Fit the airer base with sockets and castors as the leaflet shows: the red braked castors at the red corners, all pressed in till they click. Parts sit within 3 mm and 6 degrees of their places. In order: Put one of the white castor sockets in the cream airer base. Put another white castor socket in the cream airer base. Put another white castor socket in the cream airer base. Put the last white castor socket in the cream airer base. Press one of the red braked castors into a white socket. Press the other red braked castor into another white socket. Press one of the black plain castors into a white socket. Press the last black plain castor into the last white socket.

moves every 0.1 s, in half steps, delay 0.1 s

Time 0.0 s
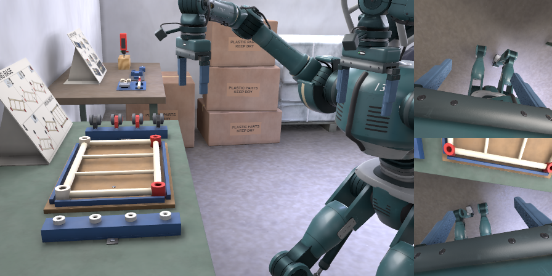C519 R494559527500600500451500587110e533519590 L584556469499600501451499587110e647513428

hold
B503500500
B512500502
B524501503
B536501504
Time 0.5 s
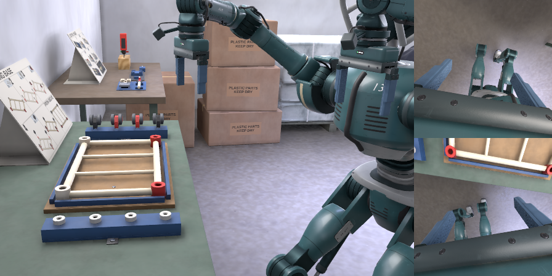C519 R491559525499600500451500587110e532519589 L582555467499600501451499587110e645513427

B546501506
B553502507
B559502507
B562502508
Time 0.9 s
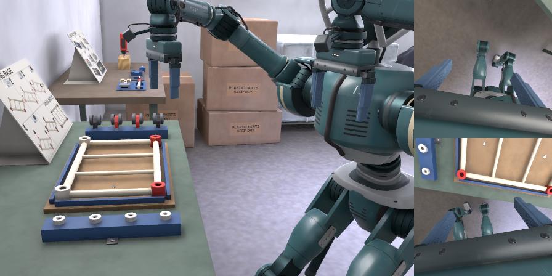C519 R473559512500600500449500586110e514519577 L565556455499600501449499586110e631513417

B563502508
B562502508
B559502507
B553502507
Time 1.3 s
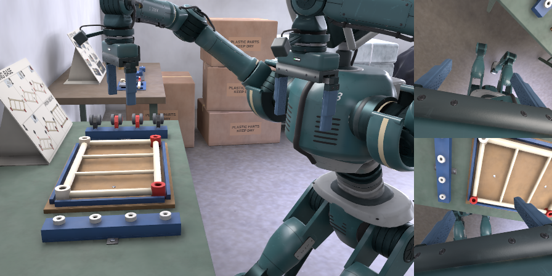C519 R450559493500600500447500585110e490519560 L543556439499600501447499585110e610513403

B545501506
B535501505
B524501503
B513500501
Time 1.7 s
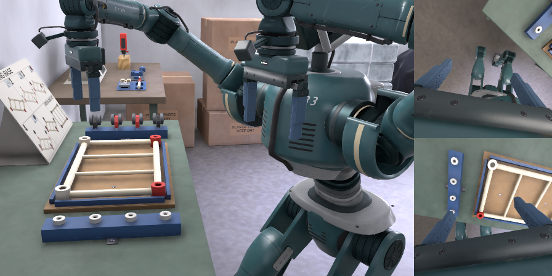C519 R435559481500600500446500584110e472519547 L529556428500600501446499584110e595513392

hold
hold
hold
hold
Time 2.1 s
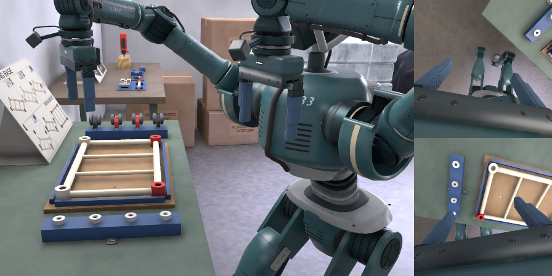C519 R433559480500600500446500584110e469519545 L528556427499600501446499584110e592513390

hold
hold
hold
R520516490500518500460 L503500473
R543532479500538500460 L506500443
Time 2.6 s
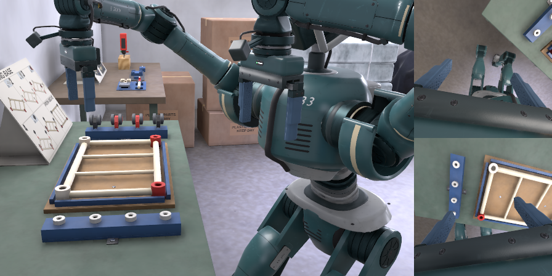C519 R433559480500600500446500584110e469519545 L527556427499600501446499584110e592513390

R559544470500550500460 L510500419
R565550468500558500460 L511500409500502500500e531532477
R567552467500562500460e514482489 L510500419499502498500e526524485
R568550466500562500460e518480483 L506498440
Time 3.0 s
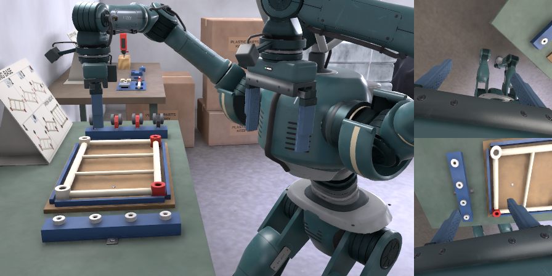C519 R445568474499600500479500598082e470517545 L529556411499600501446499584110e598520385

R569552468499562498465e514484477 L502500468
R567552467499562498500e512486474
R567552467500562500500e503498470 L500500500
R568552466500562500500
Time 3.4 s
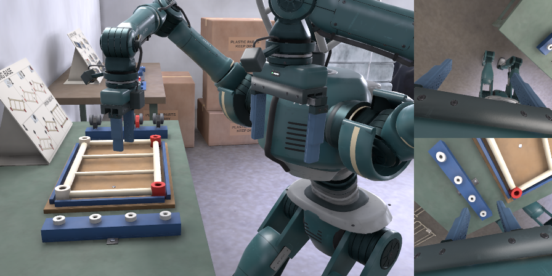C519 R460580467500600500526500597046e473513540 L530556403500600501447500585110e600523384

R567556467499562498500
R563558469500562500500
R553564476500562500500
R540566481498560501500e504508460
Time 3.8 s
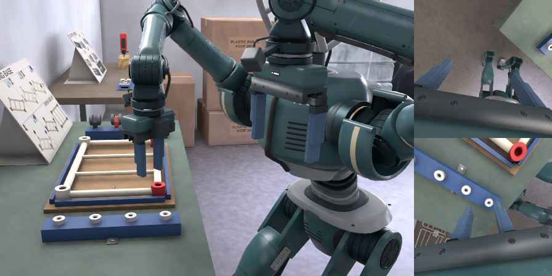C519 R475592460500600501567500574038e476512531 L531556403500600500447500585110e600523384

R523562488497554499500e496516470
R513552495499544498500e493518476
R506530499500524500500e493512488
R502510499500508500500
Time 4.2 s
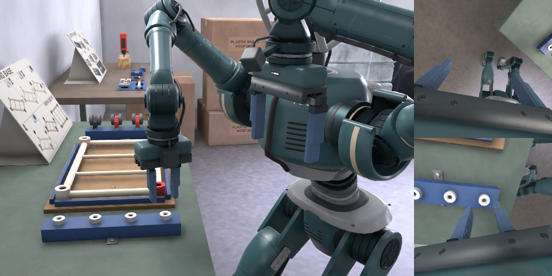C519 R481606457500600500591500541038e476515523 L530556403500600500447500585110e600523384

hold
hold
R499518503
R500538504e485520495
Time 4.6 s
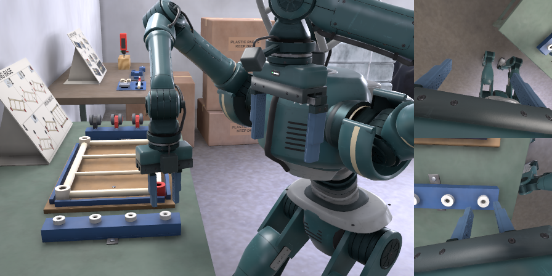C519 R481607457500600500593500538038e476515523 L530556403500600500447500585110e600522384

R499538503500498500500e481526495
R500526500e485522498
R500514500
hold
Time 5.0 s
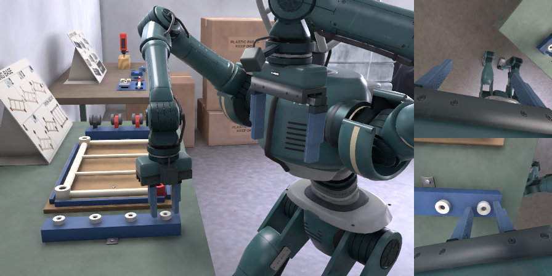C519 R481614458500600500592500539038e473520521 L530556403500600500447500584110e600523384

R500500500
R500500500500500500462
hold
hold
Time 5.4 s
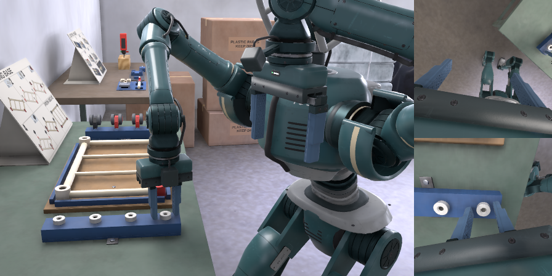C519 R481615458500600500592500539035e472520521 L530556403500600500447500585110e600523384

hold
hold
hold
R500498500
R500486500
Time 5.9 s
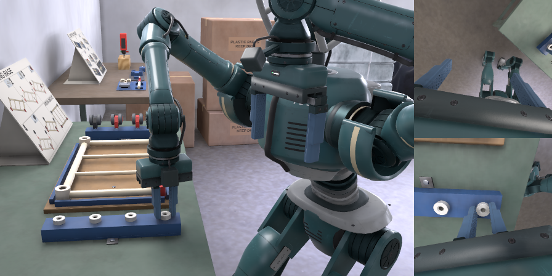C519 R481615458500600500592500539023e472520521 L530556403500600500447500585110e600523384

R500472500
R500456500
R499446503
R494442522
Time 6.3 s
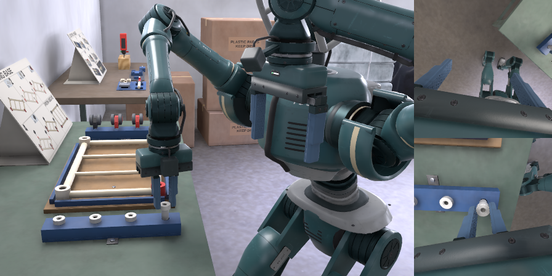C519 R481607458500600500592500539023e473518524 L530556403500600500447500585110e600523384

R491448547
R484468575
R479492594500500500500
R479502601e473530611
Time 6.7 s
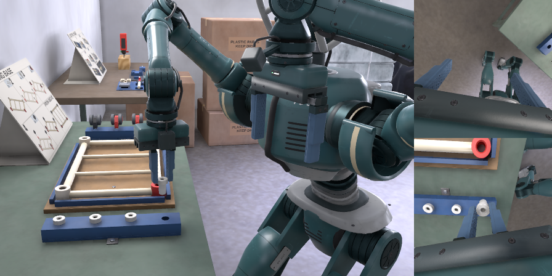C519 R478598470500600499592500539023e473514537 L531556403500600500447500585110e600523384

R479502598e471548612
R481504581e482546592
R488502558e490538566
R495502531
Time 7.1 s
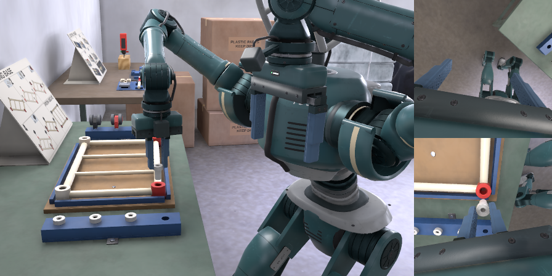C519 R474599489500600499592500539023e468522560 L530556403500600500447500585110e600523384

hold
R498500501
hold
R500502500
R500510500
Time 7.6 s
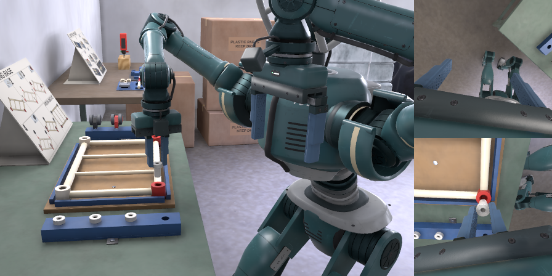C519 R474599492500600500592500539023e468525565 L531556403500600500447500584110e600523384

R500522500
R500530500
R500534500e485522495
R500536500e482530497
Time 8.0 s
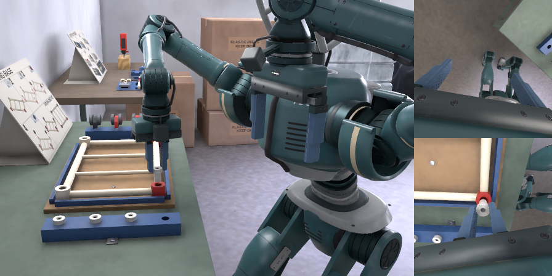C519 R474603492500600500592500539023e467526564 L530556403500600500447500585110e600523384

R500534500e485526498
R500528500
R500524500
R500514500
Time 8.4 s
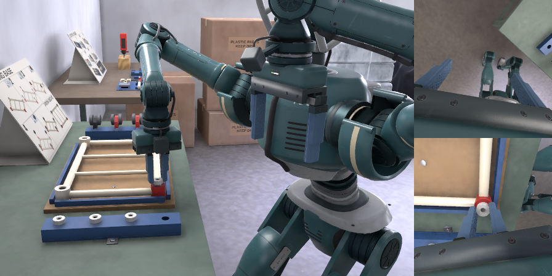C519 R474610492500600500592500539023e463531563 L530556403500600500447500585110e600523384

hold
hold
R500506500
R500500500500500500515
hold
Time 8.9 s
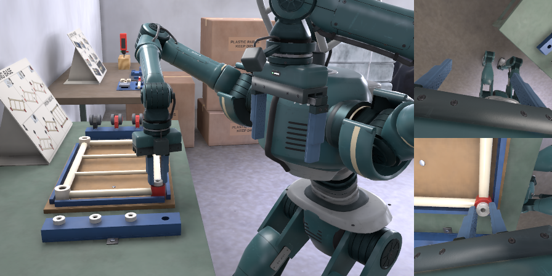C519 R474611492500600500592500539023e463532563 L531556403500600500447500585110e600523384

hold
hold
R500496500
R500486500
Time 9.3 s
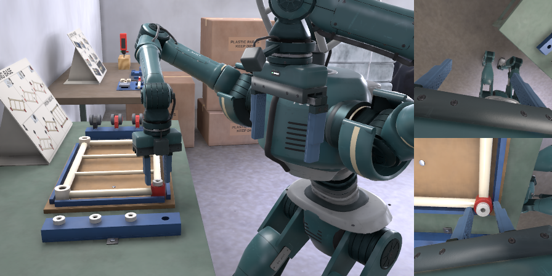C519 R474611492500600500592500539038e463532563 L531556403500600500447500584110e600523384

R498474497
R493468481
R488468461
R482478439
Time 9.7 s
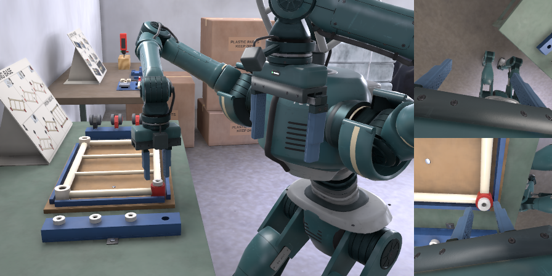C519 R473606490500600499592500539038e464530562 L531556403500600500447500585110e600523384

R476494424e493490422
R473504416500502500500e494496415 L500500500
R473506416e495506417
R474510418e498512422
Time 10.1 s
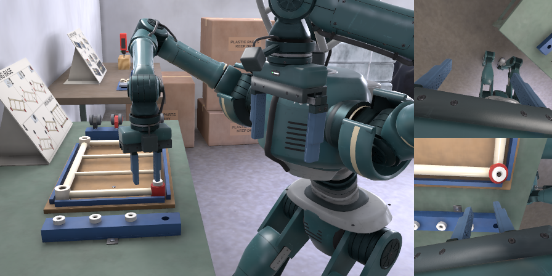C519 R468604474500600500592500538038e463528547 L531556403500600500447500585110e600522384

R475512422
R479512438500500500500
R486512457
R494508478
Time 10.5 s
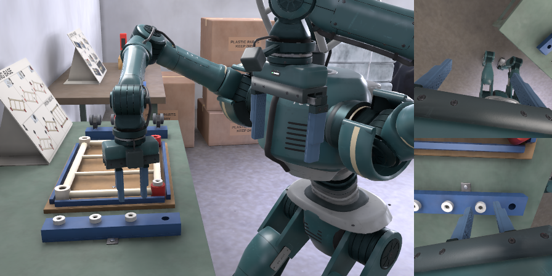C519 R463606458500600500592499538038e463531531 L531556403500600500447500585110e600523384

hold
hold
hold
R501520502
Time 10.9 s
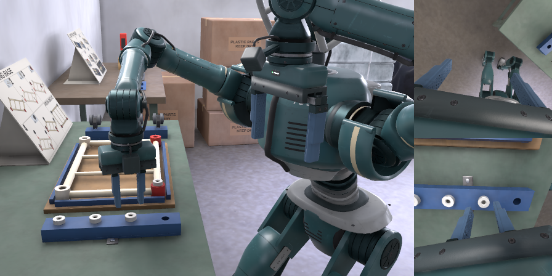C519 R463607455500600500592500538038e463532528 L531556403500600500447500585110e600523384

R501538502498500501500
R501540502
R500528500
R500514500
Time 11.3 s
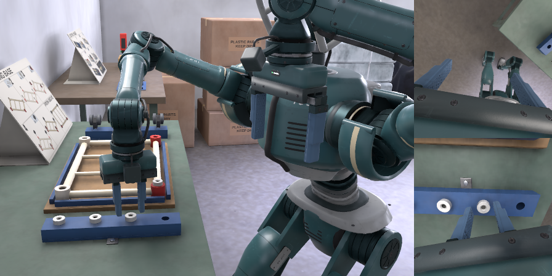C519 R463613455500600499592500538038e462535527 L530556403500600500447500585110e600523384

R500504500
hold
R500500500500500500462
hold
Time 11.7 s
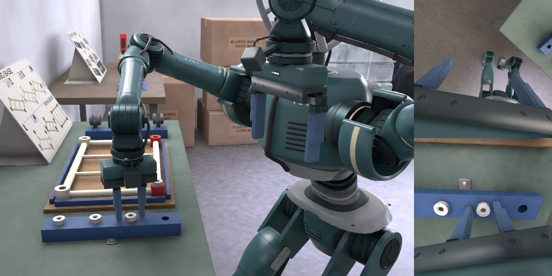C519 R463615455500600499592500538038e462536527 L531556403500600500447500585110e600523384

hold
hold
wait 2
R500498500
R500486500
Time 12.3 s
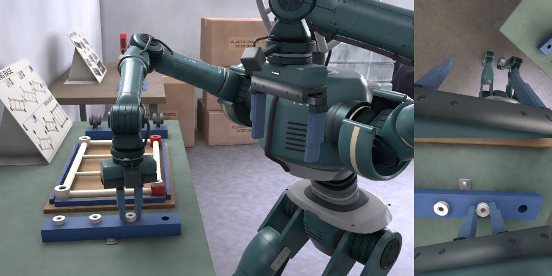C519 R463615455500600499592500538023e462536527 L531556403500600500447500585110e600523384

R500472500
R500456500
R500446504
R501442525e508468530
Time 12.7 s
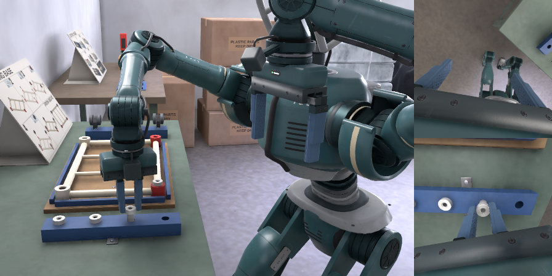C519 R463609455500600499592501538023e462534528 L531556403500600500447500585110e600523384

R499446549
R499468577
R500490598
R499502608
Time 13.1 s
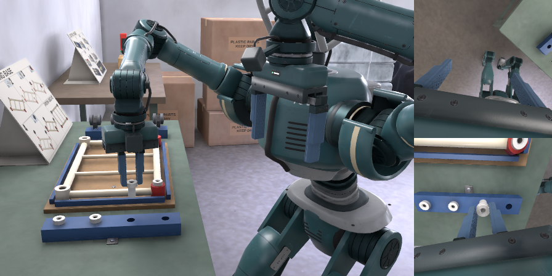C519 R463598466499600499592501538023e463528540 L531556403500600500447500585110e600522384

R499502608e510506606
R501502607e516512605
R501502607e521522606
R499502608e525536608
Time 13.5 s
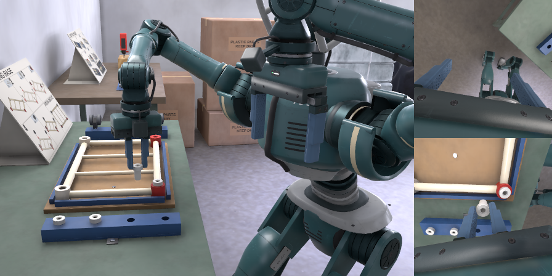C519 R462598489500600499592501538023e465530564 L531556403500600500447500585110e600523384

R501502607e527560607
R499502608
R498502610
R500500609
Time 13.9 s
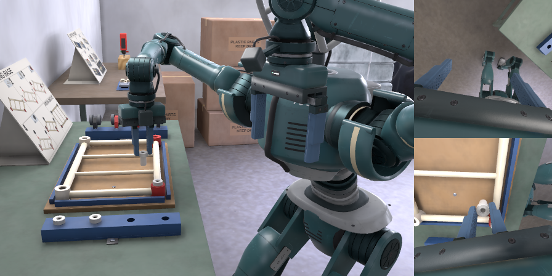C519 R462599513500600499593501538023e471542588 L531556403500600500447500585110e600523384

R499502608
R499502608
R499502608
R499502608
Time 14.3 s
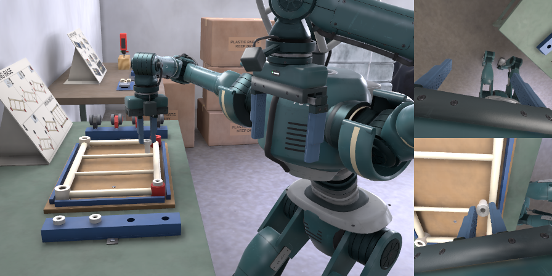C519 R462599537500600498592501538023e485562607 L531556403500600500447500585110e600523384

R498502610e577566536
R497502609e580534534
R499502608503500498500e582510533
R501500607e578500526
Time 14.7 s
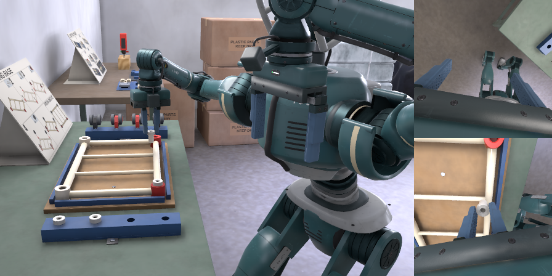C519 R462599560499600498592501538023e502577616 L531556403500600500447500585110e600522384

R501498607e575496521
R499500589e563492516
R498500567e540486509
R497500539e525490506
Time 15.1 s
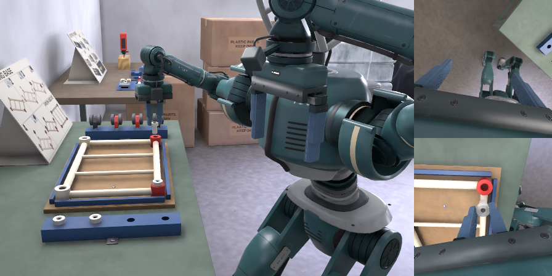C519 R462599581500600499592500538023e518577621 L531556403500600500447500585110e600522384

hold
hold
hold
R499508498
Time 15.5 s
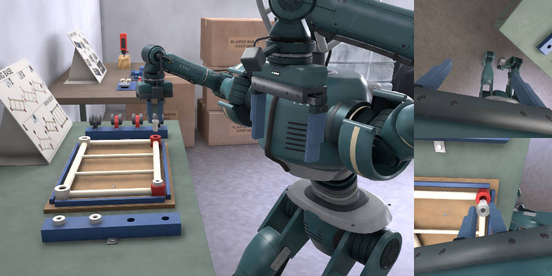C519 R461599586500600500592500538023e521575621 L531556403500600500447500584110e600523384

R499518498e508492502
R500528500e519482505
R500534500e525478506
R500534500e522476506
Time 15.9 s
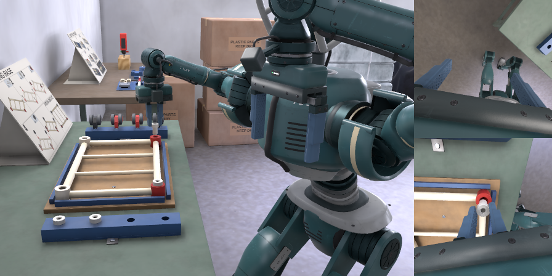C519 R461603586500600500592500538023e523573622 L531556403500600500447500585110e600523384

R500532500e513476502
R500528500e510482501
R500524500e511486503
R500514500e508492502
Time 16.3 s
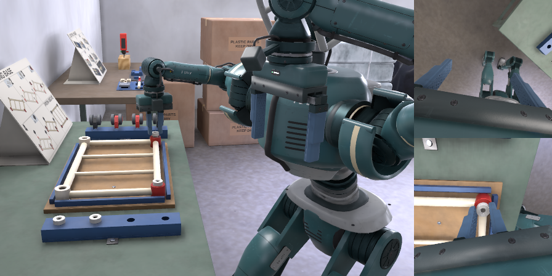C519 R461610586500600500592500538023e526568622 L531556403500600500447500585110e600522384

R500510500500500500500
hold
hold
R500504500
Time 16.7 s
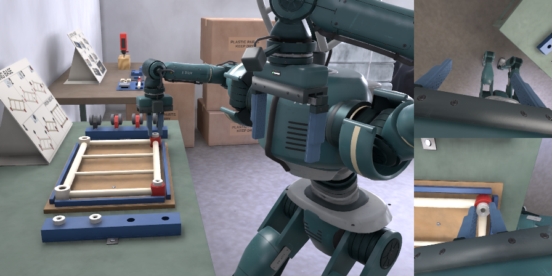C519 R461611586500600500592500538023e527567623 L531556403500600500447500585110e600522384

R500500500500500500515
hold
hold
R500498500
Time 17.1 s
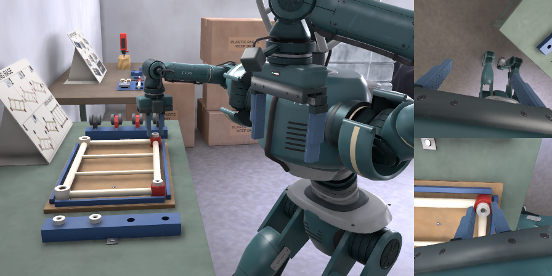C519 R461611586500600500592500538035e527567623 L531556403500600500447500584110e600523384

R500496500
R500486500
R500474496e493490500
R494468471e477480500
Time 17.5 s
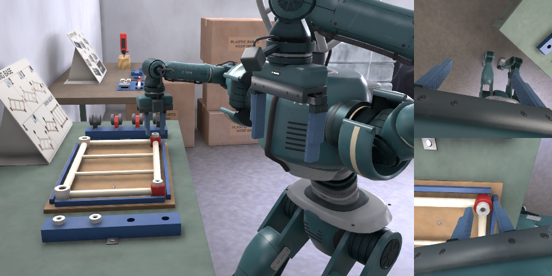C519 R461610586500600500592500538038e527567623 L531556403500600500447500585110e600522384

R491468442e451488496
R488480417e428500489
R485494400
R485498393
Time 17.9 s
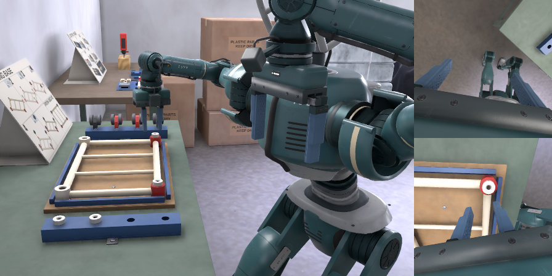C519 R460603575500600500592500538038e517565621 L531556403500600500446500584110e600523384

R485500393
R484500391
R484500391
R485502393
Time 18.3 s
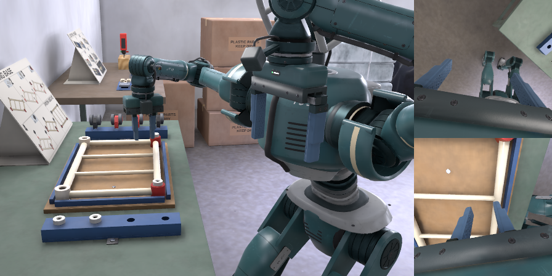C519 R457603551500600500592500538038e495564614 L531556403500600500447500585110e600523384

R485502393
R485500393e415498420
R485500393e423494413
R485500393e431494408
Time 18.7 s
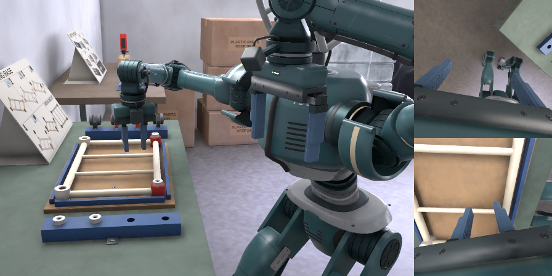C519 R454603527500600500592500538038e474564598 L531556403500600500447500585110e600522384

R484500391e439496406
R483500394
R483500394
R485500393
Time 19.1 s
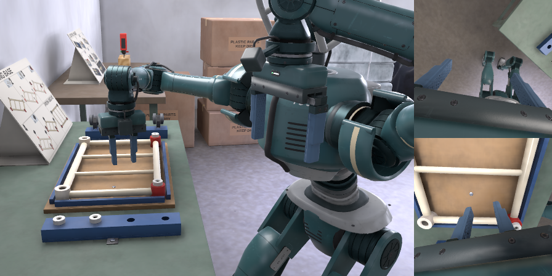C519 R450603502500600500592500538038e460563576 L531556403500600500447500584110e600523384

R485502393
R485502393
R485502393
R483508394501500502500
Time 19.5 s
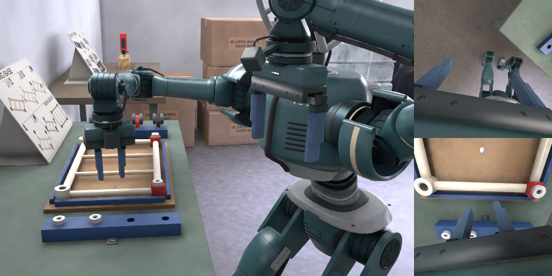C519 R447603478501600500592499538038e454562552 L531556403500600500447500585110e600523384

R485514400
R486516418
R490514441
R493508469
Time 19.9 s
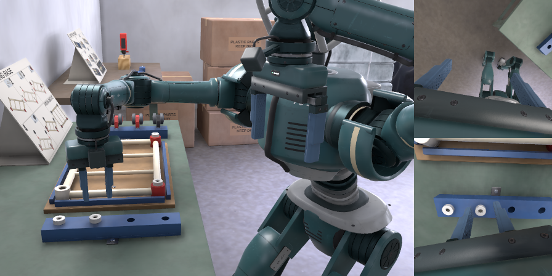C519 R445606457500600501592499538038e455562530 L531556403500600500447500585110e600523384

hold
hold
hold
hold
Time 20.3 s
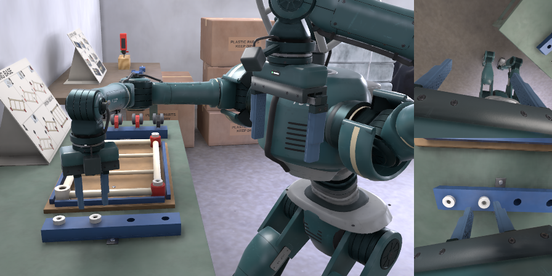C519 R444607453500600501592500538038e456562526 L531556403500600500447500585110e600523384

hold
R503522501
R504542500497500499500
R503540498
R502528499
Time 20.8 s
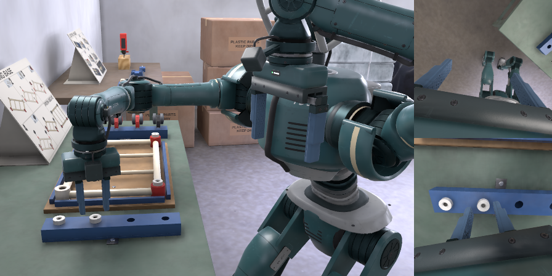C519 R444611453500600500592500538038e456564527 L531556403500600500447500585110e600523384

R500514500
hold
hold
R500500500500500500462
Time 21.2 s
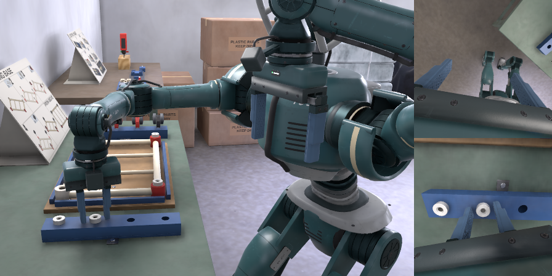C519 R444615453500600499592500538038e456566527 L531556403500600500447500585110e600523384

hold
hold
hold
hold
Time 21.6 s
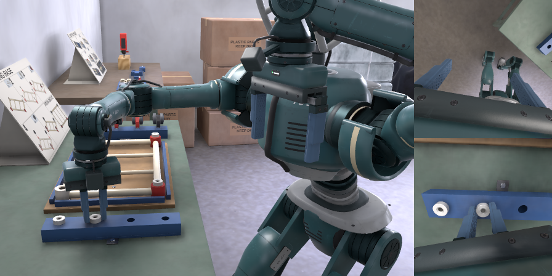C519 R444615453500600499592500538024e456566527 L531556403500600500447500585110e600523384

hold
R500498500
R500486500
R500470500
R500456500
R498446501
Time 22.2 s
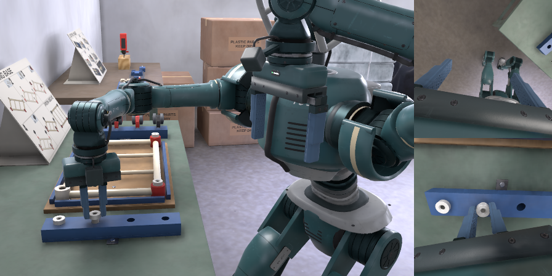C519 R444612453500600499592500538023e456565527 L531556403500600500447500585110e600523384

R488444514
R474446531
R456468552
R442490567
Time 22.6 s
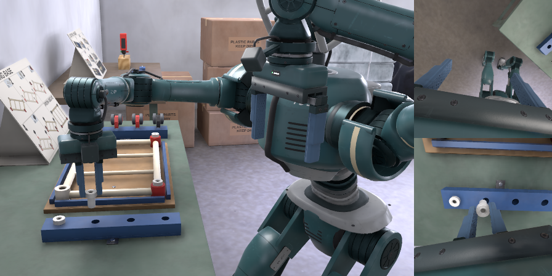C519 R442600456500600499592500538023e456559529 L531556403500600500447500585110e600523384

R439502574
R439504574
R439502574
R441502570
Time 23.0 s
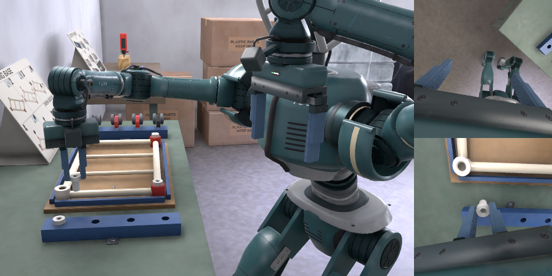C519 R428599471500600499592500538023e454559541 L531556403500600500447500585110e600523384

R452502556
R465502539
R482500520
hold
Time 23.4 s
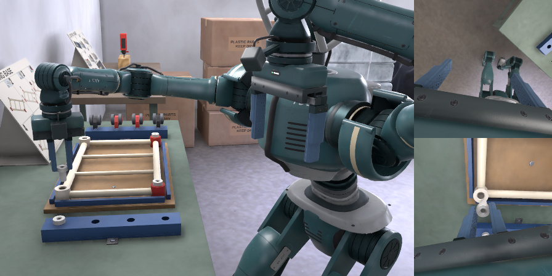C519 R418599484500600499592500538023e454560548 L531556403500600500447500585110e600523384

hold
hold
R501510497
R501522497
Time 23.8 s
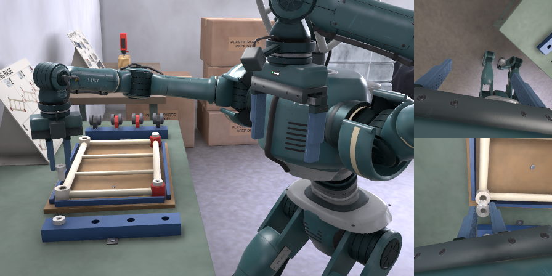C519 R417599484500600499592500538023e454560549 L531556403500600500447500585110e600523384

R500532500
R498534501
R500534500
R502534499
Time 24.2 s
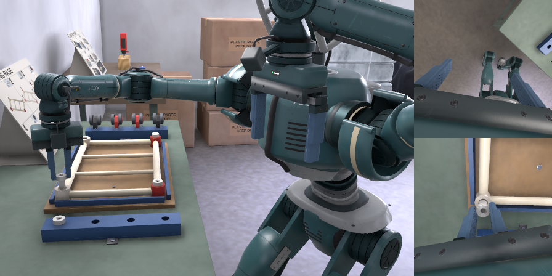C519 R417606484500600499592500538023e454562549 L531556403500600500447500585110e600523384

R500532500
R500528500
R500516500
hold
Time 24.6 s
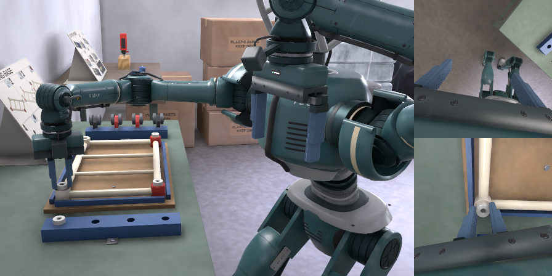C519 R417611484500600499592501538023e454565550 L531556403500600500447500585110e600523384

hold
R500506500
R500502500502500499515
R500500500
hold
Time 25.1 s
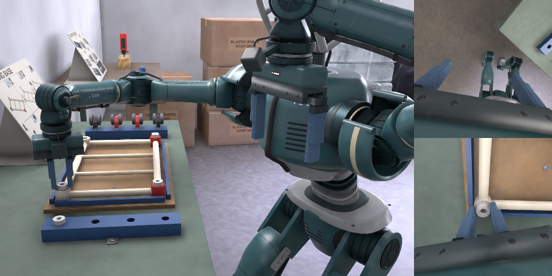C519 R417611484500600500592500538030e454565550 L531556403500600500447500584110e600523384

hold
R500496500
R500486500
R501474495
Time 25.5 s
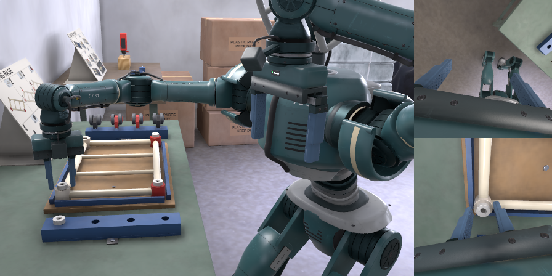C519 R417611484500600500592500538038e454565549 L531556403500600500447500585110e600523384

R507466473
R513466448
R518478424
R524496407
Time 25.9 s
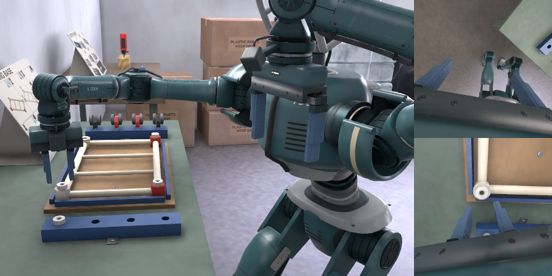C519 R419604476500600500592500538038e454562544 L531556403500600500447500585110e600523384

R525508401
R524514404
R520516423
R514514445
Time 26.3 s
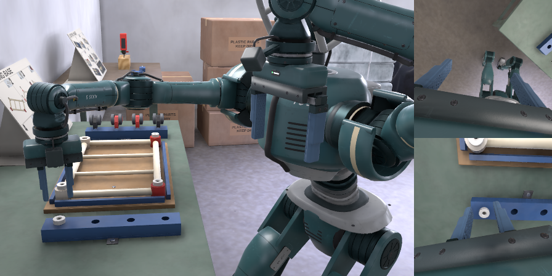C519 R425605455500600500592500538038e457561524 L531556403500600500447500585110e600523384

R507508473500500500500
R502502492
R500500500
hold
R500504500
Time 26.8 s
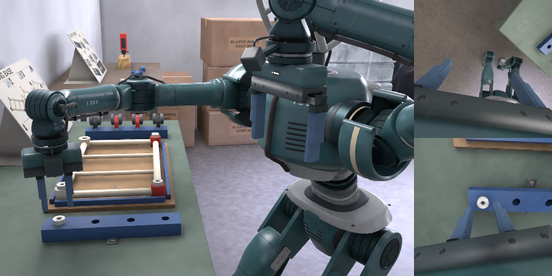C519 R426607450500600500592499538038e459561517 L531556403500600500447500585110e600523384

R500520500
R500538500498500501500
R498538501
R498526501
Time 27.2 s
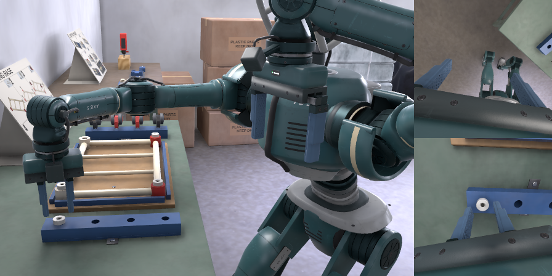C519 R426611450500600500592500538038e459564518 L531556403500600500447500585110e600523384

R500514500
hold
hold
R500500500500500500462
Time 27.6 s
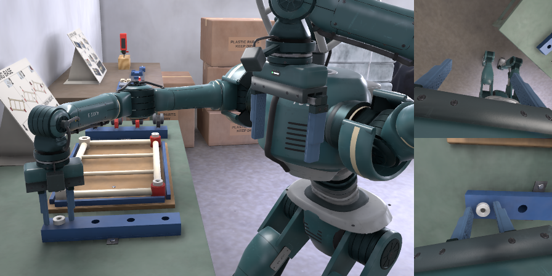C519 R426615450500600500592500538038e459565518 L531556403500600500447500585110e600523384

hold
hold
hold
hold
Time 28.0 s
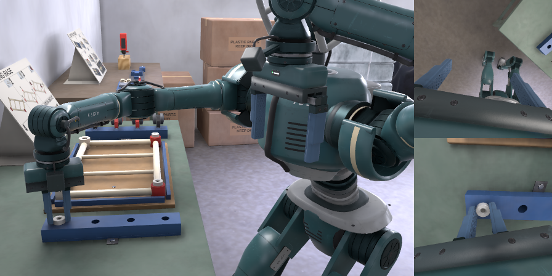C519 R426615450500600500592500538024e459565518 L531556403500600500447500585110e600523384

hold
R500496500
R500486500
R499472498
R500456500
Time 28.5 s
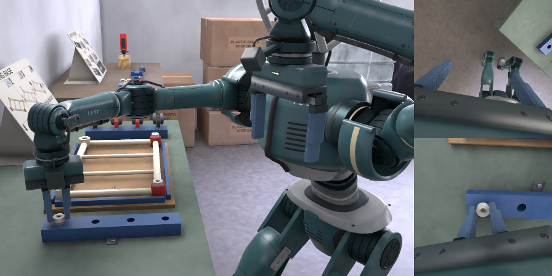C519 R426613450500600500592500538023e459565518 L531556403500600500447500585110e600523384

R500446504
R497442523
R494446548
R488466577
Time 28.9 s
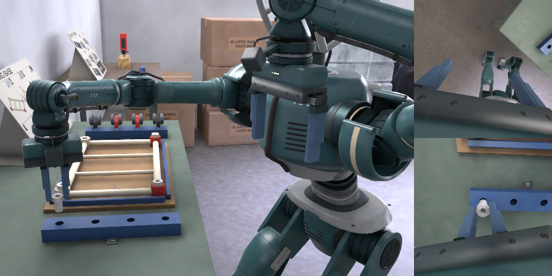C519 R425601453500600500592500538023e458559519 L531556403500600500447500585110e600523384

R484490598
R483502605e485500600
R485502604
R485500604
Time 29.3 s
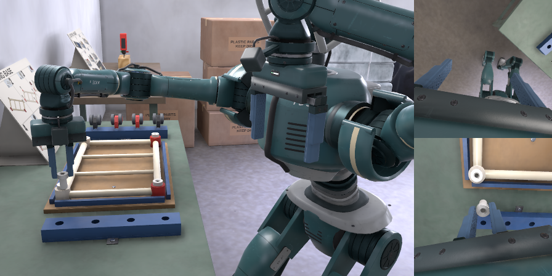C519 R422599475499600499592501538023e454558539 L530556403500600500447500584110e600523384

R483500605
R483502605
R482502604
R483500605
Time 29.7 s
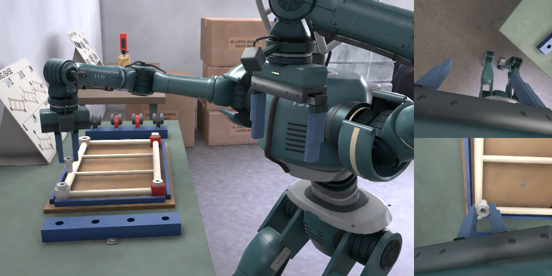C519 R418599498500600499592501538023e455560560 L531556403500600500447500585110e600523384

R483500605
R483500605
R483502605
R483502605
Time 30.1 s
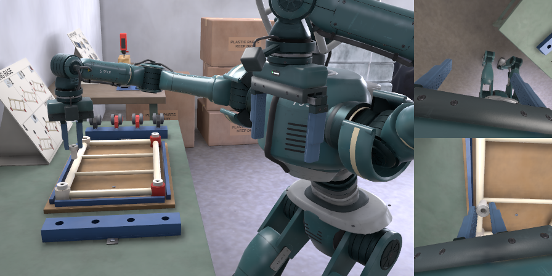C519 R414599521500600499592500538023e460561576 L531556403500600500447500585110e600523384

R483500605
R484500602
R484500602
R483502605
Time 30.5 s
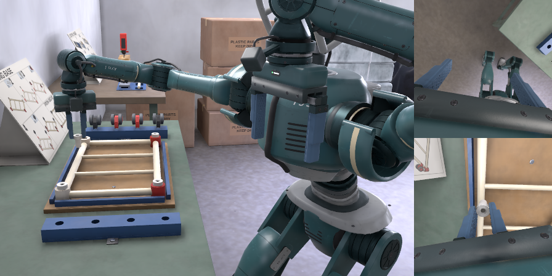C519 R410599544500600499592500538023e467562589 L531556403500600500447500585110e600523384

R483502605
R485500604e524494528
R485500600
R486500583
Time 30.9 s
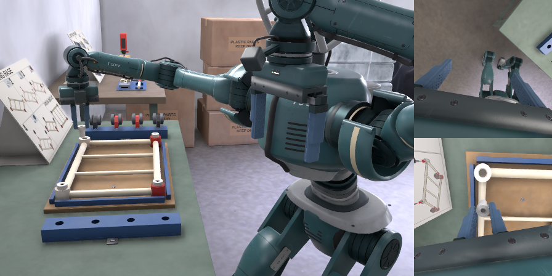C519 R406599568500600499592500538023e473562596 L531556403500600500447500585110e600523384

R491502559
R495500531
hold
hold
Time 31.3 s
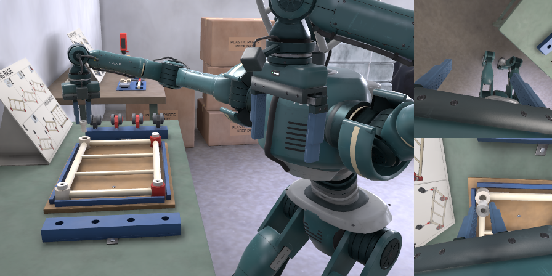C519 R404599579500600500592500538023e475562599 L531556403500600500447500585110e600523384

hold
R499510498
R499522498
R500530500
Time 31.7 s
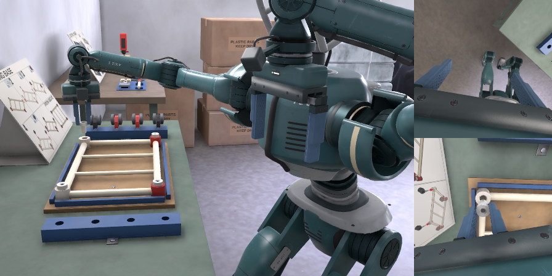C519 R404601578500600500592500538023e475562599 L531556403500600500447500585110e600523384

R500534500
R500534500
R500534500
R500532500
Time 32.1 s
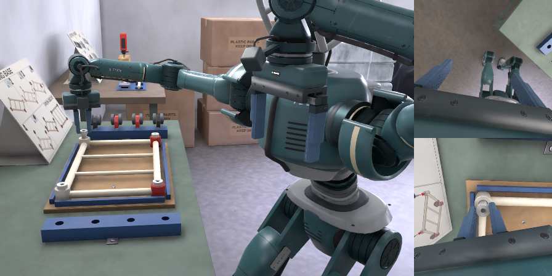C519 R404608578500600500592500538023e476564600 L531556403500600500447500585110e600523384

R500528500
R500516500
hold
hold
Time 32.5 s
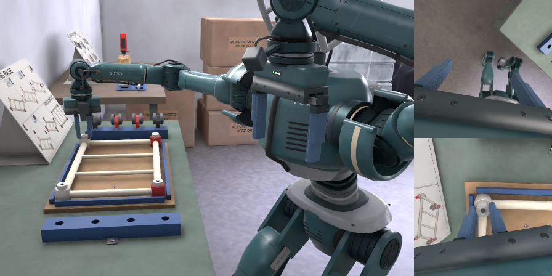C519 R404611578499600499593501538023e476564600 L531556403500600500447500585110e600522384

R500508500
R500502500501500497515
R500500500
R500500500500500500500
R502498499
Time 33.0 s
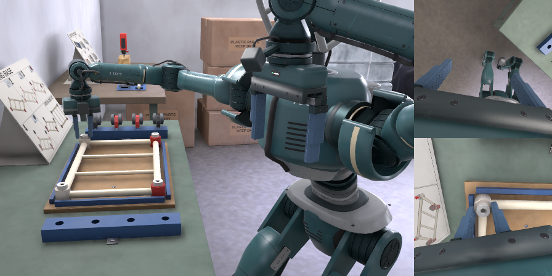C519 R404611578500600500592500538035e476564600 L530556403500600500447500584110e600523384

R500496500
R500486500
R500472500500500500516
R504448511500506500500
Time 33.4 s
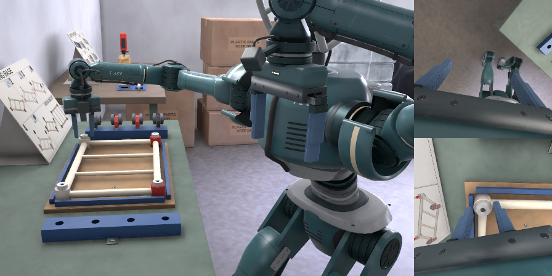C519 R404610578500600500593500538038e476564600 L530556403500600500447500585110e600523384

R512432528497512499500
R527446556497516499500
R537470582497516499500
R543490596496516498500
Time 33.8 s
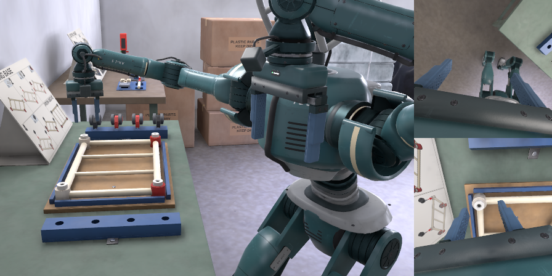C519 R407598585500600498595500531054e478563602 L531556403500600500447500585110e600522384

R542498598496514498500
R544502597499514498500
R543502596499514498500
R535502579497512499500
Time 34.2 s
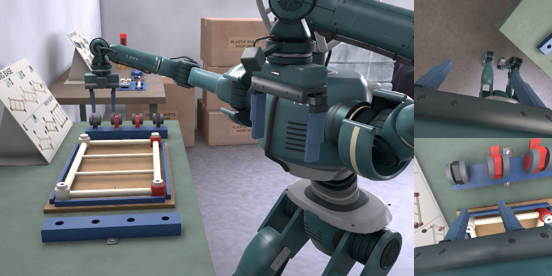C519 R417597607501600496598500520054e489563610 L531556403500600500447500585110e600523384

R525502557500508500500
R513500530502504499500
hold
R499500498500500500500
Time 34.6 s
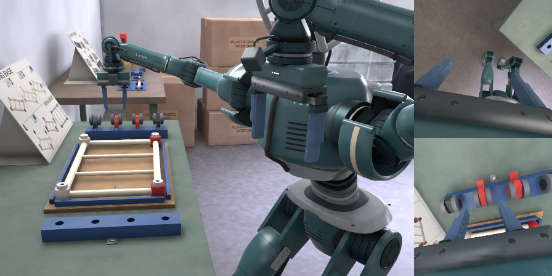C519 R422597620501600495599500513054e493563613 L531556403500600500447500585110e600523384

hold
R500504500
R500522500
R501542497e511508507
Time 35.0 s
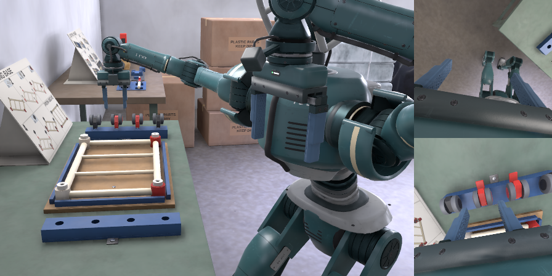C519 R422597620501600495599500513054e494564613 L531556403500600500447500585110e600523384

R501550497e512510509
R501548497e511506507
R500536500e510500506
R500526500e508500505
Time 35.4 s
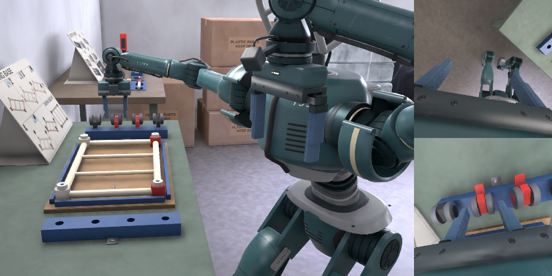C519 R422607619501600495599500513054e496565614 L530556403500600500447500584110e600523384

Re504500502
hold
R500500500
R500500500500500500460
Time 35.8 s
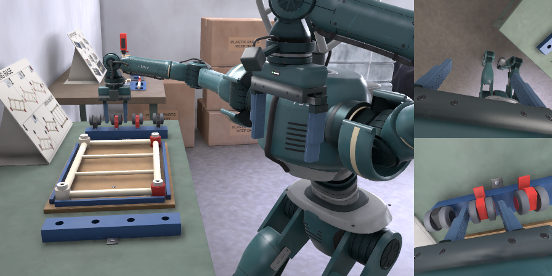C519 R422610619501600495599500513054e496565614 L531556403500600500447500585110e600523384

R500500500500500500460
R500500500500500500460
R500500500500500500460
R500498500500500500490
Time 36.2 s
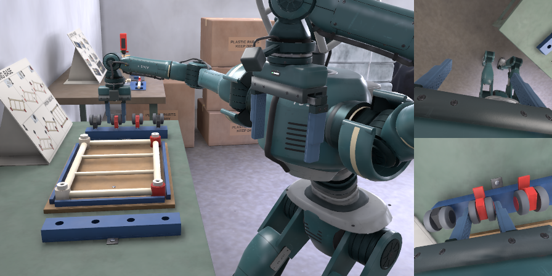C519 R422611619501600495599500513040e496565615 L531556403500600500447500585110e600523384

R498486501500500500490
R498472501500500500490
R499460503
R500450500
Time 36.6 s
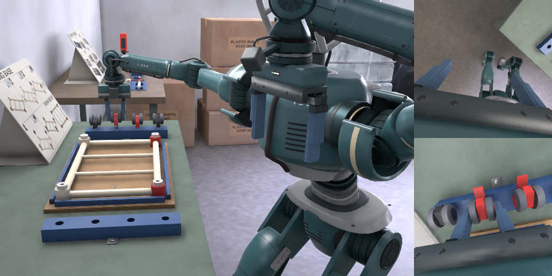C519 R422607619501600495599500513040e496565614 L531556403500600500447500584110e600523384

R506438487
R514434468
R525456441
R534482417501500502500e524510513 Le500498500
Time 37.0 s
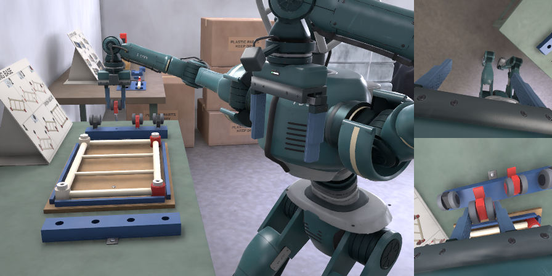C519 R424595616501600495599500513040e495564614 L531556403500600500447500585110e600523384

R537496406
R538500403499500498500
R538502403501500497500
R538502403
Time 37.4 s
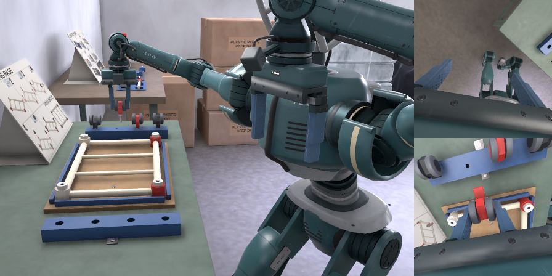C519 R432592597500600496599501513040e500565616 L531556403500600500447500585110e600522384

R539502402
R539500402
R538500403500500500500
R538502403
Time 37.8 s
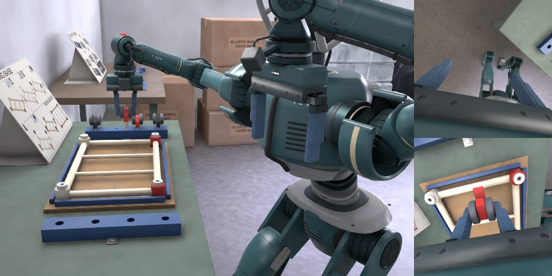C519 R440592575500600497599500513040e499565616 L531556403500600500447500585110e600522384

R537502401
R538500403
R538500403
R539502402500500500500
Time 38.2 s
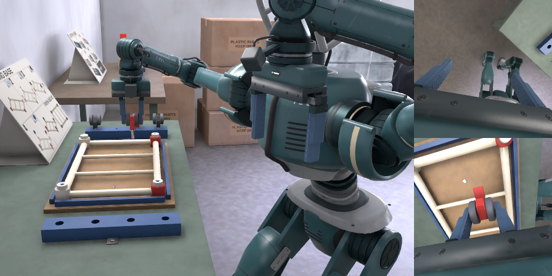C519 R449592554500600498599501513040e492564612 L531556403500600500447500585110e600522384

R538502403
R538500403e438486446
R538500403e439480441
R538500403500500500500e438480435
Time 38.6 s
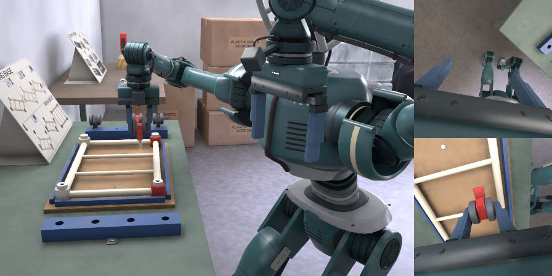C519 R458592533500600498599501513040e479562602 L531556403500600500447500585110e600522384

R537498406502500499500e438480423
R537498406e442480414
R536500404e449478410
R536500409
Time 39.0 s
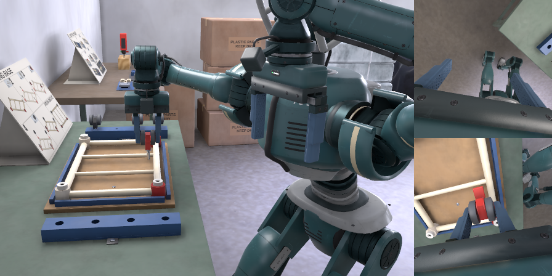C519 R466592512500600500599500513040e465557585 L531556403500600500447500585110e600522384

R530500426
R522500447
R511500472500500500500
hold
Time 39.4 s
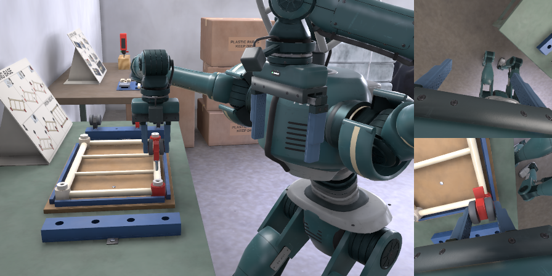C519 R473592496500600500599500513040e458553568 L531556403500600500447500585110e600522384

hold
hold
R499512498
R500524496
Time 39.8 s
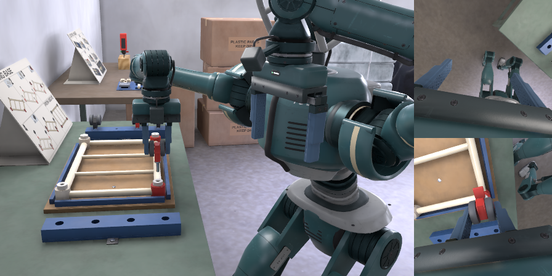C519 R474592495500600500599500513040e458553567 L531556403500600500447500585110e600522384

R501532497
R500534500
R500534500
R500534500
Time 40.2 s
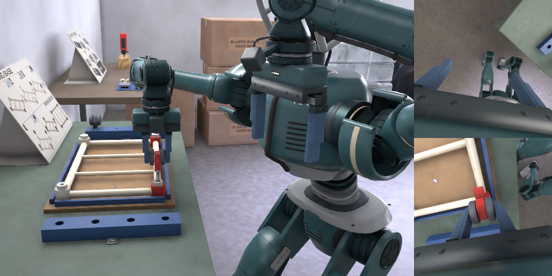C519 R474599494500600500599500513040e457556567 L531556403500600500447500585110e600522384

R500530500
R500524500
R500518500
R500524500
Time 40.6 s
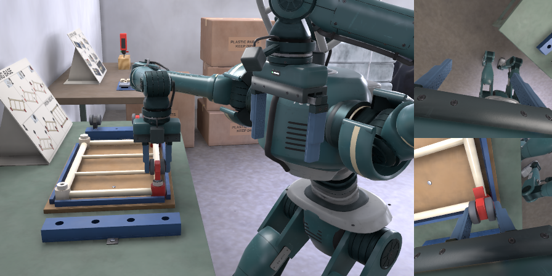C519 R474604494500600499599500513040e457559567 L531556403500600500447500585110e600522384

hold
R498520501
R498508501
R498496501
R498494501
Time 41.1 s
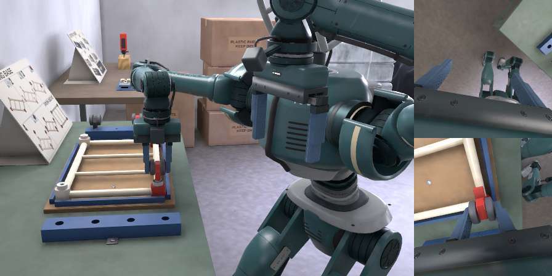C519 R474604494500600500599500513040e457559567 L531556403500600500447500584110e600523384

hold
hold
hold
R500498500
R500502500501500502514
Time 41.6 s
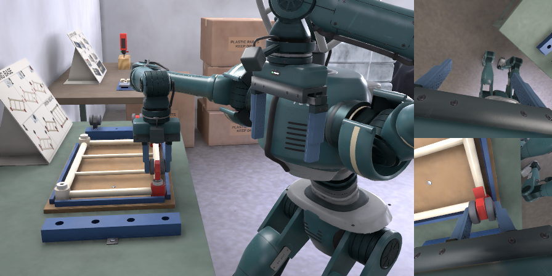C519 R474604494500600500599500513040e457559567 L531556403500600500447500585110e600522384

hold
hold
hold
R500500500
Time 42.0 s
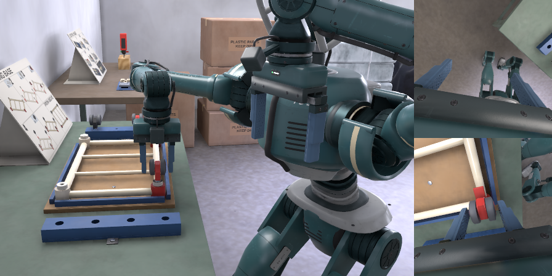C519 R474604494500600500599500513054e457559567 L531556403500600500447500585110e600522384

R500488500
R500476500
R500464500
R499458505
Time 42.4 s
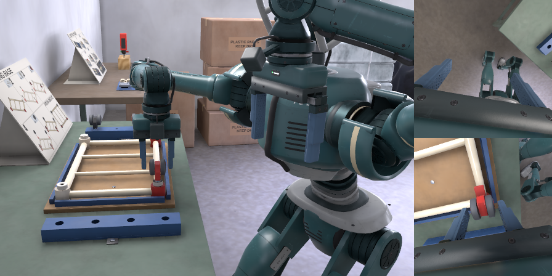C519 R474601494500600500599500513054e457558567 L531556403500600500447500585110e600522384

R492464530
R486474559499500498500
R480486584e538504591
R475496599e551510602
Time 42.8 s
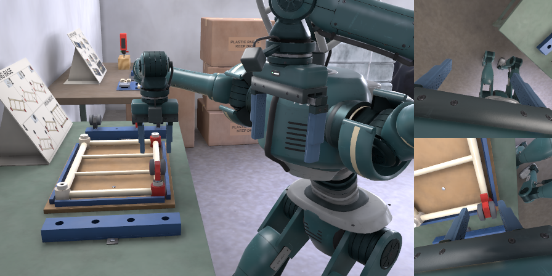C519 R471593503500600499599500513054e460556574 L531556403500600500447500585110e600522384

R475500603500498500500
R475500603
R474500604500500500500
R474500604
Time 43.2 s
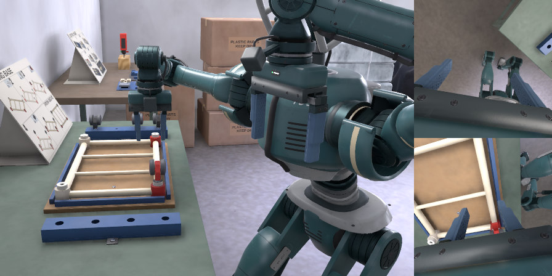C519 R465593526500600498599500514054e473559596 L531556403500600500447500585110e600523384

R475502603500500500500
R475502603
R474500604500500500500
R475500603499500498500
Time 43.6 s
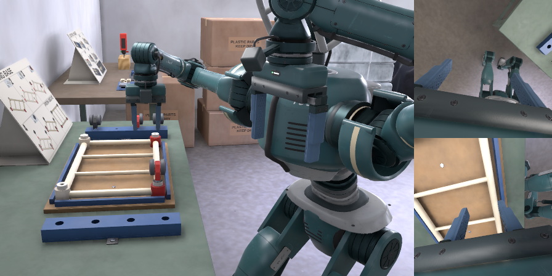C519 R459593549500600497599500514054e491564611 L531556403500600500447500585110e600523384

R474500601
R473500602
R475502603500500500500e555492518 Le502500499
R475502603e553474515 Le502500499
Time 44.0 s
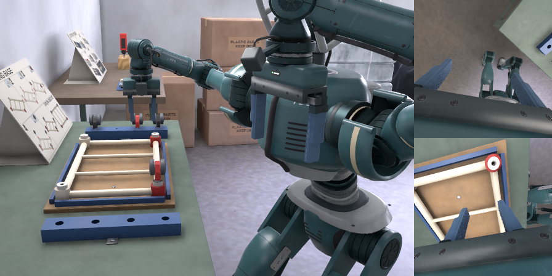C519 R453594572501600496599500513054e505566618 L531556403500600500447500585110e600523384

R473500602e547464512
R473498602e536458506
R473500602498500501500e529452501
R473502602
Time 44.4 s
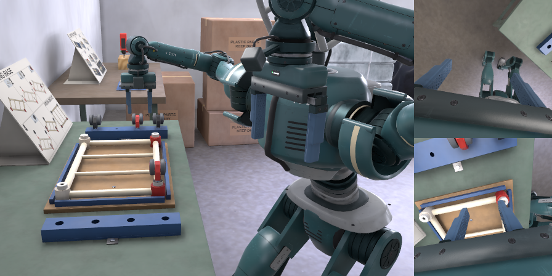C519 R447594595501600496599499513054e515558621 L531556403500600500447500585110e600522384

R474506601
R474514597
R479516578
R484514556
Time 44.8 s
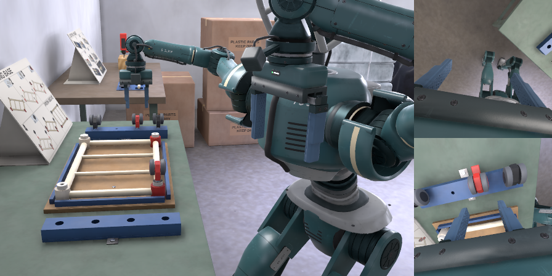C519 R442596617501600495599500513054e516554621 L531556403500600500447500585110e600523384

R491508528
R496504509500500500500
hold
hold
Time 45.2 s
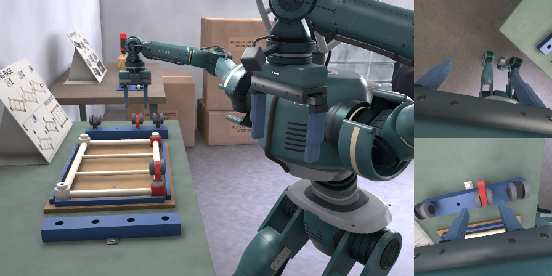C519 R440597622501600495599500513054e514554620 L531556403500600500447500585110e600523384

R502522496
R504544495
R502550496
R501548497e508508502
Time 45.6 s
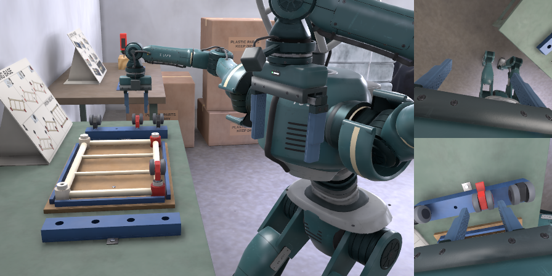C519 R441603622501600495599500513054e515555620 L531556403500600500447500585110e600523384

R501538497e504512502
R499526498
R499512498
hold
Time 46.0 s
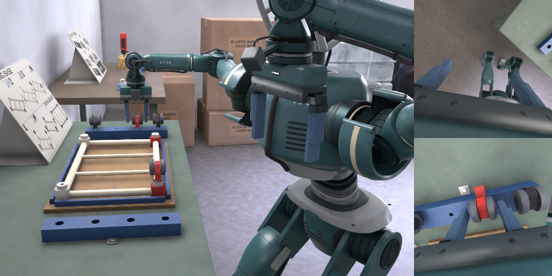C519 R441611621501600495599500513054e516556621 L531556403500600500447500585110e600522384

hold
R500500500501500502460
R500500500501500502460
R501500502500500500460
R501500502500500500460
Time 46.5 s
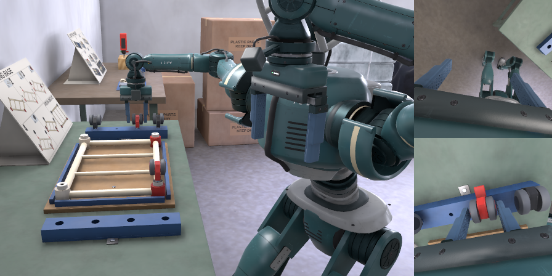C519 R441611621500600495599501513045e516556621 L531556403500600500447500585110e600522384

R500500500500500500490
R500500500500502500490
R500492500500502500490
R501480502500500500500
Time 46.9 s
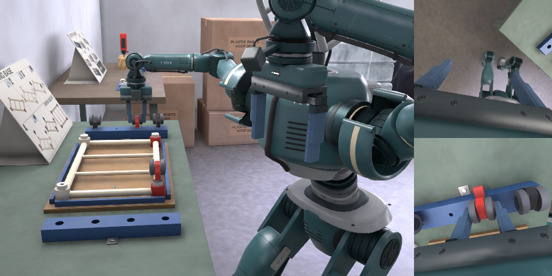C519 R441611621500600495599501513040e516556621 L531556403500600500447500585110e600522384

R499466503
R499454503
R502444496502500499500
R510436485
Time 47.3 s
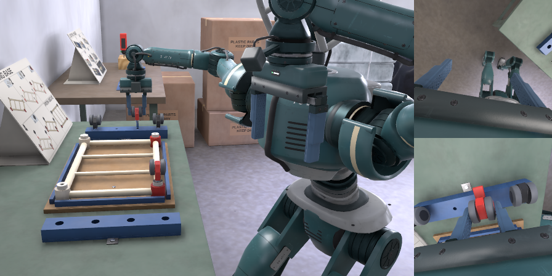C519 R441602621500600495599501513040e516555621 L531556403500600500447500585110e600522384

R523444465503500501500
R537468441503500501500e536476502
R544488425503500501500e540476502
R546498417502500499500e534492503
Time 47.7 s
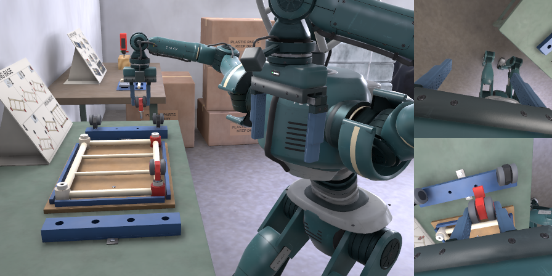C519 R447593612500600498599501513040e520552621 L531556403500600500447500584110e600522384

R546500417502500499500
R547502419502500499500
R541502429
R531502447500500500500
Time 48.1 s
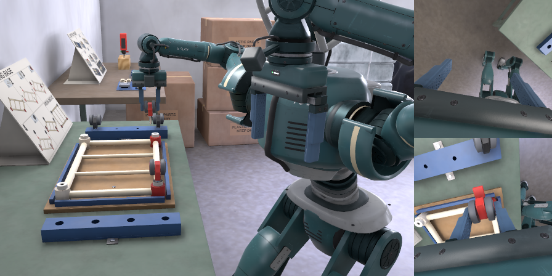C519 R457592594500600500599500513040e526550621 L531556403500600500447500585110e600522384

R519500465
R508500486
hold
hold
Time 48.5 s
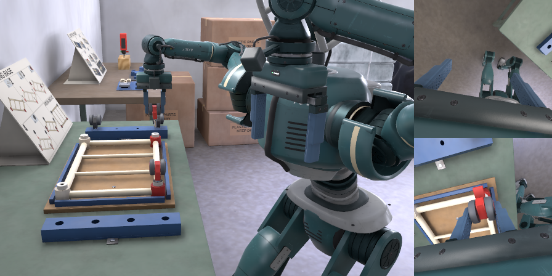C519 R461592588500600500599500513040e528549621 L531556403500600500447500585110e600522384

hold
R499510498
R498522497
R498530497
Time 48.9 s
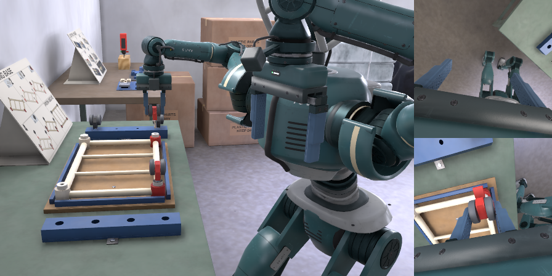C519 R461594588500600500599500513040e528549621 L531556403500600500447500585110e600522384

R499534498
R500534500
R500532500e501510502
R500530500e500506500
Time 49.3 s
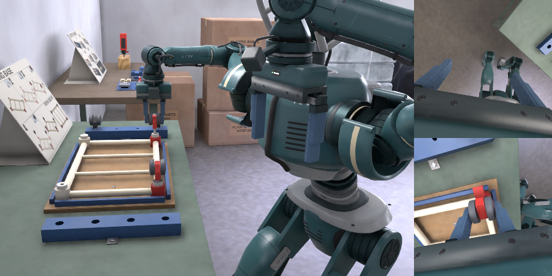C519 R461602588500600500599500513040e528550621 L531556403500600500447500585110e600522384

R500526500e500504500
R499520498e500502500
R499522498
R497522499
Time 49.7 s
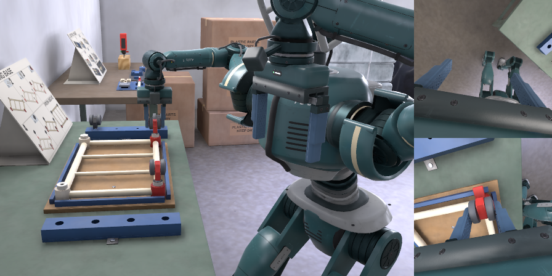C519 R461605588499600500599501513040e529551622 L531556403500600500447500585110e600522384

R497520499
R497506499
R497494499
R496492498
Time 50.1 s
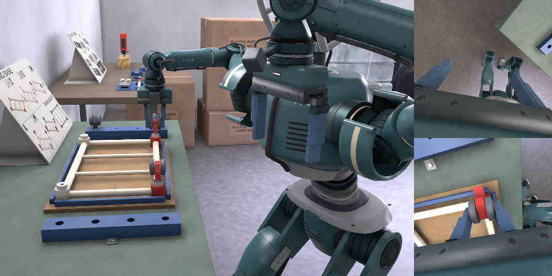C519 R461605588499600500599501513040e529551621 L531556403500600500447500584110e600523384

hold
R497496499500500500500
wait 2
R497498499
R497502499500500500514
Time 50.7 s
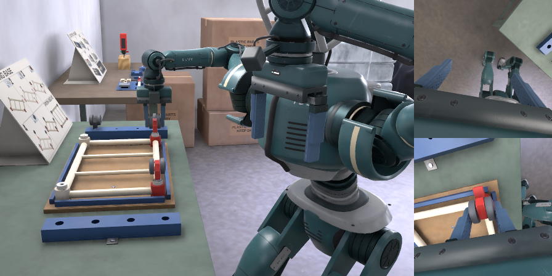C519 R461604588500600500599500513040e529550621 L531556403500600500447500585110e600522384

hold
hold
hold
R502498499
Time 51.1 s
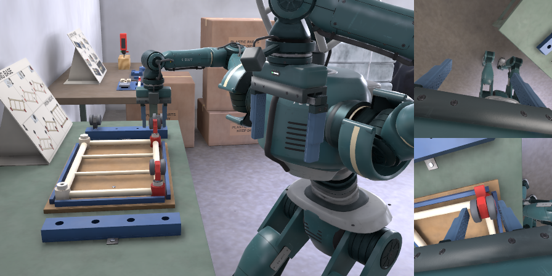C519 R461604588500600500599500513054e528550621 L531556403500600500447500585110e600522384

R500488500
R500476500
R500464500
R500460504
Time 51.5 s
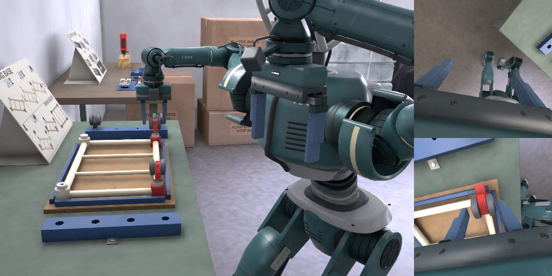C519 R461601588500600500599500513054e528550621 L531556403500600500447500585110e600522384

R500464531
R499472561497500499500e519502500
R497486585496500500500e524510502
R498500599496500500500
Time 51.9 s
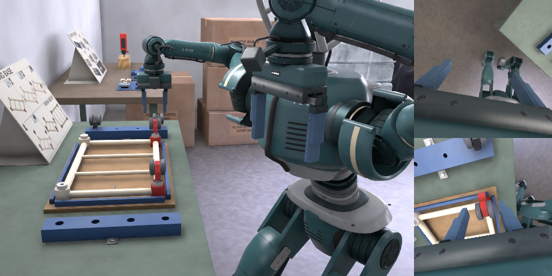C519 R460593597500600499599500513054e530550621 L531556403500600500447500585110e600522384

R499510603496500498500
R498514599
R498516583497500499500
R498514559
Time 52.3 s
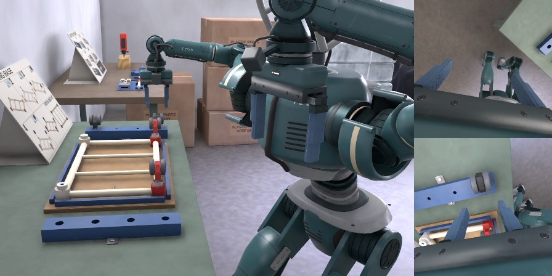C519 R460595619501600495599500513054e534551621 L531556403500600500447500585110e600522384

R500508531
hold
R500500500
hold
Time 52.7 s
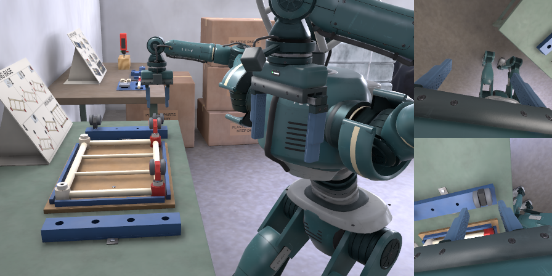C519 R460597625501600495599500513054e534551622 L531556403500600500447500585110e600522384

R498504501
R499524498
R499544498
R499550498
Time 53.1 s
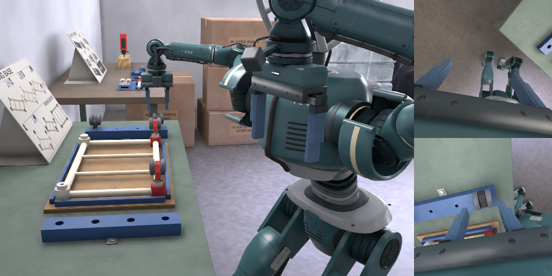C519 R459601624501600495599500513054e534551622 L531556403500600500447500585110e600522384

R501548497e504516502
R501538497
R499526498
R500512500
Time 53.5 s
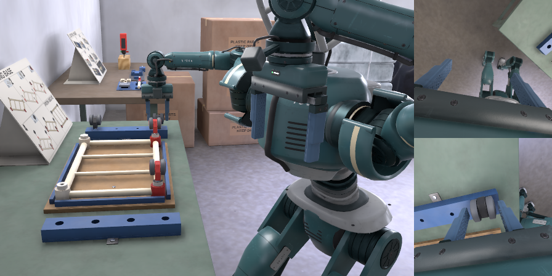C519 R459610624501600495599500513054e534554622 L531556403500600500447500585110e600522384

hold
hold
R500500500500500500460
R500500500500500500460
R500500500500500500460
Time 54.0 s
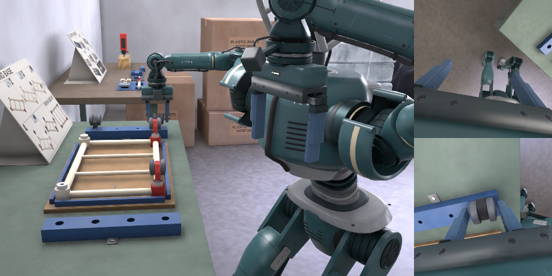C519 R459611624501600495599500513054e534554622 L531556403500600500447500585110e600522384

R500500500500500500460
R500500500500500500490
R500500500500500500490
R500498500500500500490
R500486500
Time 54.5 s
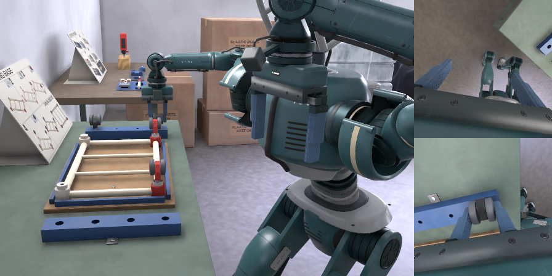C519 R459611624501600495599500513040e534554622 L531556403500600500447500585110e600522384

R501472502
R501458502
R496448500
R483438491
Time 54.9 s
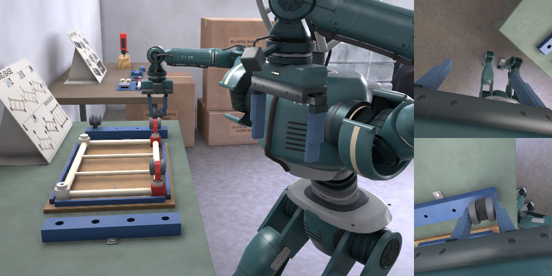C519 R459604624501600495599500513040e534553622 L531556403500600500447500585110e600522384

R466436478503500501500e462494499
R443456459
R424484443503500501500
R415498434
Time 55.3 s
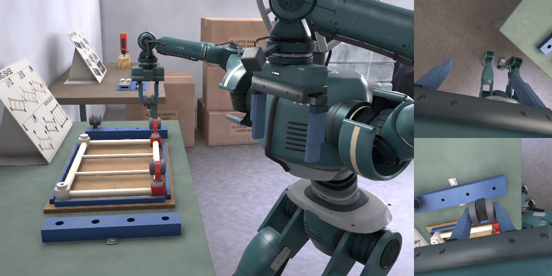C519 R450592618500600496599500513040e526551621 L531556403500600500447500585110e600522384

R413500433503500501500
R415502434e405526477
R415502434503500501500e403536469
R415500434e402542461
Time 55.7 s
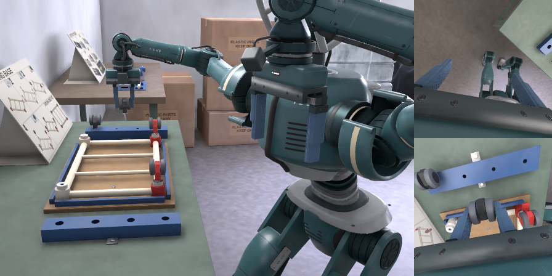C519 R431593603501600498599499513040e506554618 L531556403500600500447500584110e600523384

R415500434
R415502434503500501500
R418502437504500502500
R434500448
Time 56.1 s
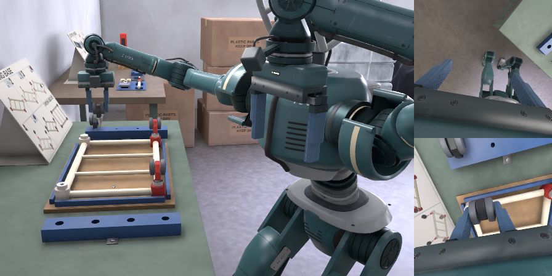C519 R412593588501600499599499513040e483564606 L531556403500600500447500585110e600522384

R452500463
R474500480
hold
hold
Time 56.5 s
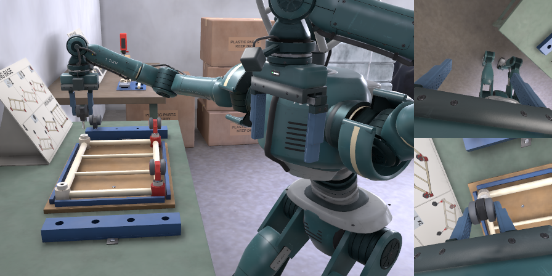C519 R404593581500600500599500513040e472568595 L530556403500600500447500585110e600522384

hold
hold
hold
R500510500
R500520500
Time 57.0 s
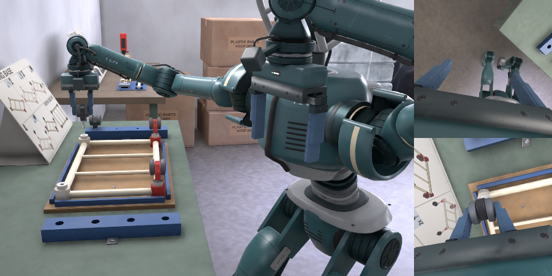C519 R404593581500600500599500513040e472568595 L531556403500600500447500585110e600522384

R500530500
R500534500
R500534500
R500532500
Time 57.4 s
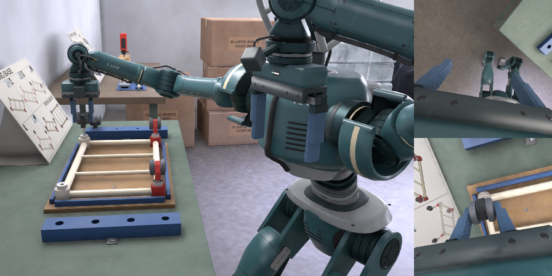C519 R404600581500600500599500513040e473569596 L531556403500600500447500585110e600522384

R500532500
R500530500
R500526500
R498532501
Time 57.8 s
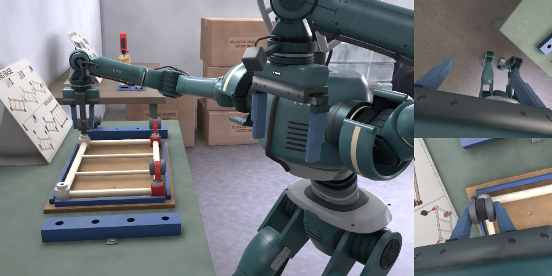C519 R404604581498600499599502513040e475570598 L531556403500600500447500585110e600522384

R498532501
R498530501
R498514501
R498498501
R498494501
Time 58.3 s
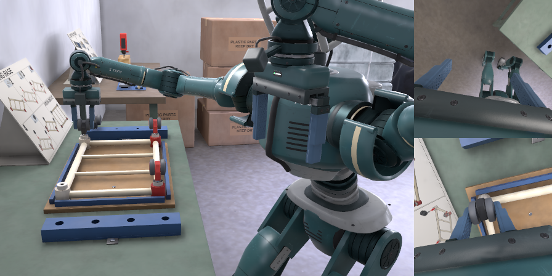C519 R404605581499600499599501513040e475570598 L531556402500600500447500585110e600523384

hold
hold
hold
R498496501
R498498501502500499514
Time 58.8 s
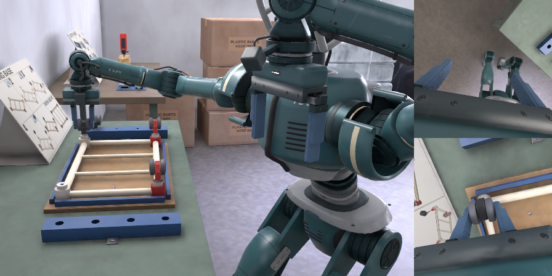C519 R404605581499600500599501513040e475570598 L531556403500600500447500585110e600522384

R498500501
R498500501501500497500
R500500500
R500498500
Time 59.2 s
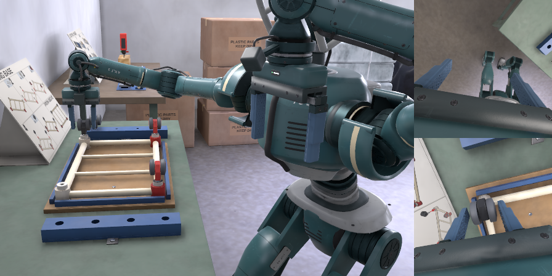C519 R404605581500600500599500513054e475570598 L531556403500600500447500585110e600522384

R500488500
R499476498
R502464499
R500458504
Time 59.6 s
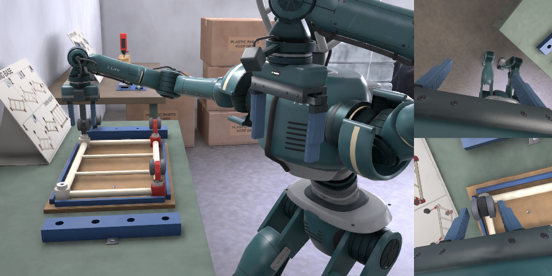C519 R404601581500600500599500513054e474570597 L531556403500600500447500585110e600522384

R501462530
R500472558497500499500
R501486583495500499500
R500500598
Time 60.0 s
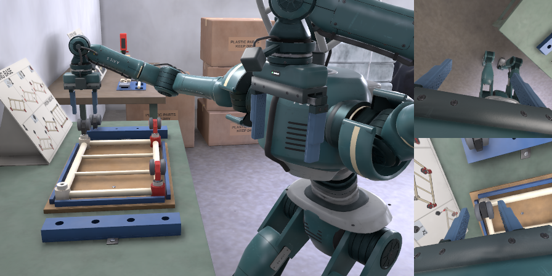C519 R404593590500600499599500513054e473567596 L531556403500600500447500585110e600522384

R501508604497500499500
R501512599496500500500
R500514582
R500514558500500500500
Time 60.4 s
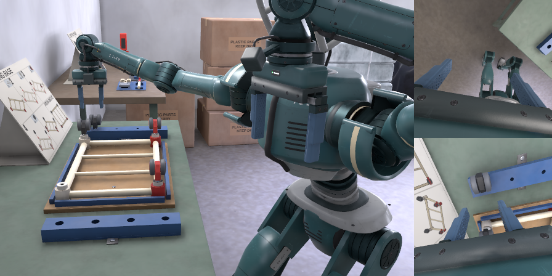C519 R404595612501600495599500513054e473565596 L531556403500600500447500585110e600522384

R499508529
R499502510
R498500501
hold
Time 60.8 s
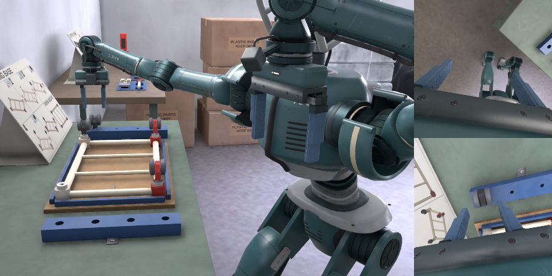C519 R404597617501600495599500513054e470562593 L531556403500600500447500585110e600522384

R499504498
R499522498
R500542500
R500550500
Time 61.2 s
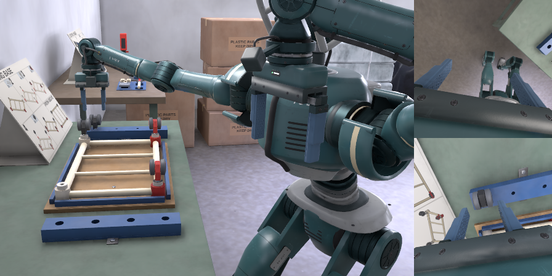C519 R404600617501600495599500513054e471563594 L531556403500600500447500585110e600522384

R502548499
R501536497
R499524498
R499512498
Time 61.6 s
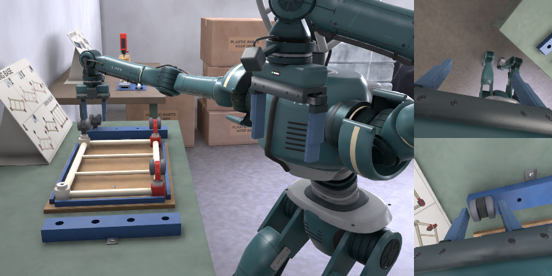C519 R404610617501600495599499513054e474568597 L531556403500600500447500585110e600522384

R500504500
hold
R500500500500500500460
R500500500500500500460
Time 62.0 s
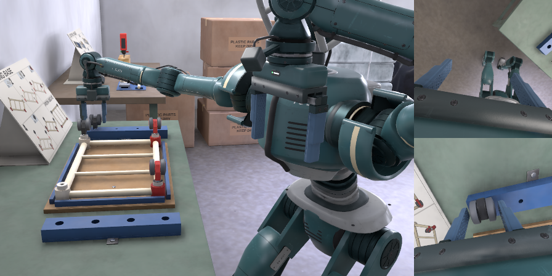C519 R404611617501600495599500513054e474568597 L531556403500600500447500585110e600522384

R500500500500500500460
R500500500500500500460
R500498500500500500490
R500486500500500500490
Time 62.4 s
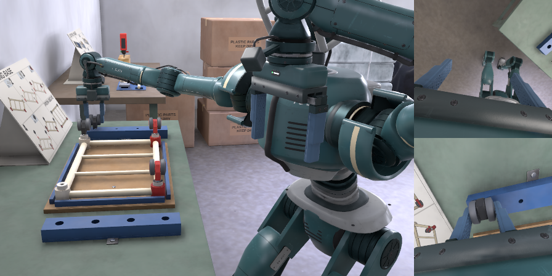C519 R404611617501600495599500513040e474568597 L531556403500600500447500585110e600522384

R498472501500500500490
R499460503
R501448502
R501432495
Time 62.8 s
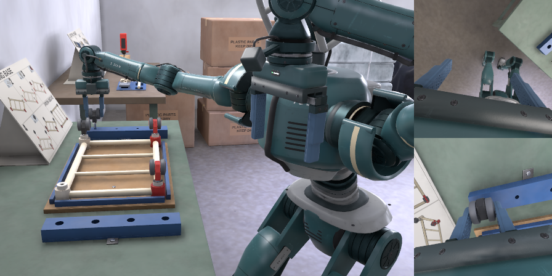C519 R404603617501600495599500513040e473566596 L531556403500600500447500585110e600522384

R501422486
R502434476
R502454464503500501500
R503464459e511490514
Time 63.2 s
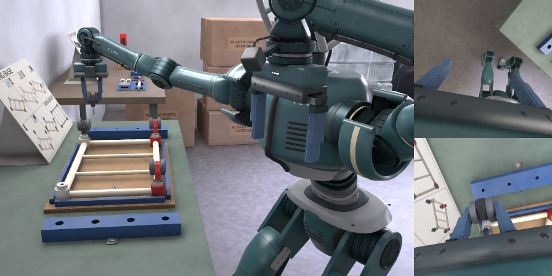C519 R404588613500600495599500513040e470560593 L531556403500600500447500585110e600522384

R504468449e517480518
R508480423e520488523
R509492402e516500519
R509498394499500498500
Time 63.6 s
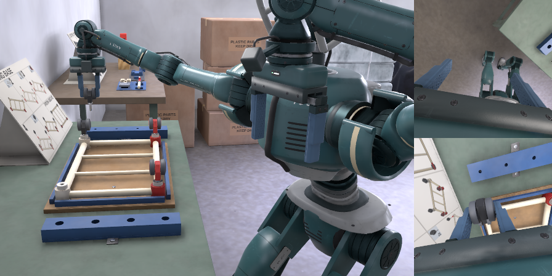C519 R405583599500600497599500513040e474558597 L531556403500600500447500584110e600523384

R510500392
R509502390500500500500
R507500391
R507500391500500500500
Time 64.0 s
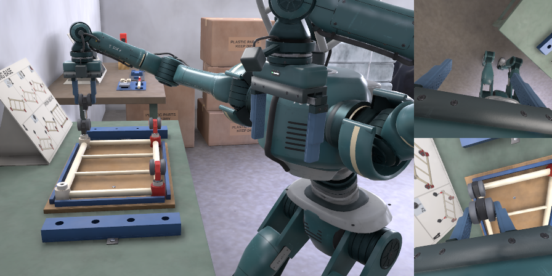C519 R408583575500600498599500513040e474559597 L531556403500600500447500585110e600522384

R508500393
R508500393500500500500
R508500393
R508500393500500500500e471492455
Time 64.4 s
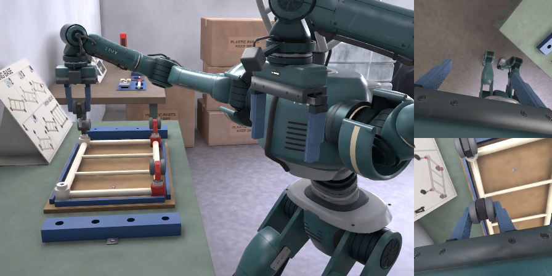C519 R410583552500600498599500513040e468559590 L531556403500600500447500585110e600522384

R508500393e476480456
R509500394e476478452
R509500394501500502500e477474446
R508500393e478474439
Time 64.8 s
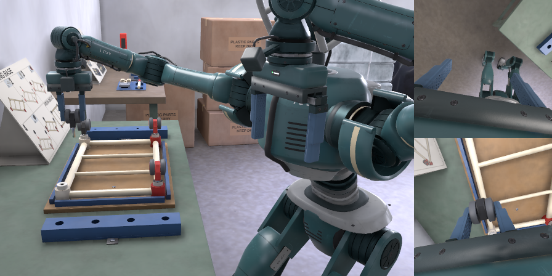C519 R412583528500600499599500513040e462556580 L531556403500600500447500584110e600523384

R508498395500500500500e475484431
R508502395
R509514397500500500500
R509532402
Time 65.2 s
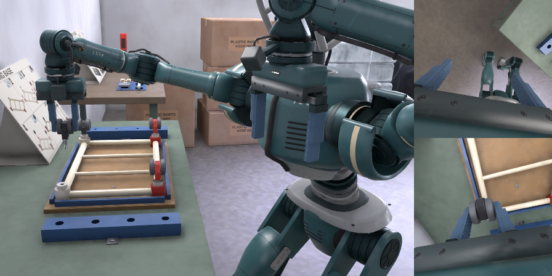C519 R414583504500600499599500513040e457552564 L531556403500600500447500585110e600522384

R508542416501500502500
R504542437
R503532461500500500500
R501516483
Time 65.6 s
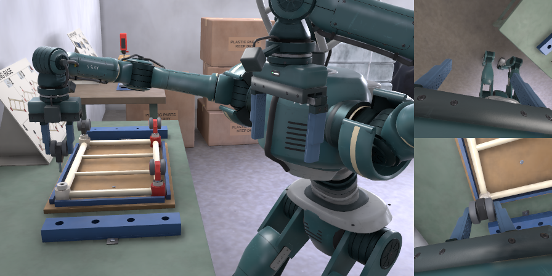C519 R416592488500600501599500513040e455554551 L531556403500600500447500585110e600522384

hold
hold
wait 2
R503510501
R503520501
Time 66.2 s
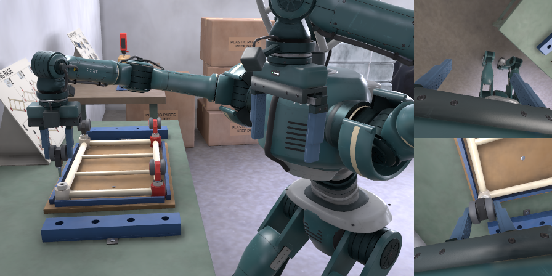C519 R416593487500600500599500513040e454555549 L531556403500600500447500585110e600522384

R501528502
R501534502
R500536500
R500534500
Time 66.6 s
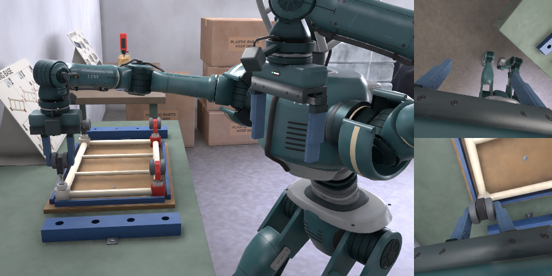C519 R416599487500600500599500513040e454558551 L531556403500600500447500585110e600522384

R500532500
R500528500
R500528500
R500536500
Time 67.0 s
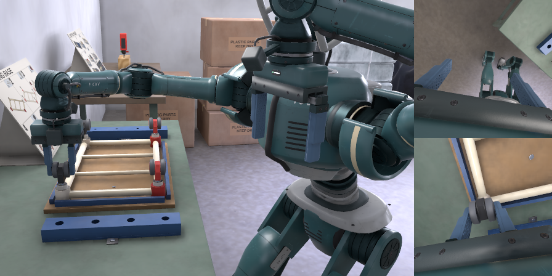C519 R416604487499600499599501513040e454560551 L531556403500600500447500585110e600522384

hold
R498532501
R498516501
R498500501
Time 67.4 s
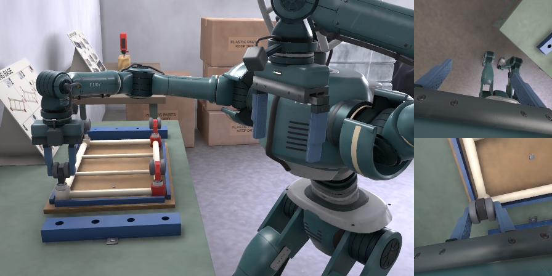C519 R416604487499600500599501513040e454560551 L531556403500600500447500585110e600522384

R498498501
R500496500
hold
hold
R500500500
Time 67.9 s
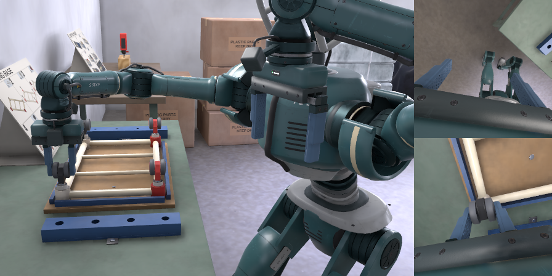C519 R416604487499600500599501513040e454560552 L531556403500600500447500585110e600522384

R498502501502500499514
hold
hold
R502502499
R502500499
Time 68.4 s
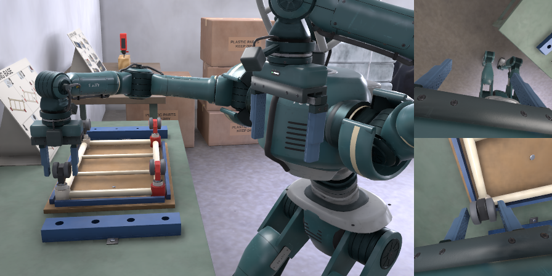C519 R416604487499600500599501513054e454560551 L530556403500600500447500585110e600522384

R500488500
R500474500
R500464500
R500456500
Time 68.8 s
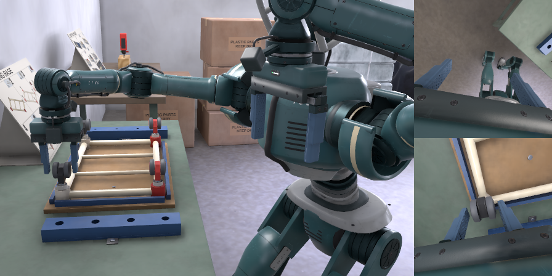C519 R416602487500600501599500513054e454559551 L531556403500600500447500585110e600522384

R500444500
R503436501
R513428502e506456494
R523424503e511446503
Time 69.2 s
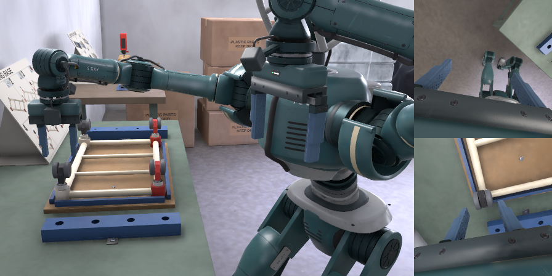C519 R417590487500600500599500513054e455554549 L531556403500600500447500585110e600522384

R537428504e514442512
R547442505e516450523
R544460507499500498500e513462522
R534476506e510476517
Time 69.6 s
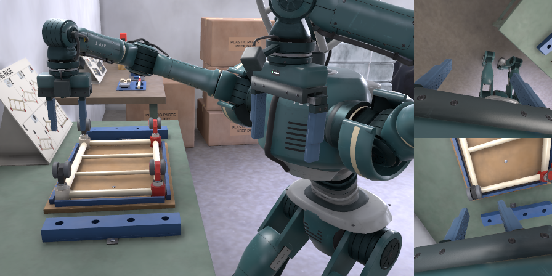C519 R424575488499600501599501513054e457542552 L531556403500600500447500585110e600522384

R517488501e504490507
hold
R500500500
hold
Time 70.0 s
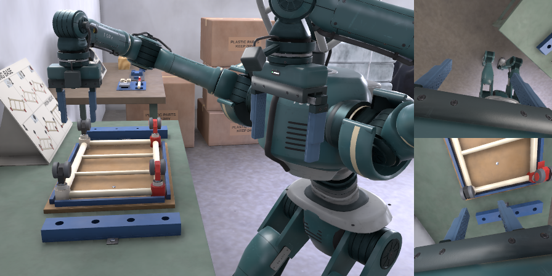C519 R429571488500600500599500513054e459539554 L531556403500600500447500585110e600522384

hold
hold
hold
hold
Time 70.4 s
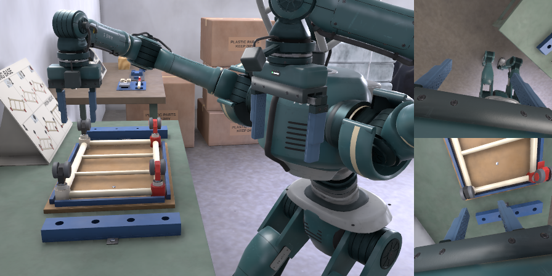C519 R429571489500600500599500513054e459539554 L531556403500600500447500585110e600522384

hold
hold
hold
hold
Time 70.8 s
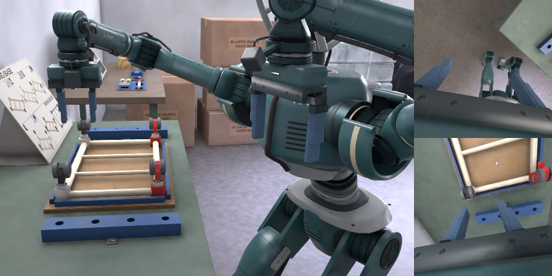C519 R429571489500600500599500513054e459539554 L531556403500600500447500585110e600522384

done
